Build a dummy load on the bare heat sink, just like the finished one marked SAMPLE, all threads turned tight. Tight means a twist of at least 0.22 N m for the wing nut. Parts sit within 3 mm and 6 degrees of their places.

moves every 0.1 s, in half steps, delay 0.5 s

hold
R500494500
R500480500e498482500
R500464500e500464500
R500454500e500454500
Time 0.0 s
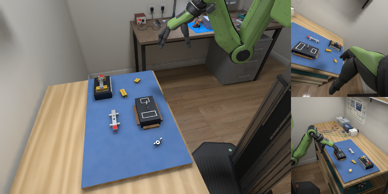C542 R530582420500600500400500507096t515488623i521606624m504606625r487607622e600589419

R500456498e500456500
R500466500e506460499
R500484500e508478499
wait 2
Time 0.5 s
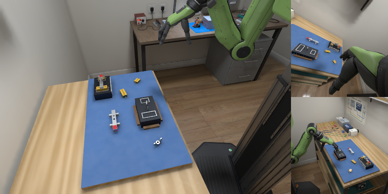C542 R530575420500600500400500507096t515488623i521606624m504606625r487607622e599583419

hold
hold
B500500502
B499500508
B497500517
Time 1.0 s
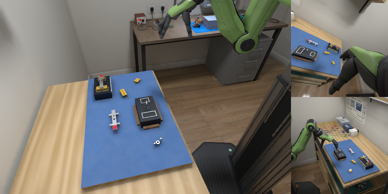C542 R530571420500600500400500507096t515488623i521606624m504606625r487607622e600578419

B496500527
R500498498 B495500536
B494500545
R498500498 B492500552
B491500559
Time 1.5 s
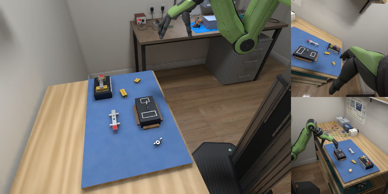C542 R529571418500600500400500505096t515488623i521606624m504606625r487607622e600578418

B490499566
B489499572
B489499576
B488499579
B488499582
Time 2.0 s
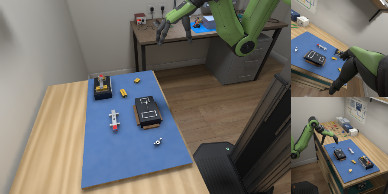C542 R527570400500600500401500488096t515488623i521606624m504606625r487607622e596578413

B488499583
B488499584
R500500498 B487499583
B488499581
B488499577
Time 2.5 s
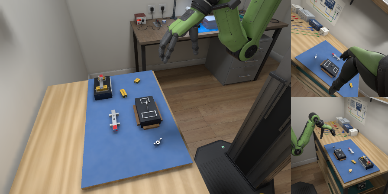C542 R529570371500600500408500460096t515488623i521606624m504606625r487607622e592578403

B489499573
B490499568
B491499562
R500500500 B492499554
B493499546
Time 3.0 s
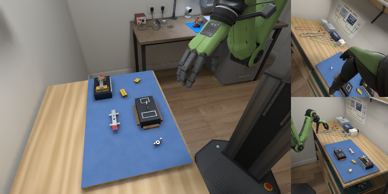C542 R541570343500600500424500435096t515488623i521606624m504606625r487607622e592578391

B494500538
B496500530
R500500502 B497500521
B498500511
hold
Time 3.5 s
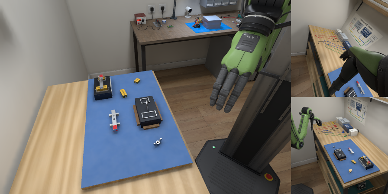C542 R555570325500600500440500420096t515488623i521606624m504606625r487607622e594578383

hold
hold
hold
hold
Ri499500500m500493500r500499500
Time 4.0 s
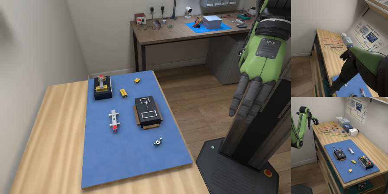C542 R560570320500600500446500416096t515488623i521606624m504606625r487607622e595578381

Ri497500500m500467494r500480501
Ri495500500m501445473r501448487
Ri495500500m502449457r502437457
Rm502472461r502458447
Rm501491478r502486461
Rm500497492r501498486
Rm500500494r500500495
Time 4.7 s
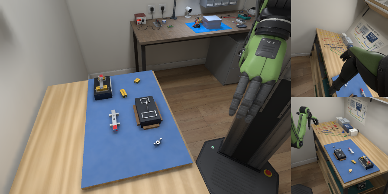C542 R560570320500600500446500416092t515488623i519606624m504584623r487594623e595578381

hold
hold
hold
hold
hold
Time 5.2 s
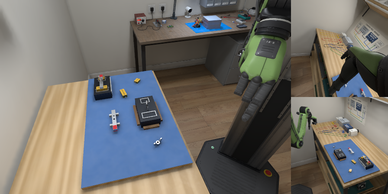C542 R560570320500600500446500416071t515488623i515605624m506543578r490539569e595578381

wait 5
R477522516511510498500t500507502i500487502
R451544536521522497500t500512502i500483502
R439552550525528498500t500511501i500485501
R439546559522528500500t500511500i500489500
R442542563522530502500t500509500i500489500
R444540565522530504500t500510500i500489500
R446538568522530504500t500510500i500489500
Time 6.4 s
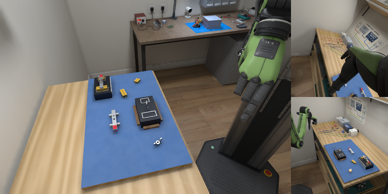C542 R557573323501600505442505419065t515491624i515598625m506544574r490540567e590578385

R444538567522530504500t500509500i500495500
R444538567521530506500t500509500i500494500
R445538570521528506500t500509500
R447536570521528506500t500499499i500498499r500500499
R447534570521530506500t501508499i501489498m500500499r500500498
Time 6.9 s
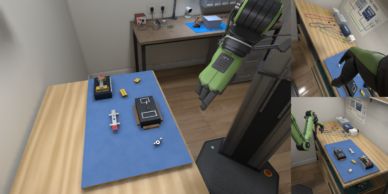C542 R542585339505597525422519440037t515508625i515578626m506544574r490540567e576574401

R447536572521530506500t500503500i500499500m500500501r500500499
R445536574521530508500t500508499i500494499m501500500
R444538578519530507500t501518496i502486496m500500497r500501498
R444538580519528509500t499500500i499503500m500500501r500500501
R445538582519528509500m500500501
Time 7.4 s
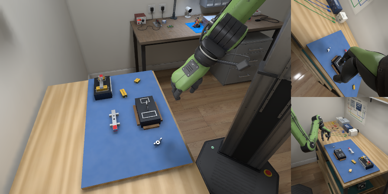C542 R528595358510590541409525468024t515518624i515571625m506544574r490540566e566568414

R445536584517528509500t499491502m500500502
R447536584516528511500
R447536584514526511500
R449536587512526510500
R449534587512526510500
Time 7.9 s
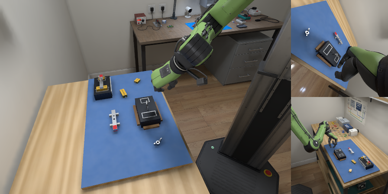C542 R514605379518583553402522499008t515530623i516563624m506544573r490540565e559561421

R451532587510524512500
R452532589508524512500
R454532590506524511500
R457532586504522513500
R465530573502518513500
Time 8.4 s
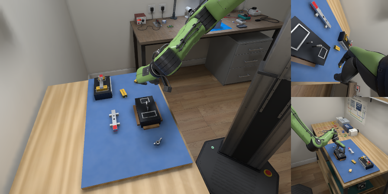C542 R500616402526577559404512527018t515523624i515570625m506544574r490540566e555557424

R476526557498514510500
R489516531499508506500
hold
hold
hold
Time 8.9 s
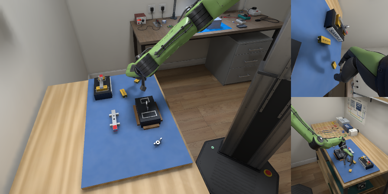C542 R488625425532576557412501548018t515523624i515570625m506544574r490540566e550554422

hold
hold
hold
R500500498
hold
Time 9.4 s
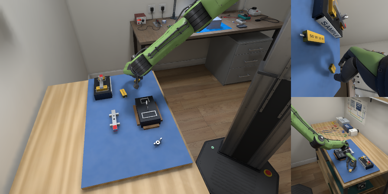C542 R486628430532577555415498552018t515523624i515570625m506544574r490540566e550554421

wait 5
R495500495498498500500
R492500490496496501500
R493502493
R496504497
R500508500498500500500
R500512500498500500500
R500514500496500499500
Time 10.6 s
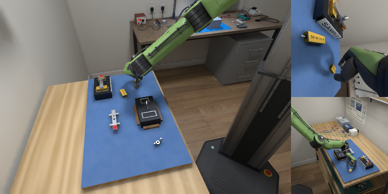C542 R485628429531578555414499551018t515523624i515570625m506544574r490540566e549554421

R500514500
R502512500498500500500
R500508500498500500500
R500504500
hold
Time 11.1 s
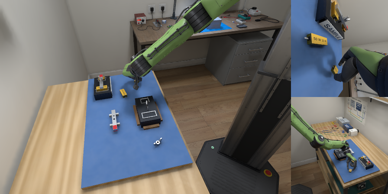C542 R484630429531579553414500551018t515523624i515570625m506544574r490540566e549555419

hold
Rt500506500i500497500
hold
Rt500506500i500497500
Rt500505500i500496500
Rt500504500
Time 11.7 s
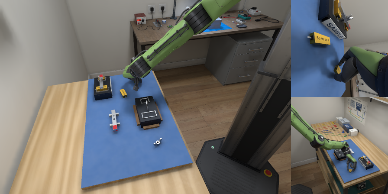C542 R484632429531580552414501551018t515523624i515570625m506544574r490540566e549555418

Rt500504500i500496500
Rt500502499i500498500
Rt501508497i501492498m500500498r500500498
Rt501515495i502486496m500500497r500500497
Rt502516495i503484495m500500497
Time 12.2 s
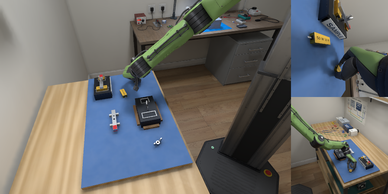C542 R484632429531580552414501551009t515531625i515566625m506544574r490540566e549555419

Rt501516495m500500497r500500497
Ri502484495m500500497r500500497
Rm500500497
Rm500500497r500501497
hold
R500496500t502516495m500500497r500501497
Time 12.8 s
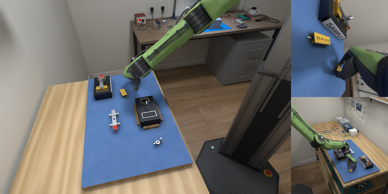C542 R484632429531580552414501551006t515533624i516565625m506544571r490540563e549555419

R500488500e498488498
R500480500m500500497r500501498e498480498
R502482500e500482498
Re500494500
Rm500501499r500501499
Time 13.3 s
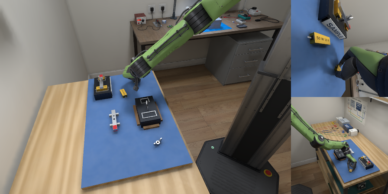C542 R484632429531580552414501551006t515533624i515565625m507544567r490541559e549555419

hold
hold
hold
R498496487498484500500
R496494477496470499500
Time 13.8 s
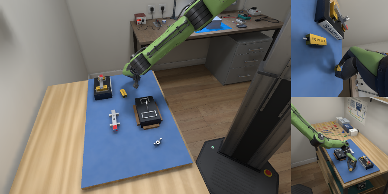C542 R484629429531580552414501551006t515533624i515565625m507544563r490542557e549552419

R499494473496464499500
R500496474496462497500
R502498474496462497500
R502498474496462499500
R503498472494464499500
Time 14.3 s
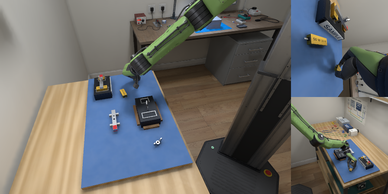C542 R484629427527580553410502544006t515533624i515565625m507545563r490543556e551552422

R505498472496464499500
R507496473496462497500
R506496475496462497500
R506496475496464497500
R508494475496464497500
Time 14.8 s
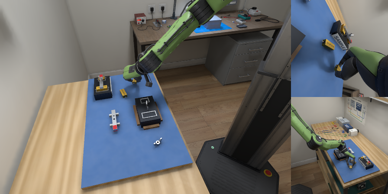C542 R483628421509582557401504511006t515533624i515565625m507545563r490543556e555549432

R511494473496462497500
R511494473496462497500
R511494473496464497500
R511494473498464498500
R510492475498464498500
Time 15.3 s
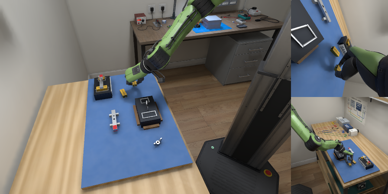C542 R484626414492584554403506477006t515533624i515565625m507545563r490543556e556544440

R512492476498462498500
R512490476498462498500
R514490476498462498500
R514490478500464498500
R514490476500464498500
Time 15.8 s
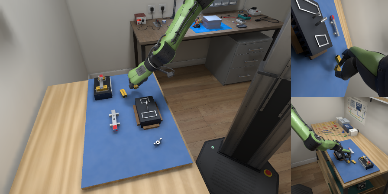C542 R486624407476585547417507445006t515533624i515565625m507545563r490543556e556538445

R512490476500462500500
R514490478498462500500
R514490478498462500500
R516490478500462500500
R516490478500464500500
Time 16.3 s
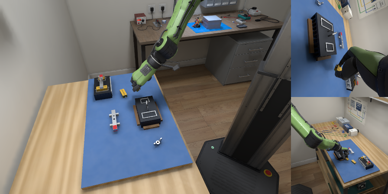C542 R488622400463586536441508420006t515533624i515565625m507545563r490543556e553531449

R516490478498464502500
R516492478498462502500
R518492481495462503500
R518494481495464505500
R517496483493466507500
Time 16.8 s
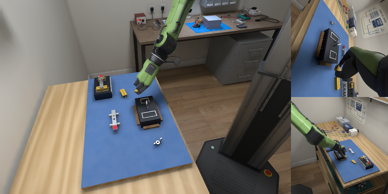C542 R492619393453586521472508404006t515533624i515565625m507545563r490543556e550525450

R516504489490468510500
R513510494488472512500t501515495
R509508495490482508500
R502502498
hold
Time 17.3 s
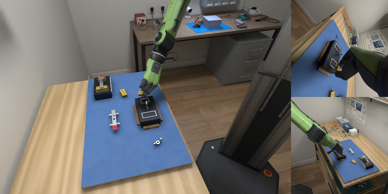C542 R496617387446584500505504400006t515533624i515565625m507545563r490543556e549523451

hold
hold
hold
hold
R501496494500498500500
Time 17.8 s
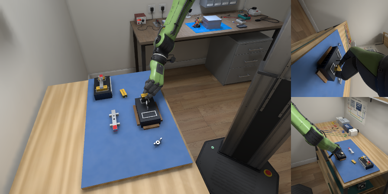C542 R498619385441580485522498402006t515533624i515565625m507545563r490543556e552526451

R499494492
R499496494500498500500
R501498496
hold
hold
hold
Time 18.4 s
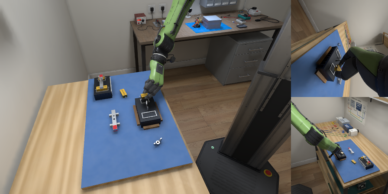C542 R498618384442580485523498403006t515533624i515565625m507545563r490543556e552526451

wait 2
R500504500
R500516500e500518500
R500530500e500530500
R500532500e500534500
R500522500e500522500
Ri503483494
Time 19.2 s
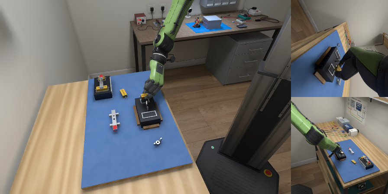C542 R498618384442580484523498403006t515533624i515565625m507545563r490543556e552526451

hold
R500502500500500500500
hold
hold
R500500500
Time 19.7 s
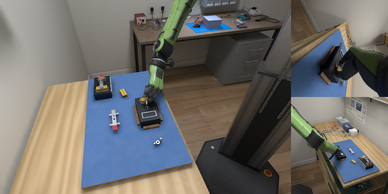C542 R498623384442580484523498403006t514533624i515564625m507545563r490543556e552532451

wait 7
Rt502511497i501489497
Rt501503499i501497499
Rt500499500i500501500
Rt500498500i500502500
Rt500497500i500503500
Rt500497500i500503500
hold
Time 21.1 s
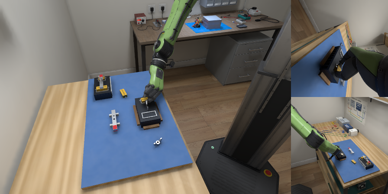C542 R498623383442580484523498403009t514531624i515565625m507545563r490543556e552532451

hold
Rt501497500m500499504r500499504
Rm500499506r500499505
Rm500500506r500499505
Rt501498500m500500505r500499504
Rm500500502
Rm500500502
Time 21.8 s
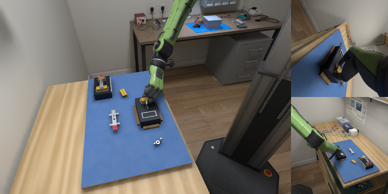C542 R498624383442580484523498403014t514527624i515568625m507544564r490543557e552532451

hold
Rt501499501
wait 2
Rt502499500
hold
Rt502498500i500501500
R495488505505498495500m500500502r500499502
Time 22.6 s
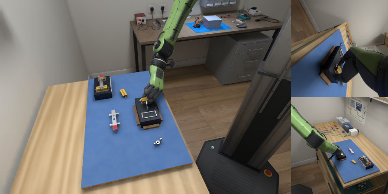C542 R498623383442580484523498403017t514524625i515569625m507544571r490541563e552532451

R486470510513498486500
R472468509515508484500t500499500r500500502
R460478509510524490500t499500500m499500501
R458490509505534495500r500500501
R463496512502536498500
R470502511502538500500m500500501
R474506512500538502500
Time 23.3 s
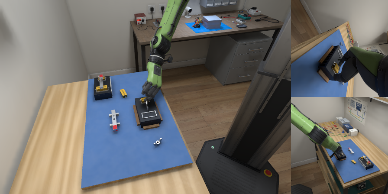C542 R495619385447584491522503402019t516523625i515570625m507544573r490540565e544522449

R476508512497538504500
R476508512497538504500
R476506512497538504500
R478506512497538504500
R478506512499538504500
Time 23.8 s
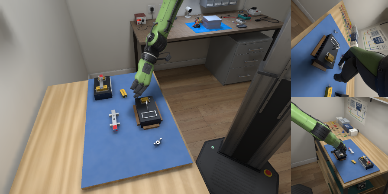C542 R486618389450586510489505401019t515523625i515570625m506544574r490540566e543523448

R478506512499538504500
R478506512497538504500
R478506512497536504500
R480506513499536504500
R480504513500538502500
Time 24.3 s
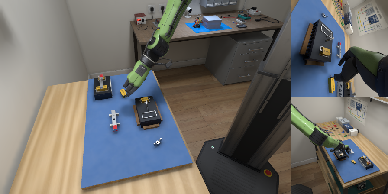C542 R480620393453585525455502411019t515523625i515570625m506544574r490540566e547531447

R482504513498538502500
R482506511498538502500
R484512509498538500500
R489518506496538497500
R493514503498528498500
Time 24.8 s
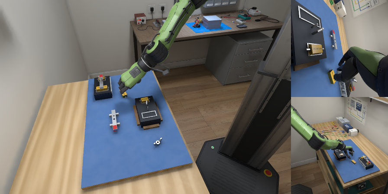C542 R474622398462584539427499431019t515523625i515570625m506544574r490540566e550541443

hold
R500498500500502500500
hold
hold
hold
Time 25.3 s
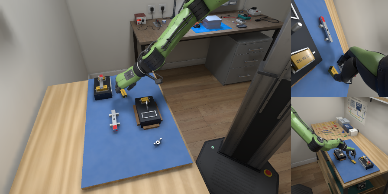C542 R472626400478586547409499459019t515523625i515570625m506544574r490540566e552551435

hold
hold
R500500500
hold
hold
R498510502
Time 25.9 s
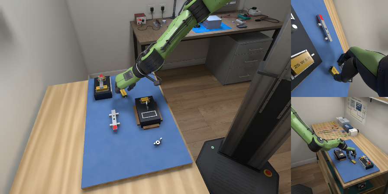C542 R472626400478586547409498460019t515523625i515570625m506544574r490540566e552551435

R498520502498500498500
R498524502
R498520500498500498500
R500514500
R502510500
R500504500500500500500
hold
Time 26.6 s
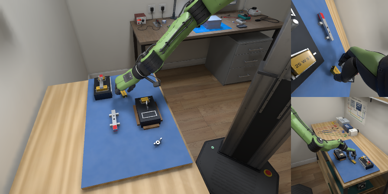C542 R471629401479586546409499460019t515523625i515570625m506544574r490540566e552553433

hold
Rt500505500i500498501
Rt500506500i500497501
Ri500496500
Rt500505500i500494500
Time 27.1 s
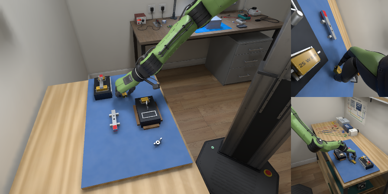C542 R471632401480587546408500460019t515523625i515570625m506544574r490540566e553554431

Rt500505500i500494500
Ri500495500
Rt500503499i500496499
Rt500509497i501490497m500500498r500500498
Rt501515495i502484495m500500497r500500497
Rt502517494i503483494m500500497
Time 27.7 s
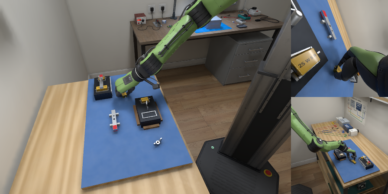C542 R471631401480587546408500460010t515529625i515565626m506544574r490540566e553554431

Rt502518494i503482494m500500497r500500497
Rm500500497r500500497
Rm500500497
Rm500500497r500501497
hold
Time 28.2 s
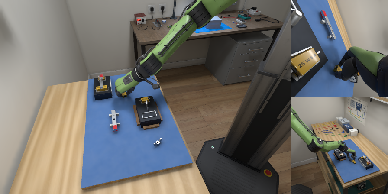C542 R471632401480587546408500460007t515531624i515563626m506544572r490540564e553554431

R502498498500498500500m500500497r500501497
R505484495502486502500
R510470490501472504500m500500497r500501498
R518468481501464504500
R525472472500464502500
R528474466498462502500m500501498r500501499
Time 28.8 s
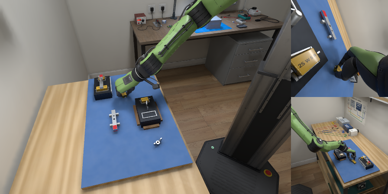C542 R471632401480587546409500460007t515531624i515563626m506544567r490541559e553554431

R531476463498462500500
R533478463498462500500
R533476463500462500500
R533476463500462500500
R533476463500462500500
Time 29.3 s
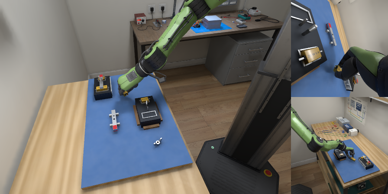C542 R475624396466586539423498437007t515531624i515563626m506544564r490542556e552545441

R534476465500462498500
R534474465500462498500
R535474463500462498500
R535476463500462498500
R537478464502464500500
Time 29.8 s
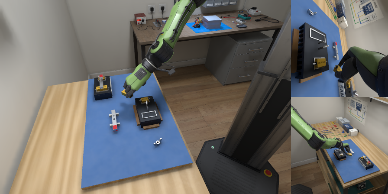C542 R482618385454586524450497414007t515531624i515563626m506545562r490543556e549535446

R537478464502464500500
R541478464500462498500
R542480467500462498500
R544482467498464498500
R541484473498466498500
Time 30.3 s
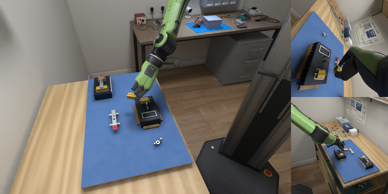C542 R491612374449586507483498402007t515531624i515563626m506545562r490543556e543524447

R525490484
R509496495500494500500
R502500500500498500500
R500500500
hold
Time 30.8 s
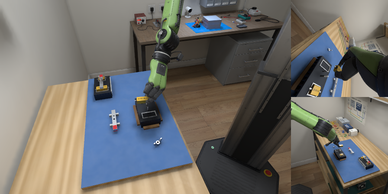C542 R502607364450586490516498401007t515531624i515563626m506545562r490543556e537515444

hold
hold
hold
hold
hold
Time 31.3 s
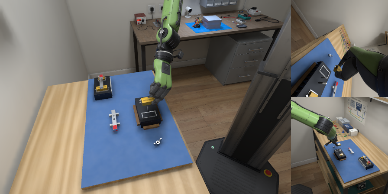C542 R504606363451586487523498403007t515531624i515563626m506545562r490543556e537514444

R500504498
R500516498e500518500
R500534500e502534500
R500546500e504548503
R500552498e505554505
R500548498e502548502
R500536498e494534497
R500518498e496516497
Re498504500
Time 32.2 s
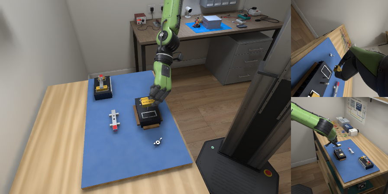C542 R504611363451586487522498403007t515531624i515563626m506545562r490543556e537521444

hold
Rt501517495
R500500500
hold
hold
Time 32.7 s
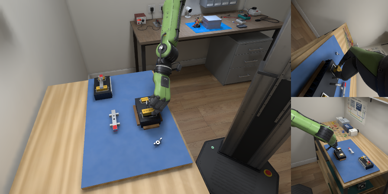C542 R504620363451586487522498403007t515531624i515563626m506545562r490543556e536528444

hold
hold
R502502500
R504504501498500500500
hold
hold
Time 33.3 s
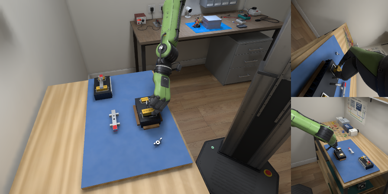C542 R504620363451586487522498403007t515531624i515563626m506545562r490543556e537528444

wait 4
R502502498
R502510498e498510500
R500516500e498514500
R500512500e500512500
hold
hold
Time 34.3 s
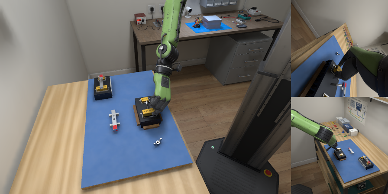C542 R505620363451586486522497403007t515531624i515563626m506545562r490543556e537530444

R500500500t502515495i503484494
Rt501507498i501493498
Rt500499500i500501500
Rt500498500i500502500
Rt500497500i500503500
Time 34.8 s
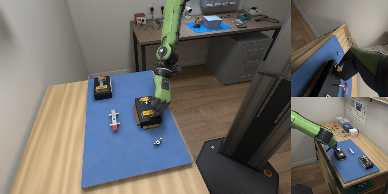C542 R505623363451586486522497403007t515531624i515563625m506545562r490543556e537532444

Rt500496500i500503500
Rt500495500i499504500m500499504r500499503
Rm500499506r500497506
Ri500502500m500500507r500498508
Rm500500503r500499506
Rm500500502r500500504
Rm500500502
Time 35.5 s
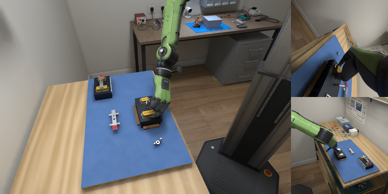C542 R505623363451586486522497403015t514526624i515568626m506545563r490543556e537532444

Rr500500502
Rm500500502
Rm500500502
Rm500500502
Rm500500502
Rm500500502
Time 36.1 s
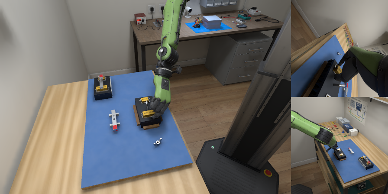C542 R505623363451586486522497403018t514524624i515570626m507544571r490540566e537532444

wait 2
R499488492507510505500t501501500i500498500
R498476486510522510500t501506499i501493499m500500499r500500499
R495468483507530509500t501502500i500498500m499500500r500499500
R489468484499534508500t500505499i500494498r500500499
R482472487493536507500t500499500i499502500m500500501r500500501
R477480492491536507500
R472484495489536506500t500498501
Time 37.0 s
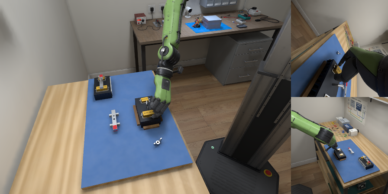C542 R504620362448585493515502401015t515525624i515568626m507544574r490541566e536531443

R468486497489538504500
R466490496489538504500
R464492496491536505500
R464492496491536503500
R462490496492536501500
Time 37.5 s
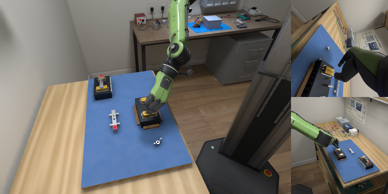C542 R499614360443582507483496402013t515527624i515567625m506544574r490540567e540539445

R460490495494538501500
R458488497494538499500
R458488497494536499500
R456488496494536497500
R456486498497538495500
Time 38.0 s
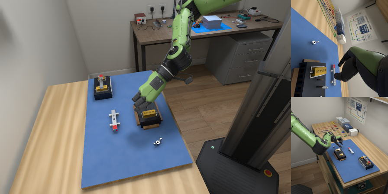C542 R490611360446582519451488414014t515526625i515567625m506544574r490540567e546555441

R457486501497538493500
R457486501497536491500
R457484501497536491500
R459482501498536489500r500500499
R461484503498536487500
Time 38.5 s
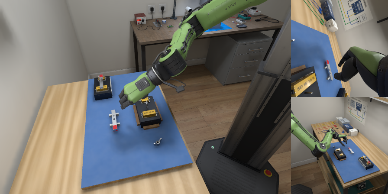C542 R479609360457585532424486437014t515526625i515567625m506544574r490540567e548568428

R461482503498534486500
R465482504498532486500
R479488504499520492500
R493496503
hold
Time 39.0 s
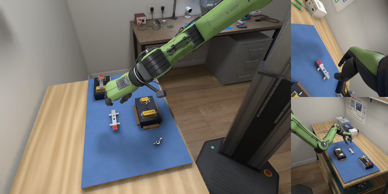C542 R469606360479589541406493466014t515526625i515567625m506544574r490540566e543572410

hold
hold
R500500500500500500500
R500508500e500510500
R500524500e500524500
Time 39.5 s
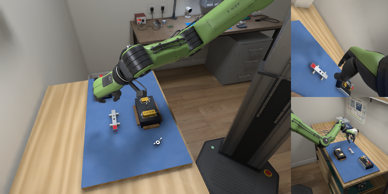C542 R465604361491590543402500481014t515526625i515567625m506544574r490540566e540570402

R500540500e500538500
R500552498e502546500
R500554498e502548500
R500550498e502546500
R500544500e500544500
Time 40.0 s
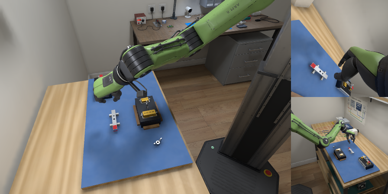C542 R465606361491590543402499481014t515526625i515567625m506544574r490540566e540572402

R500542500e500544500
R500536500e498542500
R500522498e498532500
hold
hold
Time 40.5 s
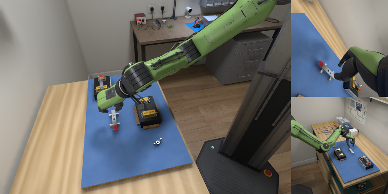C542 R465620361491590542402500481014t515526625i515567625m506544574r490540566e540585402

hold
hold
hold
hold
hold
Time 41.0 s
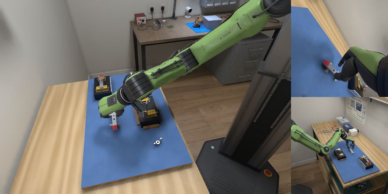C542 R465624361491590543402499481014t515526625i515567625m506544574r490540566e540591402

hold
R500510500
R500520498498498500500
R502524498
R500520500
R500516500500500498500
R500512500
hold
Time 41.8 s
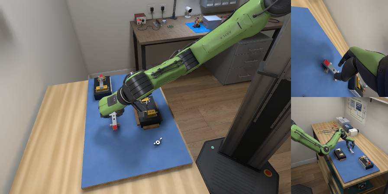C542 R465626361491590542402500481014t515526625i515567625m506544574r490540566e540592402

hold
Rt500505500i500497500
Rt500506500i500496500
Ri500496500
Rt500505500i501495500
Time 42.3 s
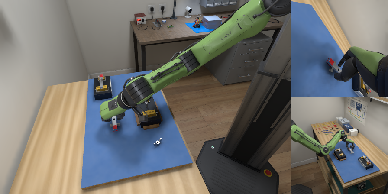C542 R465630361492591542402501480014t515526625i515567625m506544574r490540566e541593402

Rt500505500i501496500
Rt500505500i501495500
Rt500503499i500497499
Rt501507497i501493497m500500498r500500499
Rt501511496i501489496m500500497r500500497
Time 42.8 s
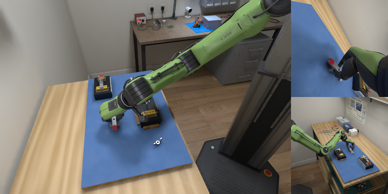C542 R465630361492591542402500480006t515532625i515563625m506544574r490540566e541593402

Rm500500497
Rm500500497r500500497
Rm500500497r500500497
Rm500500497
Rm500500497r500501497
hold
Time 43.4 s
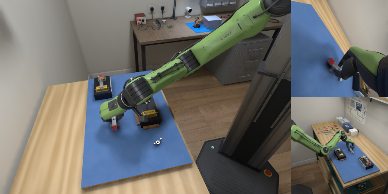C542 R465630361492591542402500480003t515534624i516561625m507544572r490540564e541593402

R502498498500498502500m500500497r500501497
R502490498498488510500
R502480498499476518500m500500497r500501498
R507478497498470522500
R509482493499468520500m500501498r500501499
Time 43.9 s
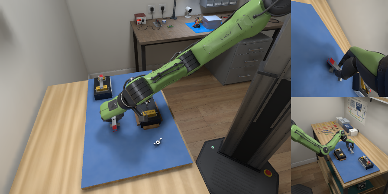C542 R465630361492591542402500480003t515534624i516560625m507544568r490541559e541593402

R510488490499468518500
R510492488497466518500
R512494488497466516500
R514494488500466514500
R514494488500464512500
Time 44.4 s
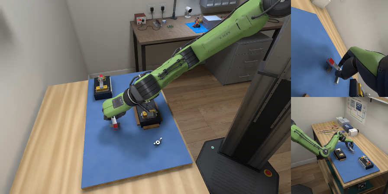C542 R465626360471588537409486460003t515534624i516560625m507544564r490543556e543592413

R515494486500464512500
R514494488500464510500
R516494489501464508500
R516494489501464508500
R516492489503464507500
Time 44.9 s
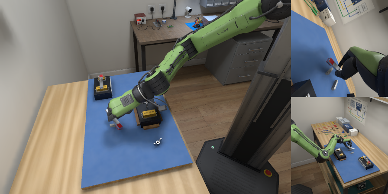C542 R467624356449583523429474434003t515534624i516560625m507545563r490543556e544586427

R516490489503462507500
R516490489505462505500
R514490490505464505500
R514490490506464503500
R516488489508462503500
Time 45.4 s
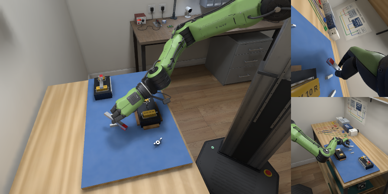C542 R471622352437577505457470415003t515534624i516560625m507545563r490543556e541574436

R516488489508462503500
R516488491510464502500
R516486491510464502500
R514484490510464502500
R514484490510464502500
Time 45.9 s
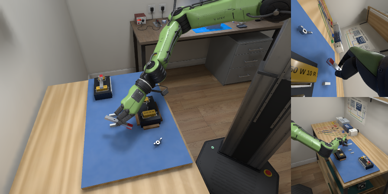C542 R475619348435575487490474404003t515534624i516560625m507545563r490543556e536559439

R516484491510464502500
R515484493510464502500
R517482493510464502500
R517482493512464502500
R517480493512464502500
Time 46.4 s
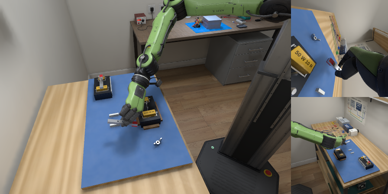C542 R479615345440575472523483404003t515534624i516560625m507545563r490543556e530544436

R517480493512464500500
R517480495512464500500
R517478495512464502500
R517478495510464502500
R519478495510464502500
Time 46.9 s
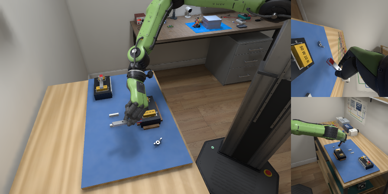C542 R483611343450578461554492416003t515534624i516560625m507545563r490543556e525531429

R519478495512464502500
R517476495512464502500
R517476495510464502500
R519476495510464500500
R519476495510464500500
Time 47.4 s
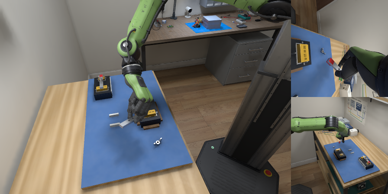C542 R489606341463581455579501438003t515534624i516560625m507545563r490543556e522520419

R517476495510464502500
R517476493510464500500
R519476493508464499500
R519476493508464499500
R517476493508464499500
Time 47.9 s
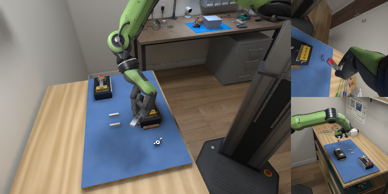C542 R494600340478585453595506468003t515534624i516560625m507545563r490543556e521511406

R517476493507462497500
R517476493507462497500
R518476491505464495500
R518476491505464495500
R518476491503464494500
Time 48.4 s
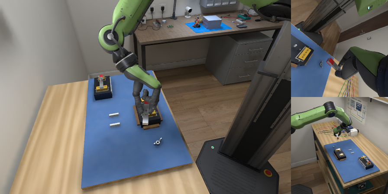C542 R499593338494589455600507502003t515534624i516560625m507545563r490543556e522505392

R516478489503466492500
R511486494503478494500
R505496497500492498500
hold
hold
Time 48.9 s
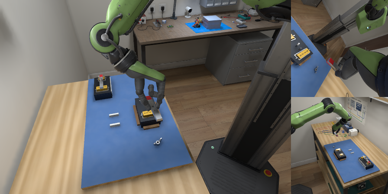C542 R504587336513591460594502535003t515534624i516560625m507545563r490543556e524503379

B500500499
B500500490
B500500473
R499500504 B500500454
B500500442
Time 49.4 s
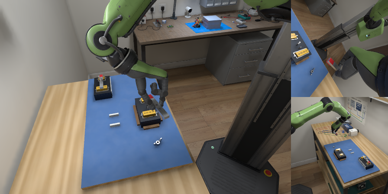C542 R506586335519591462590500544003t515534624i516560625m507545563r490543556e525503374

R499500506 B500500438
B500500442
B500500453
B500500470
R501498496
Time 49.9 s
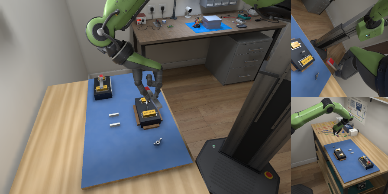C542 R501586352514591460594500533003t515534624i516560625m507545563r490543556e524503389

hold
hold
hold
hold
hold
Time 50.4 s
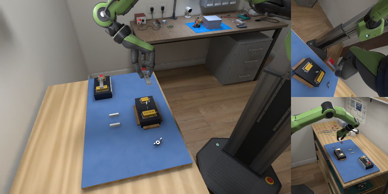C542 R498586374508590458598500519003t515534624i516560625m507545563r490543556e526503407

hold
hold
hold
hold
R500520500502498502500
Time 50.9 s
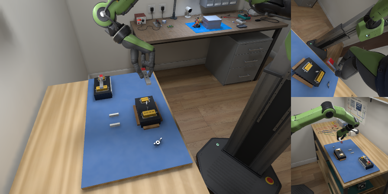C542 R498585373508591458598500520003t515534624i516560625m507545563r490543556e526503406

R500536500504498503500
R500530498
hold
R500500500
hold
R500500500
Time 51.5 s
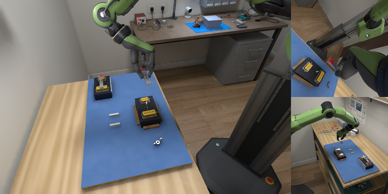C542 R498588373508591459598501521003t515534624i516560625m507545563r490543556e526505405

R498510500e500510498
R500524500e500524498
R500538498e500538498
R500550498500500500500e498546498
R500558498e499552496
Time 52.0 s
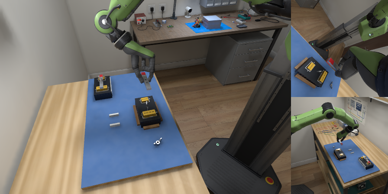C542 R498591373508591460598501521003t515534624i516560625m507545563r490543556e525506404

R500552500e498548498
R498544500e500546500
R498542500e500544500
R500540498e500542500
R500530498e502536500
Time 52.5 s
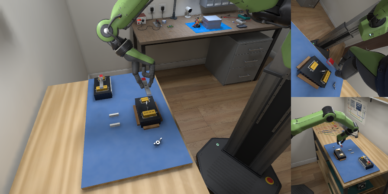C542 R498600373507591460598501521003t515534624i516560625m507545563r490543556e525516404

R500514498
hold
hold
hold
hold
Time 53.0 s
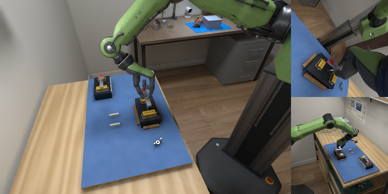C542 R498612373507591460598501521003t515534624i516560625m507545563r490543556e525528404

hold
hold
hold
R500500500502500498500
R502500500505502497500
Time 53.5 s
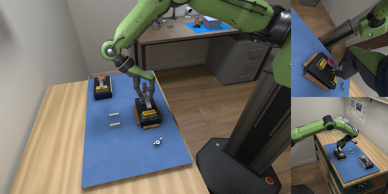C542 R498613373508591460598501521003t515534624i516560625m507545563r490543556e525528404

R502500498504502499500
hold
hold
hold
hold
hold
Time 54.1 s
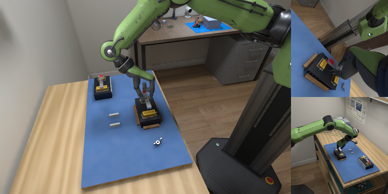C542 R498613373508592462598499520003t515534624i516560625m507545563r490543556e525528404

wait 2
R500500500
R500502500
R500504500e500506498
R500506500e500508500
R500506500e500508500
R500506500e500508500
R500506500e500510498
R500508500e500510498
R500508500e500510498
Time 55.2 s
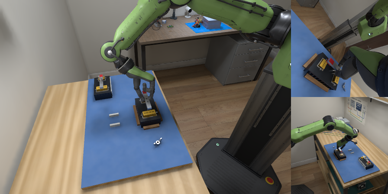C542 R498614373508592462598500520003t515534624i516560625m507545563r490543556e525529403

R502510500e502512498
R502510498e500512498
R500510500e500512498
R500508500e500510498
R500508500e500510500
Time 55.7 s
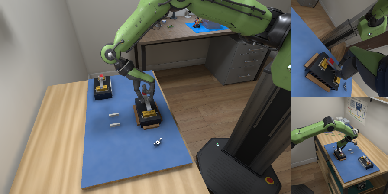C542 R498616373508592462598500520003t515534624i516560625m507545563r490543556e525531403

R500508500e500510500
R500506500e500508500
R502506500e500508498
hold
R500504500
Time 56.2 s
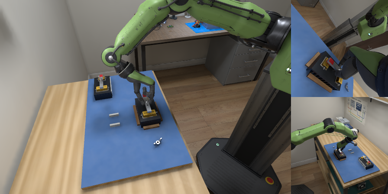C542 R498619373508592462598500520003t515534624i516560625m507545563r490543556e525534403

Rt500511497m500500499
hold
hold
Rt500506498i501494498
Rt501500500i500499500m500500501
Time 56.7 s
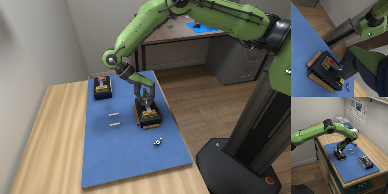C542 R498620373508592462598500520003t515534624i516560625m507545563r490543556e525535403

Rt501498500i500501500
Rt501497500i500503500
Rt500497500i500504500
Rt500494500i500505500m500500502r500499502
Ri500503500m500501504r500499505
Rm500499506r500498506
Rm499500505r500498506
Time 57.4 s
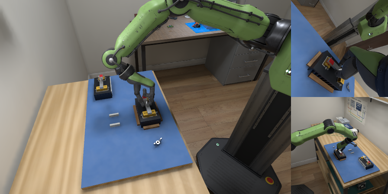C542 R498621373508592462598500520006t515533625i515562625m507545563r490543556e525536403

Rm499497505r500499505
Rm500499504
Rm500499504
hold
hold
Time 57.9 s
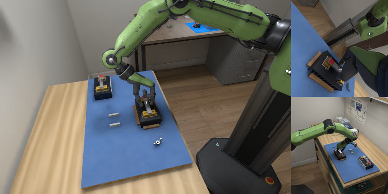C542 R498621373508592462598500520014t515527624i516567625m507545568r490541562e525536403

R502482498502514498500
R503464496506528499500e511472532
R505458497508534501500
R503462496508536501500
R503474496508538499500
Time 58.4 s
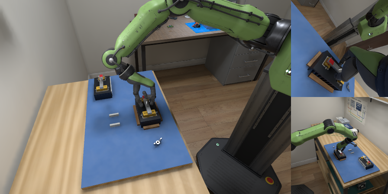C542 R498621373508592462598500520014t515526624i516567625m506543574r490540565e525536403

R499480496506538499500
R496486497506538499500
R496488497506538499500
R497490495505536497500
R497490493505536497500
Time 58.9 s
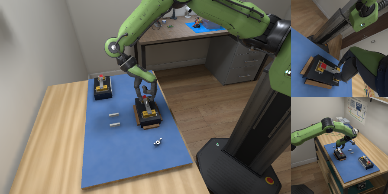C542 R498612372497595468599499490014t515526624i516567625m506543574r490540565e529529412

R495490493503538496500
R495492495501536496500
R496496497501522496500
hold
hold
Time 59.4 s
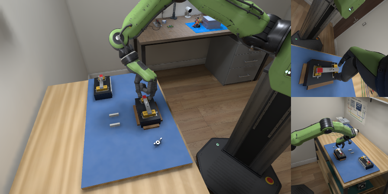C542 R497609371489596475590499457014t515526624i516567625m506543574r490540565e531526421

R500498498
hold
hold
B500500505
B500500519
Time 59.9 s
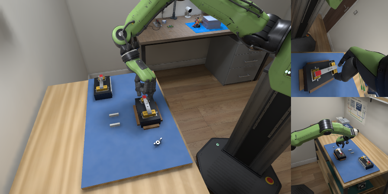C542 R496608370488597478581497442014t515526624i516567625m506543574r490540565e533526424

R500500498 B500500537
B500500550
B500500552
B500500542
B500500524
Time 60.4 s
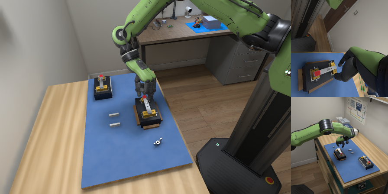C542 R496608368488597478583497444014t515526624i516567625m506543574r490540565e532526422

hold
hold
hold
hold
hold
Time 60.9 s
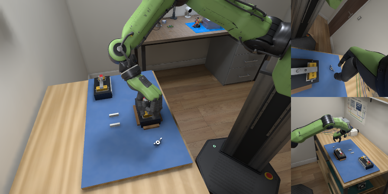C542 R501608344492597477590497457014t515526624i516567625m506543574r490540565e527526404

hold
hold
hold
hold
hold
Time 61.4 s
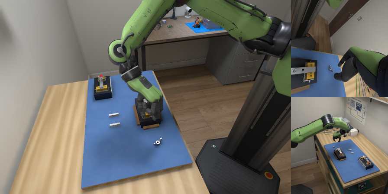C542 R501608344492597476590497457014t515526624i516567625m506543574r490540565e527526404

R505508495500514498500
R510516488499528496500
R511518484499534496500
R511518484499536496500
R511520482497536495500
R513520482497534495500
R513518484497534493500
R511518484497534493500
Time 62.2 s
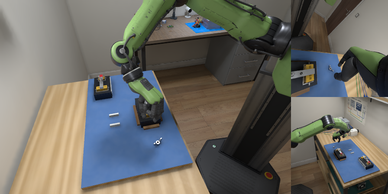C542 R502610343490597477584496446014t515526624i516567625m506543574r490540565e527527408

R511518484497534495500
R511520486497534495500
R511520486497534495500
R510520488497534493500
R508524491497534495500
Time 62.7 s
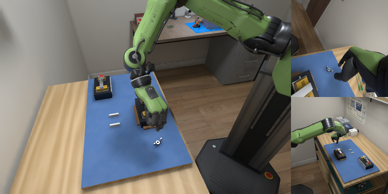C542 R505615338488597479562491422014t515526624i516567625m506543574r490540565e527529414

R505526497496532497500
R502518498498520498500
hold
hold
hold
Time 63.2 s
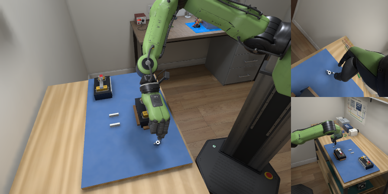C542 R507620335487597481534486407014t515526624i516567625m506543574r490540565e527533418

R500500500
R500506500
R500514500
R500516500
hold
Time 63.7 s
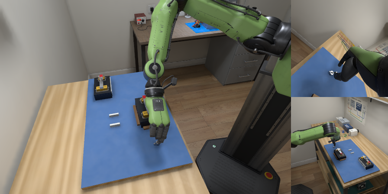C542 R508623334486597482522485404014t515526624i516567625m506543574r490540565e527534419

hold
hold
hold
hold
hold
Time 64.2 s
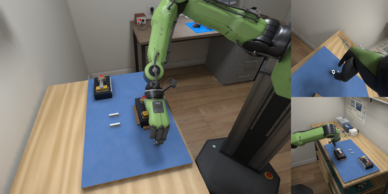C542 R507626335486597482522485404014t515526624i516567625m506543574r490540565e527537419

hold
R502510500499504506500
R504520501500508514500
R506526501503514519500
R504522499507516519500
R504516499510512514500
R503512496509506506500
hold
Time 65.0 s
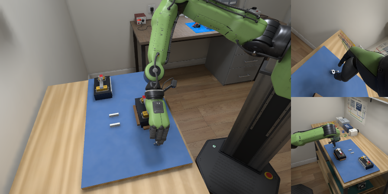C542 R507627335483597481521485403014t515526624i516567625m506543574r490540565e526538419

R500502500502500500500
Rt500501500
Rt500505500i500496500
Rt500505500
Rt500506500i500496500
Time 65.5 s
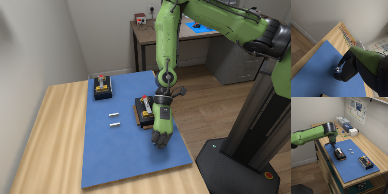C542 R508632335470595490513493401014t515526624i516567625m506543574r490540565e526535413

Rt500507499i500496500
Rt500508499i500496500
Ri500495500
R500500500t501506500i500495500
Rt501500500i500497500
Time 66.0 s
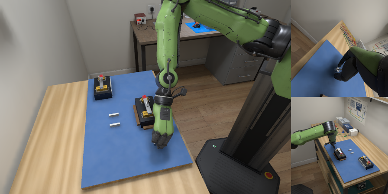C542 R508632335470595490513494401012t515527625i516564625m506543574r490540565e526534413

Rt501505499i500496499m500500499
Rt501507498i501494498m500500497r500500497
Rt501508498i501495498
Rt501509498i501493498m500500497r500500497
Ri501494498m500500497r500500497
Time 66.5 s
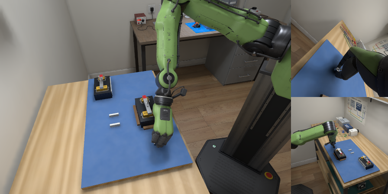C542 R508632335470595490513494401004t514532625i516559626m506543574r490540565e526534412

Rm500500497
Rm500500497r500501497
R500498500
R500492500m500500497r500501498e500492502
R500480500e500482502
R500470502e500470502
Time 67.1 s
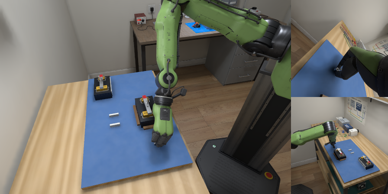C542 R508632335470595490513494401003t514533625i516558625m506544569r490540561e526535413

R500460502e500462502
R502452500e500456502
R500444500e502452502
R500444500e502452502
R502446502e502454502
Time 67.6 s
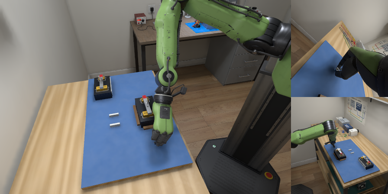C542 R508628335470595490513494401002t514533625i516558625m506544566r490542558e526531413

R501450504e500454500
R501452504e500456500
R501450504e500456500
R501450504e500454500
R501450504e500454500
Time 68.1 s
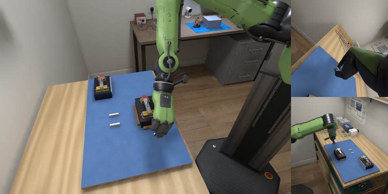C542 R508615334470595489513493401002t514533625i516558625m506544566r490542558e526518413

R501452504e500456500
R501452504e500456500
R501450504e500454500
R501450504e500454500
R501450504e500454500
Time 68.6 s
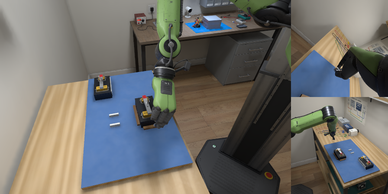C542 R508602334470595489513493401002t514533625i516558625m506544566r490542558e526506413

R501450504e500454500
R499452504e500454500
R499450504e500454500
R501452504e500456500
R501458504e498456498
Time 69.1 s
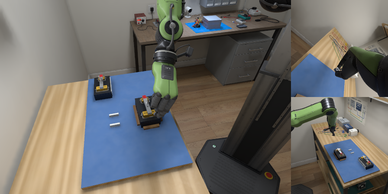C542 R508590334470595489513493401002t514533625i516558625m506544566r490542558e526493413

R501470504e498464498
R502480502e498478498
hold
R500498498
hold
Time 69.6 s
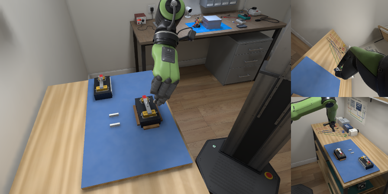C542 R508578334470595490513493401002t514533625i516558625m506544566r490542558e526481413

hold
hold
R489534527500496498500
R477568553501494494500
R472582570501494492500
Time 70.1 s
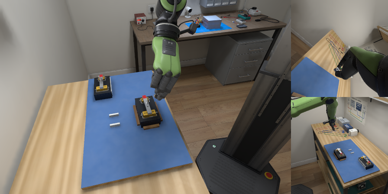C542 R508576335470595490513494401002t514533625i516558625m506544566r490542558e526478413

R473578574501492494500
R477574575501494496500
R481568576502496498500
R484566580502496500500
R486564581
R490556569501500506500
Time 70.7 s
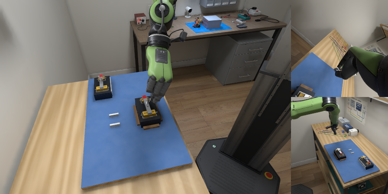C542 R504589346474596489517494402002t514534625i516558626m506544566r490542558e524493424

R495544552500502510500
R501526527
hold
hold
hold
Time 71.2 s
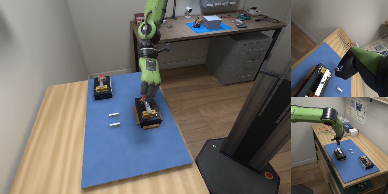C542 R499607367475596489520494402002t514534625i516558626m506544566r490542558e529508438

hold
hold
hold
hold
R498500500
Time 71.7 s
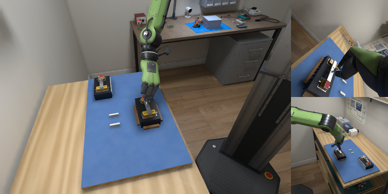C542 R499612372471595489520495402002t514534625i516558626m506544566r490542558e530512441

R496500501500502502500
hold
hold
hold
hold
hold
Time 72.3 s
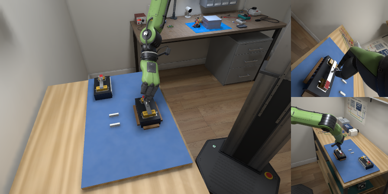C542 R498612372471595489520495402002t514534625i516558626m506544566r490542558e530512441

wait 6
R500500498
R500502498
R500504498
R500506500
R500508500
R500510500
R502510500
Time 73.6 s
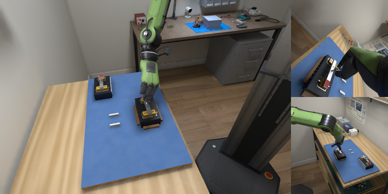C542 R498612372471595489519495402002t514534625i516558626m506544566r490542558e531512441

R502508500
R500508500
R500508500
R500506498
R500504498
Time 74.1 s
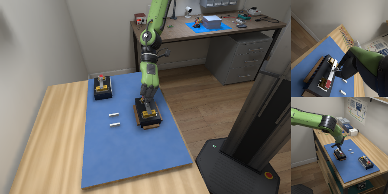C542 R498614372471595489519495402002t514534625i516558626m506544566r490542558e531514441

hold
hold
hold
Rt502507498i501495498m500501500
Rt500503499i500498499m500501500
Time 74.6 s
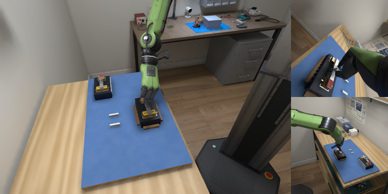C542 R498616372471595489519495402002t514533625i516558625m506544566r490542558e531516441

Rt500499500i500501500m500499500
Rt500498500i500502500m500499500
Rt500497500i500503500
Rt500496500i499504500
Rt500491500i499510500m500500502r500499503
Rt500491500i499511500m500501504r500499505
Rt501494500m500500504r500499506
Rm500501504
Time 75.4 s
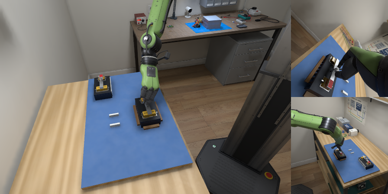C542 R498616372471595489519495402006t514531625i516560625m507543566r490542558e531516441

Rm500500502r500500503
Rm500500502
Rm500500502
hold
Rm500500502
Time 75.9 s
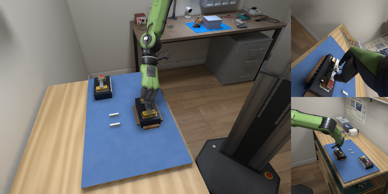C542 R498616372471595489519495402021t515522625i515572625m507544571r490540564e530516441

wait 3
R485498518501490492500
R472492534506484487500
R464492532509486493500
R468496523510492502500
R478500523508492503500i500495500
R494502525504488499500
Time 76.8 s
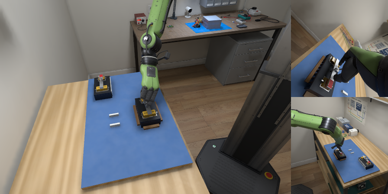C542 R497616373473596489521495402022t515521625i515572625m507544574r490540566e530516440

R506502525501484492500i501494500
R515500521502482490500i501494499
R524500512502484490500i501494499
R530500501502486490500
R534500492501488492500
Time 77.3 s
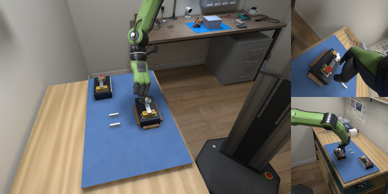C542 R491615380477597492532500405023t515521625i514575626m507544574r490540566e527512435

R531502483501492494500
R522500475500496500500i501502501
R516500468499502504500i500504501
R503500468499508508500i500505501
R495498471498512512500i499506500
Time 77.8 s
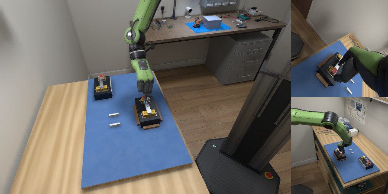C542 R497615383486599490544498410019t515521625i515568625m507544574r490540566e526511433

R486498477497514516500i499507501
R478498486499516516500i499506500
R472500497500514514500i499505500
R469500505498510510500
R471502517499506506500i499501500
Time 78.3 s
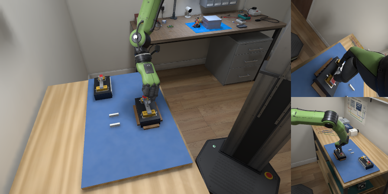C542 R500615376481598491541499409020t515521625i516569625m507544574r490540566e526510432

R473502526500502500500
R483502529499496496500i499497500
R493502531499490492500i500495500
R505502527502486490500i500494500
R514500523502486488500i501493500
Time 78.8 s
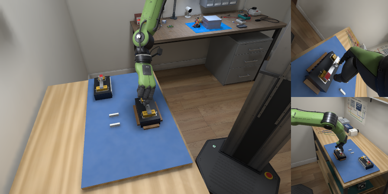C542 R493615375470595492532502405024t515521625i515577625m507544574r490540566e527512435

R524500512502486488500i501493500
R530500505502488488500
R534500494502490490500i501495500
R535500486501492492500
R526500476500498498500i501501500
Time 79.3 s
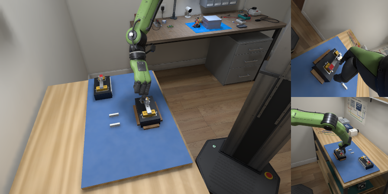C542 R492616382478597490540500408023t515521625i514576626m507544574r490540566e527512435

R517498471499504504500i501503500
R507498469499508508500i500505500
R499498471500512510500i500506500
R488500476500516514500i499507501
R479498482499516516500i499507501
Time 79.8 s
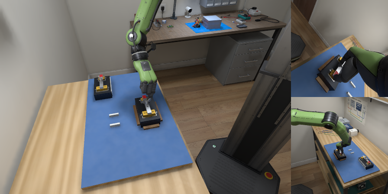C542 R500616381486598489546497411019t515521625i515566625m507544574r490540566e526511432

R473498493500516512500i499507501
R469500505498514510500i499505500
R471502515i499502500
R474502524500502500500
R481502529501496494500i499497500
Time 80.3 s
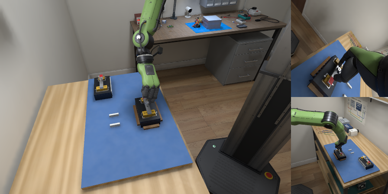C542 R498615374475596491536501407021t515521625i516571625m507544574r490540566e527511434

R491502531500492490500i499495500
R501502529500490488500i500494499
R512502524500488488500i501493499
R522500516502486486500i501492499
R530500505502488486500
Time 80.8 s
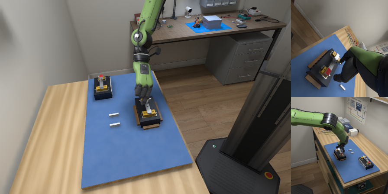C542 R491615378472596493531502405025t515521625i515578626m507544574r490540566e527512435

R534500494502490488500i501495500
R535500486501494492500
R528500478501500496500i501500500
R519500473500504500500i501503501
R510500467501510504500
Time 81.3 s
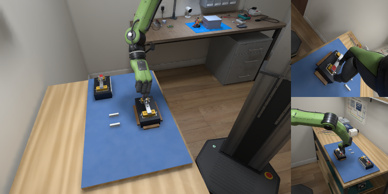C542 R495616383484598491541498409021t515521625i514571625m507544574r490540566e527512434

R501500468501514508500i500506501
R488498474502518513500
R479498482502520513500i499506500
R479498494501518508500i499506500
R485500504498514502500i498505500
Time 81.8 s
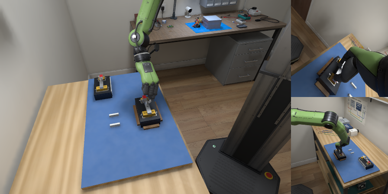C542 R501616378486599492539498408019t515521625i516567625m507544574r490540566e526511432

R495500505497510495500
R503500505497508491500
Ri499500501
Ri500498501
R502500500
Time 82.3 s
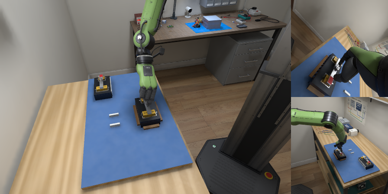C542 R497616374478597495525501403022t515521625i516574625m507544574r490540566e527511434

Ri500497500
R500500502i500497499
R491500503501500504500i500497499
R483498505503498509500i500497499
R471498513502498511500i500496499
R468500523501496508500
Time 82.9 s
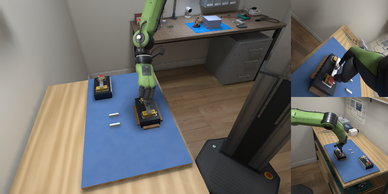C542 R498616375482598494522499402023t515521625i515575626m507544574r490540566e527512434

R475500528500492502500i500495499
R489500531499488494500
R503502527500486490500
R515502521500484490500i501495500
R524500512502484490500i501497500
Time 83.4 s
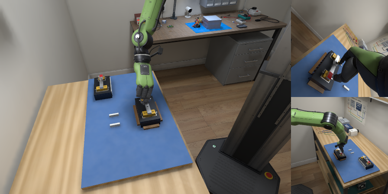C542 R493616377476597495524501403023t515521625i515574625m507544574r490540566e527512435

R528500503502486490500
R532500493501488492500
R531502485501492494500
R526500478500498498500i501501501
R519500471500504502500i500503501
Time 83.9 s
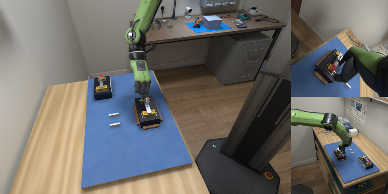C542 R494616383484598492536498407021t515521625i515571625m507544574r490540566e527512434

R507498469499508506500i500505501
R497498469500512510500i499506501
R486500475500516512500
R479498482502518513500i499506500
R481498495501516508500i499506500
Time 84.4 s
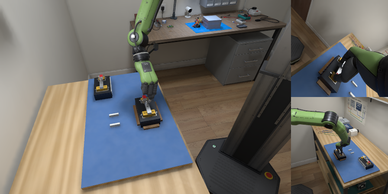C542 R501616379488599492540497408019t515521625i516567625m507544574r490540566e526511432

R485500504500512502500
R495502507496508497500
R501502504497506495500i499501500
R502500502499504496500i499499500
Ri499498500
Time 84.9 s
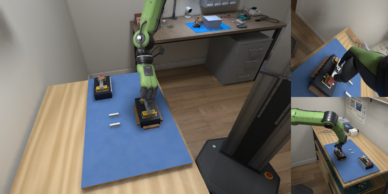C542 R498616374478598495527501404022t515521625i516573625m507544574r490540566e526510433

R500500500
Ri500497500
Rt500505500i500498500
R501504494499500508500t500506500
R504506489497500518500
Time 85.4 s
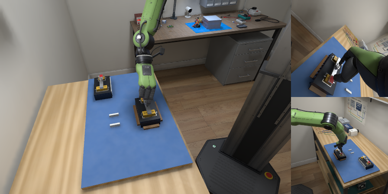C542 R497616375481598494523499403023t515521625i515576626m507544574r490540566e527511434

R506506487498502522500t500505500
R508504489499502520500t500505500
R506500491500500514500t500505500
R503500496499500506500t500505500
Rt500505500
R500500500t500501499i501497499
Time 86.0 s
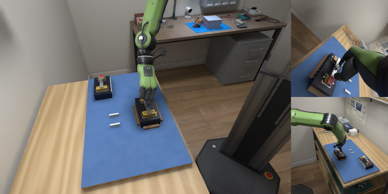C542 R498617373473596493523500403017t515527625i515574626m507544574r490540566e528514437

Rt500505498i501492499
Rt501511496i502487497m500500497r500500497
Rt502518494i502483496
Rt502517494m500500497r500500497
Rt503518494m500500497r500500497
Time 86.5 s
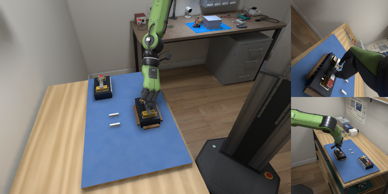C542 R498617372465593493522501403011t515533625i515574626m507544574r490540566e529515439

R501498496i501491498m500500497
Rm500500497r500500497
R501498496500502498500m500500497r500501497
R501498496501512494500t503518493m500500497
R499500494500524490500m500500497r500501497
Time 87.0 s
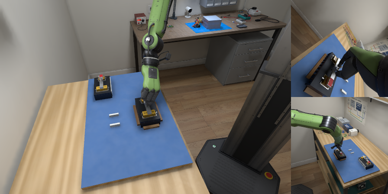C542 R498617373465593493522501403002t514536623i517562623m507544571r490541563e529515439

R499498494500530486500
R499498496499532484500t504517494m500501498r500501498
R499498496499532484500
R497500495497532483500
R496500497496532485500
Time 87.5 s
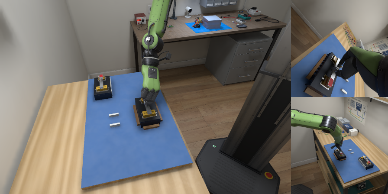C542 R498617373467594495517501401001t514536624i517561624m507544566r490542558e529515439

R496500497498532487500
R499500496499534492500t503517494i500491497m500500499r500501500
R499500496501536496500
R499500496500536498500
R496498497500536498500
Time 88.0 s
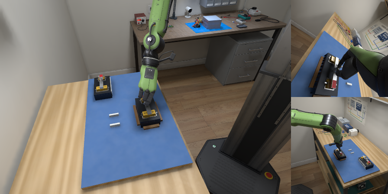C542 R498617372481598501488499401002t513536624i517561624m507545563r490543556e528513437

R496498499497534495500
R496500499495534493500t506517494
R494500499495534491500
R494500499493534491500
R494500499493534493500
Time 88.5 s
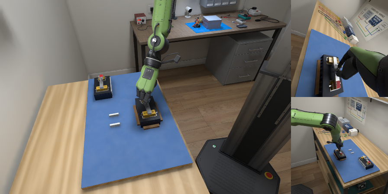C542 R498617372487599505459500409002t511536624i516561624m507545562r490543556e527512435

R496500499493536495500t508517494
R496500501491536494500
R494500501489534494500
R496500501489534494500
R496500501489534494500
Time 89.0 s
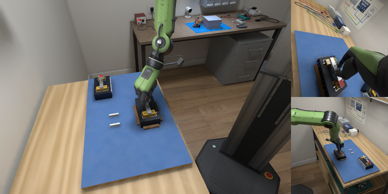C542 R498617372496600503434500425002t510536623i516561624m507545562r490544556e526510432

R496500501489534494500
R496500501489534494500t510517494
R495500503489534496500
R495500503487534496500t508516494
R495500503487534496500
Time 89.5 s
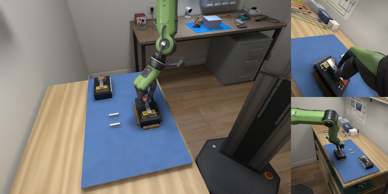C542 R498617372501600495414499448002t510536623i516562624m507545562r490544556e525509429

R495502503487534496500
R495502503486534498500
R497502504486532498500
R497502504490522498500
hold
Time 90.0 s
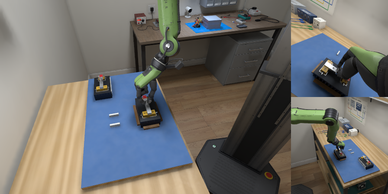C542 R498617372503598483403499475001t508537623i517561624m507545562r490544556e524508426

Rt510517495i501492497
hold
R500500500500500500500
hold
hold
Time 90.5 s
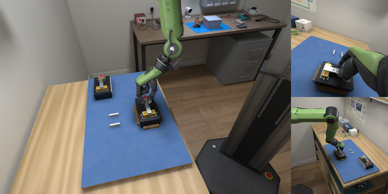C542 R499617372501596473400501498000t507538622i517558623m507545562r490544556e522508422

Rt509515495
Rt508513497i500494498
Rt503505499i500497499
Rt500499500i500501500
Rt500498499i500502500
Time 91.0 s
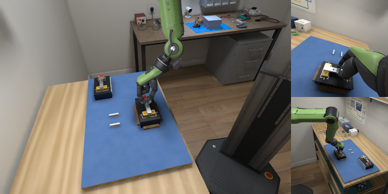C542 R499617372501596473400500498000t507539622i518558623m507545562r490544556e522508423

Rt501497500i500504501
Rt502497500i500506501
Rt505484501i499517502m500499504r500498504
Rt508477501i498522502m500499506r500497506
Rt510476501i497523501m499500507r500497507
Rt511482500i498509500m499500506r500499505
Rt503498501i499497500m500500506r500500504
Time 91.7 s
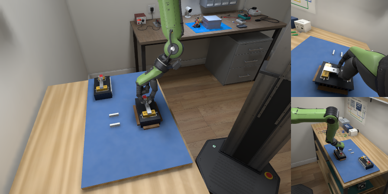C542 R499617372501596473400500498002t505536622i518560623m507545562r490544556e522508422

R500500500t499505501
Rt498507501i500495501
Rm500500501r500500501
Rt500502500i500499500
hold
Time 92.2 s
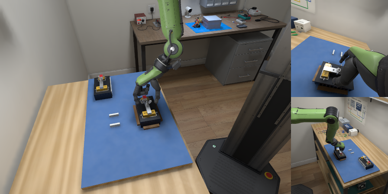C542 R499617372501596473400501498039t517509624i515582625m506544572r490540564e522508422

hold
hold
R500500500
R500500500500502500500
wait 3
R500494500e500494498
R500482500e500482498
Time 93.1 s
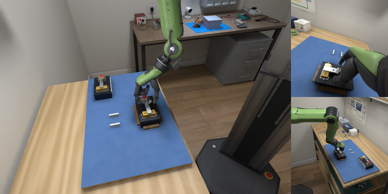C542 R498617372501596473400501498029t515516624i515577625m506544574r490540566e522508422

R500466500e500466500
R500452500e503460509
R500442500e506458521
R502442500e506458521
R500446500e504458511
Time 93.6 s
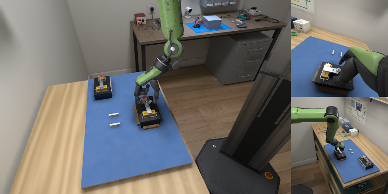C542 R498615372501596473400501499029t515516624i515577625m506544574r490540566e522506421

R500450500e501456504
R500452500e500456500
R500452500e500454500
R500452500e500454500
R500454500e499454494
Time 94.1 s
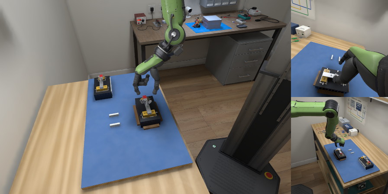C542 R498602372500596472400499499029t515516624i515577625m506544574r490540566e523494425

R500462500e492450476
R500478500e494466479
R500492498
hold
hold
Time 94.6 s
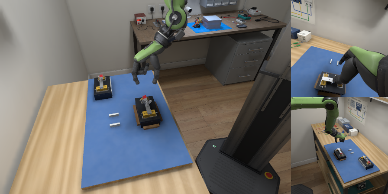C542 R498590372500596472400500499029t515516624i515577625m506544574r490540566e523482424

hold
hold
hold
hold
hold
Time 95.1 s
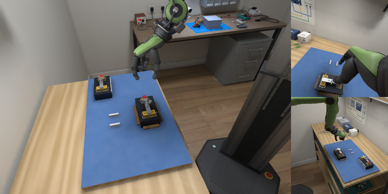C542 R498587372501596473400501499029t515516624i515577625m506544574r490540566e522477422

hold
R500500500508488503500t500504500i500495500
R500500498513476504500
R498500498515472505500t500504500
R498498498515472505500t500504500i500496500
R500498498515472507500t500502500i500499500
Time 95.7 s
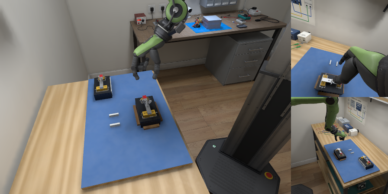C542 R498587372501596473400501499029t515516624i515577625m506544574r490540566e522477422

R500498498515472507500t500505499i501495499m500500499
R500500498513470504500t499500500i500501500m499500500
R500500498513472504500
R500498500508484503500m500500501
R500498500502494502500t500499500
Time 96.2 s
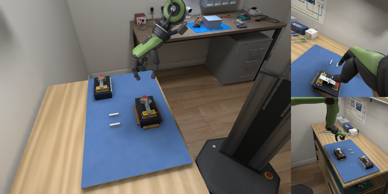C542 R498587372501599485403498478021t515521624i515571625m506544574r490540566e522477423

hold
R502500500500500500500
hold
R500508500e498508498
R500522500e498520498
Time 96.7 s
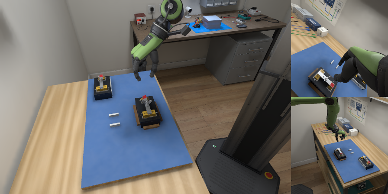C542 R498587372499600495409497458020t515522624i515572625m506544574r490540566e523477425

R500536500e499534496
R500548498e496538485
R500558498e492538474
R500556498e493540481
R500552498e497544491
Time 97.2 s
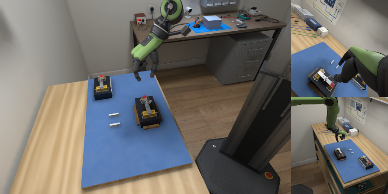C542 R498589373499600495410498457021t515522624i515572625m506544575r490540566e523479425

R502550500e498544498
R502548500e500544500
R500548500e500544500
R500548498e500544500
R500546498e501546504
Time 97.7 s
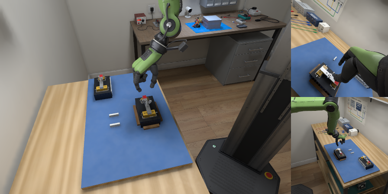C542 R498602372501600497409499458021t515522624i515572625m506544575r490540566e522491422

R500536498e506550521
R500522500e506536521
hold
hold
hold
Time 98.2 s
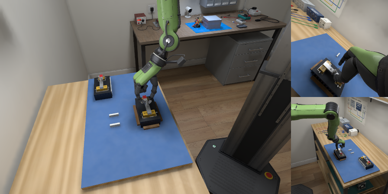C542 R498614373500600496409499458021t515522624i515572625m506544575r490540566e522503422

hold
hold
R500498500498500500500t500505500i499496500
R500498500496500499500
R502498498t500505500i500495500
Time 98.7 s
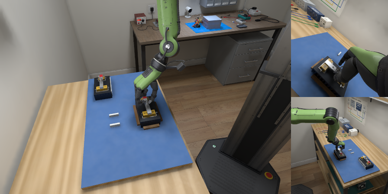C542 R498617372499600495410497457021t515522624i515572625m506544575r490540566e523508425

Rt500504500i500495500
Rt500504500i500495500
Rt500504500i500495500
R500500500t500504500i501495500
Rt501499500i501495500
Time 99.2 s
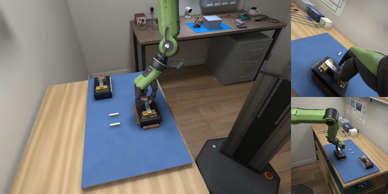C542 R498617372500600494410497458015t515526624i515568625m506544575r490540566e524508427

Ri501494500
Rt501504499i500497499
R500500500t501511497i501491496m500500497r500500498
Rt501512497i501491496r500500497
Rt502508498i501493498m500500497
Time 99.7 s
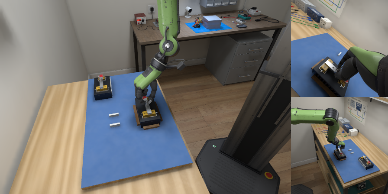C542 R498617372500600494410497457007t514530625i516561626m506544575r490540566e524508427

Rt502508498i501492497m500500497r500500497
Rt502510498i501490497m500500497r500500497
Rt503512497i502488496m500500497
R500500500494508497500t503514496i502487495m500500497r500501497
R500500502489518494500t503515495i502485494m500500497
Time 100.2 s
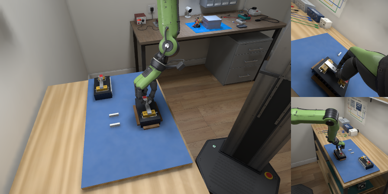C542 R498617372500600494410497457003t514532624i516558625m506544572r490540563e524508427

R500500502487522494500t504516495i503485494m500500497r500501497
R500500502489522496500t505517495i503484494m500500497r500501497
R500500502489524496500m500500497
R502500502489524496500
R502500502490524496500t507518494m500501498r500501499
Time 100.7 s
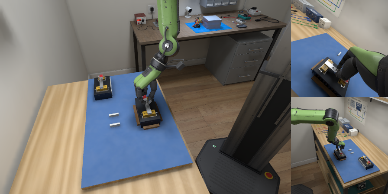C542 R498617372502599490407498463003t513533624i516558625m507544567r490541559e524509428

R502500502490524496500
R500500502490524496500t510518494
R500502502490524498500
R501500504490526498500
R502500502490524498500t513518494
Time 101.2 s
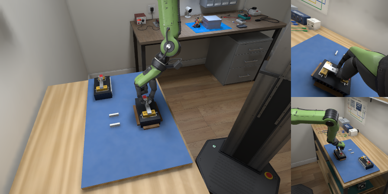C542 R498617372502598479401499483002t510534624i517557625m507544563r490542556e524509427

R500504502494516499500t508517495i501487495
hold
R500504502498502498500
Rt509518495i501486494
hold
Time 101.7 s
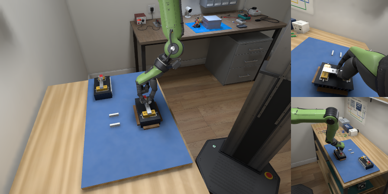C542 R498616372498595470400500504000t508535623i518553624m507545563r490543555e522508423

R498502500500500500500
hold
hold
hold
R499502504t510516496i502488495
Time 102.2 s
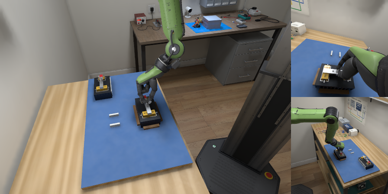C542 R498616372498595468400500507000t506536623i517553624m507545563r490543555e522508422

Rt504507499i501495498
Rt500499500i500501500
Rt500498500i499502500
Rt500497500i499504500
Rt501496500i499505500
Rt505489501i498515501m500499504r500498504
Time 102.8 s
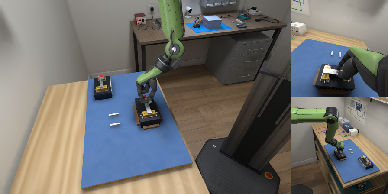C542 R498616372498595469400500506000t506536623i517553624m507545563r490543555e522508422

Rt509479501i498528501r500497506
Rt511478500i497532500m500499508r500498508
Rt514482499i497533500m500500505
Rt504498500i498515499m500500506r500500504
Rt500505501i500497501m500500504
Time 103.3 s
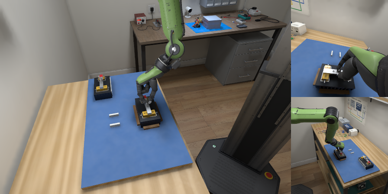C542 R498616372498595468400500507002t504532623i517554623m507545563r490543556e522508422

Ri500490502r500500502
Ri501490502
hold
hold
hold
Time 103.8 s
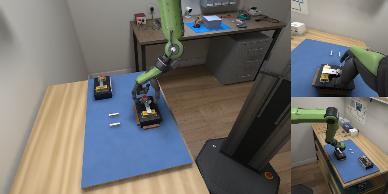C542 R498616373498595468400500507041t517511623i514589623m507544572r490540565e522508423

hold
hold
hold
hold
R500498500
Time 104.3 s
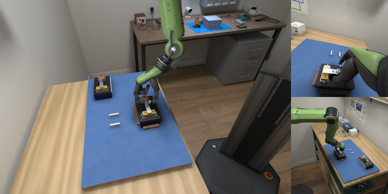C542 R498616373498595468400500507029t515516624i515578626m507544574r490540566e522508422

R500488498e498488498
R500474498e499472496
R500458500e501462504
R500448500e505460517
R502442500e508460524
R502446500e506458515
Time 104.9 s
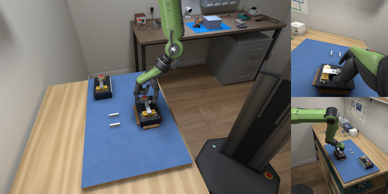C542 R498616372498595468400500507029t515516624i515578626m507544574r490540566e522507423

R500450500e503456507
R498450500e500456502
R498452500e500454498
R500450500e500456500
R500450500e500456500
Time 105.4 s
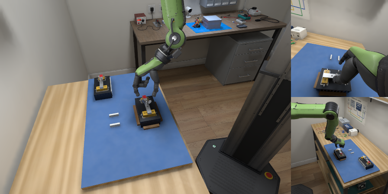C542 R498604372497595467400499506029t515516624i515578626m507544574r490540566e523496425

R500458500e496452489
R500470500e491454472
R500486498e493474481
hold
hold
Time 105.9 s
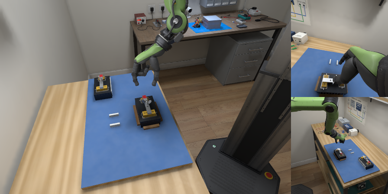C542 R498591372497595467400499506029t515516624i515578626m507544574r490540566e523484426

hold
hold
hold
hold
hold
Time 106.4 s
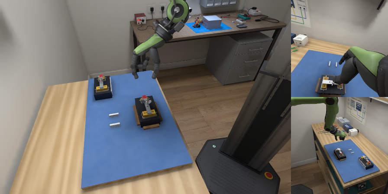C542 R498586372498595468400500507029t515516624i515578626m507544574r490540566e522478422

hold
hold
hold
hold
hold
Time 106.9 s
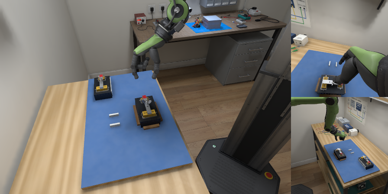C542 R498586372498595468400500507029t515516624i515578626m507544574r490540566e522478422

hold
hold
hold
hold
hold
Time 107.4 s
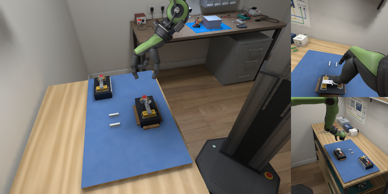C542 R498586372498595468400500507029t515516624i515578626m507544574r490540566e522478422

hold
hold
hold
hold
hold
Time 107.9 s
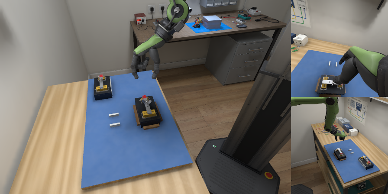C542 R498586372498595468400500507029t515516624i515578626m507544574r490540566e522478422

done
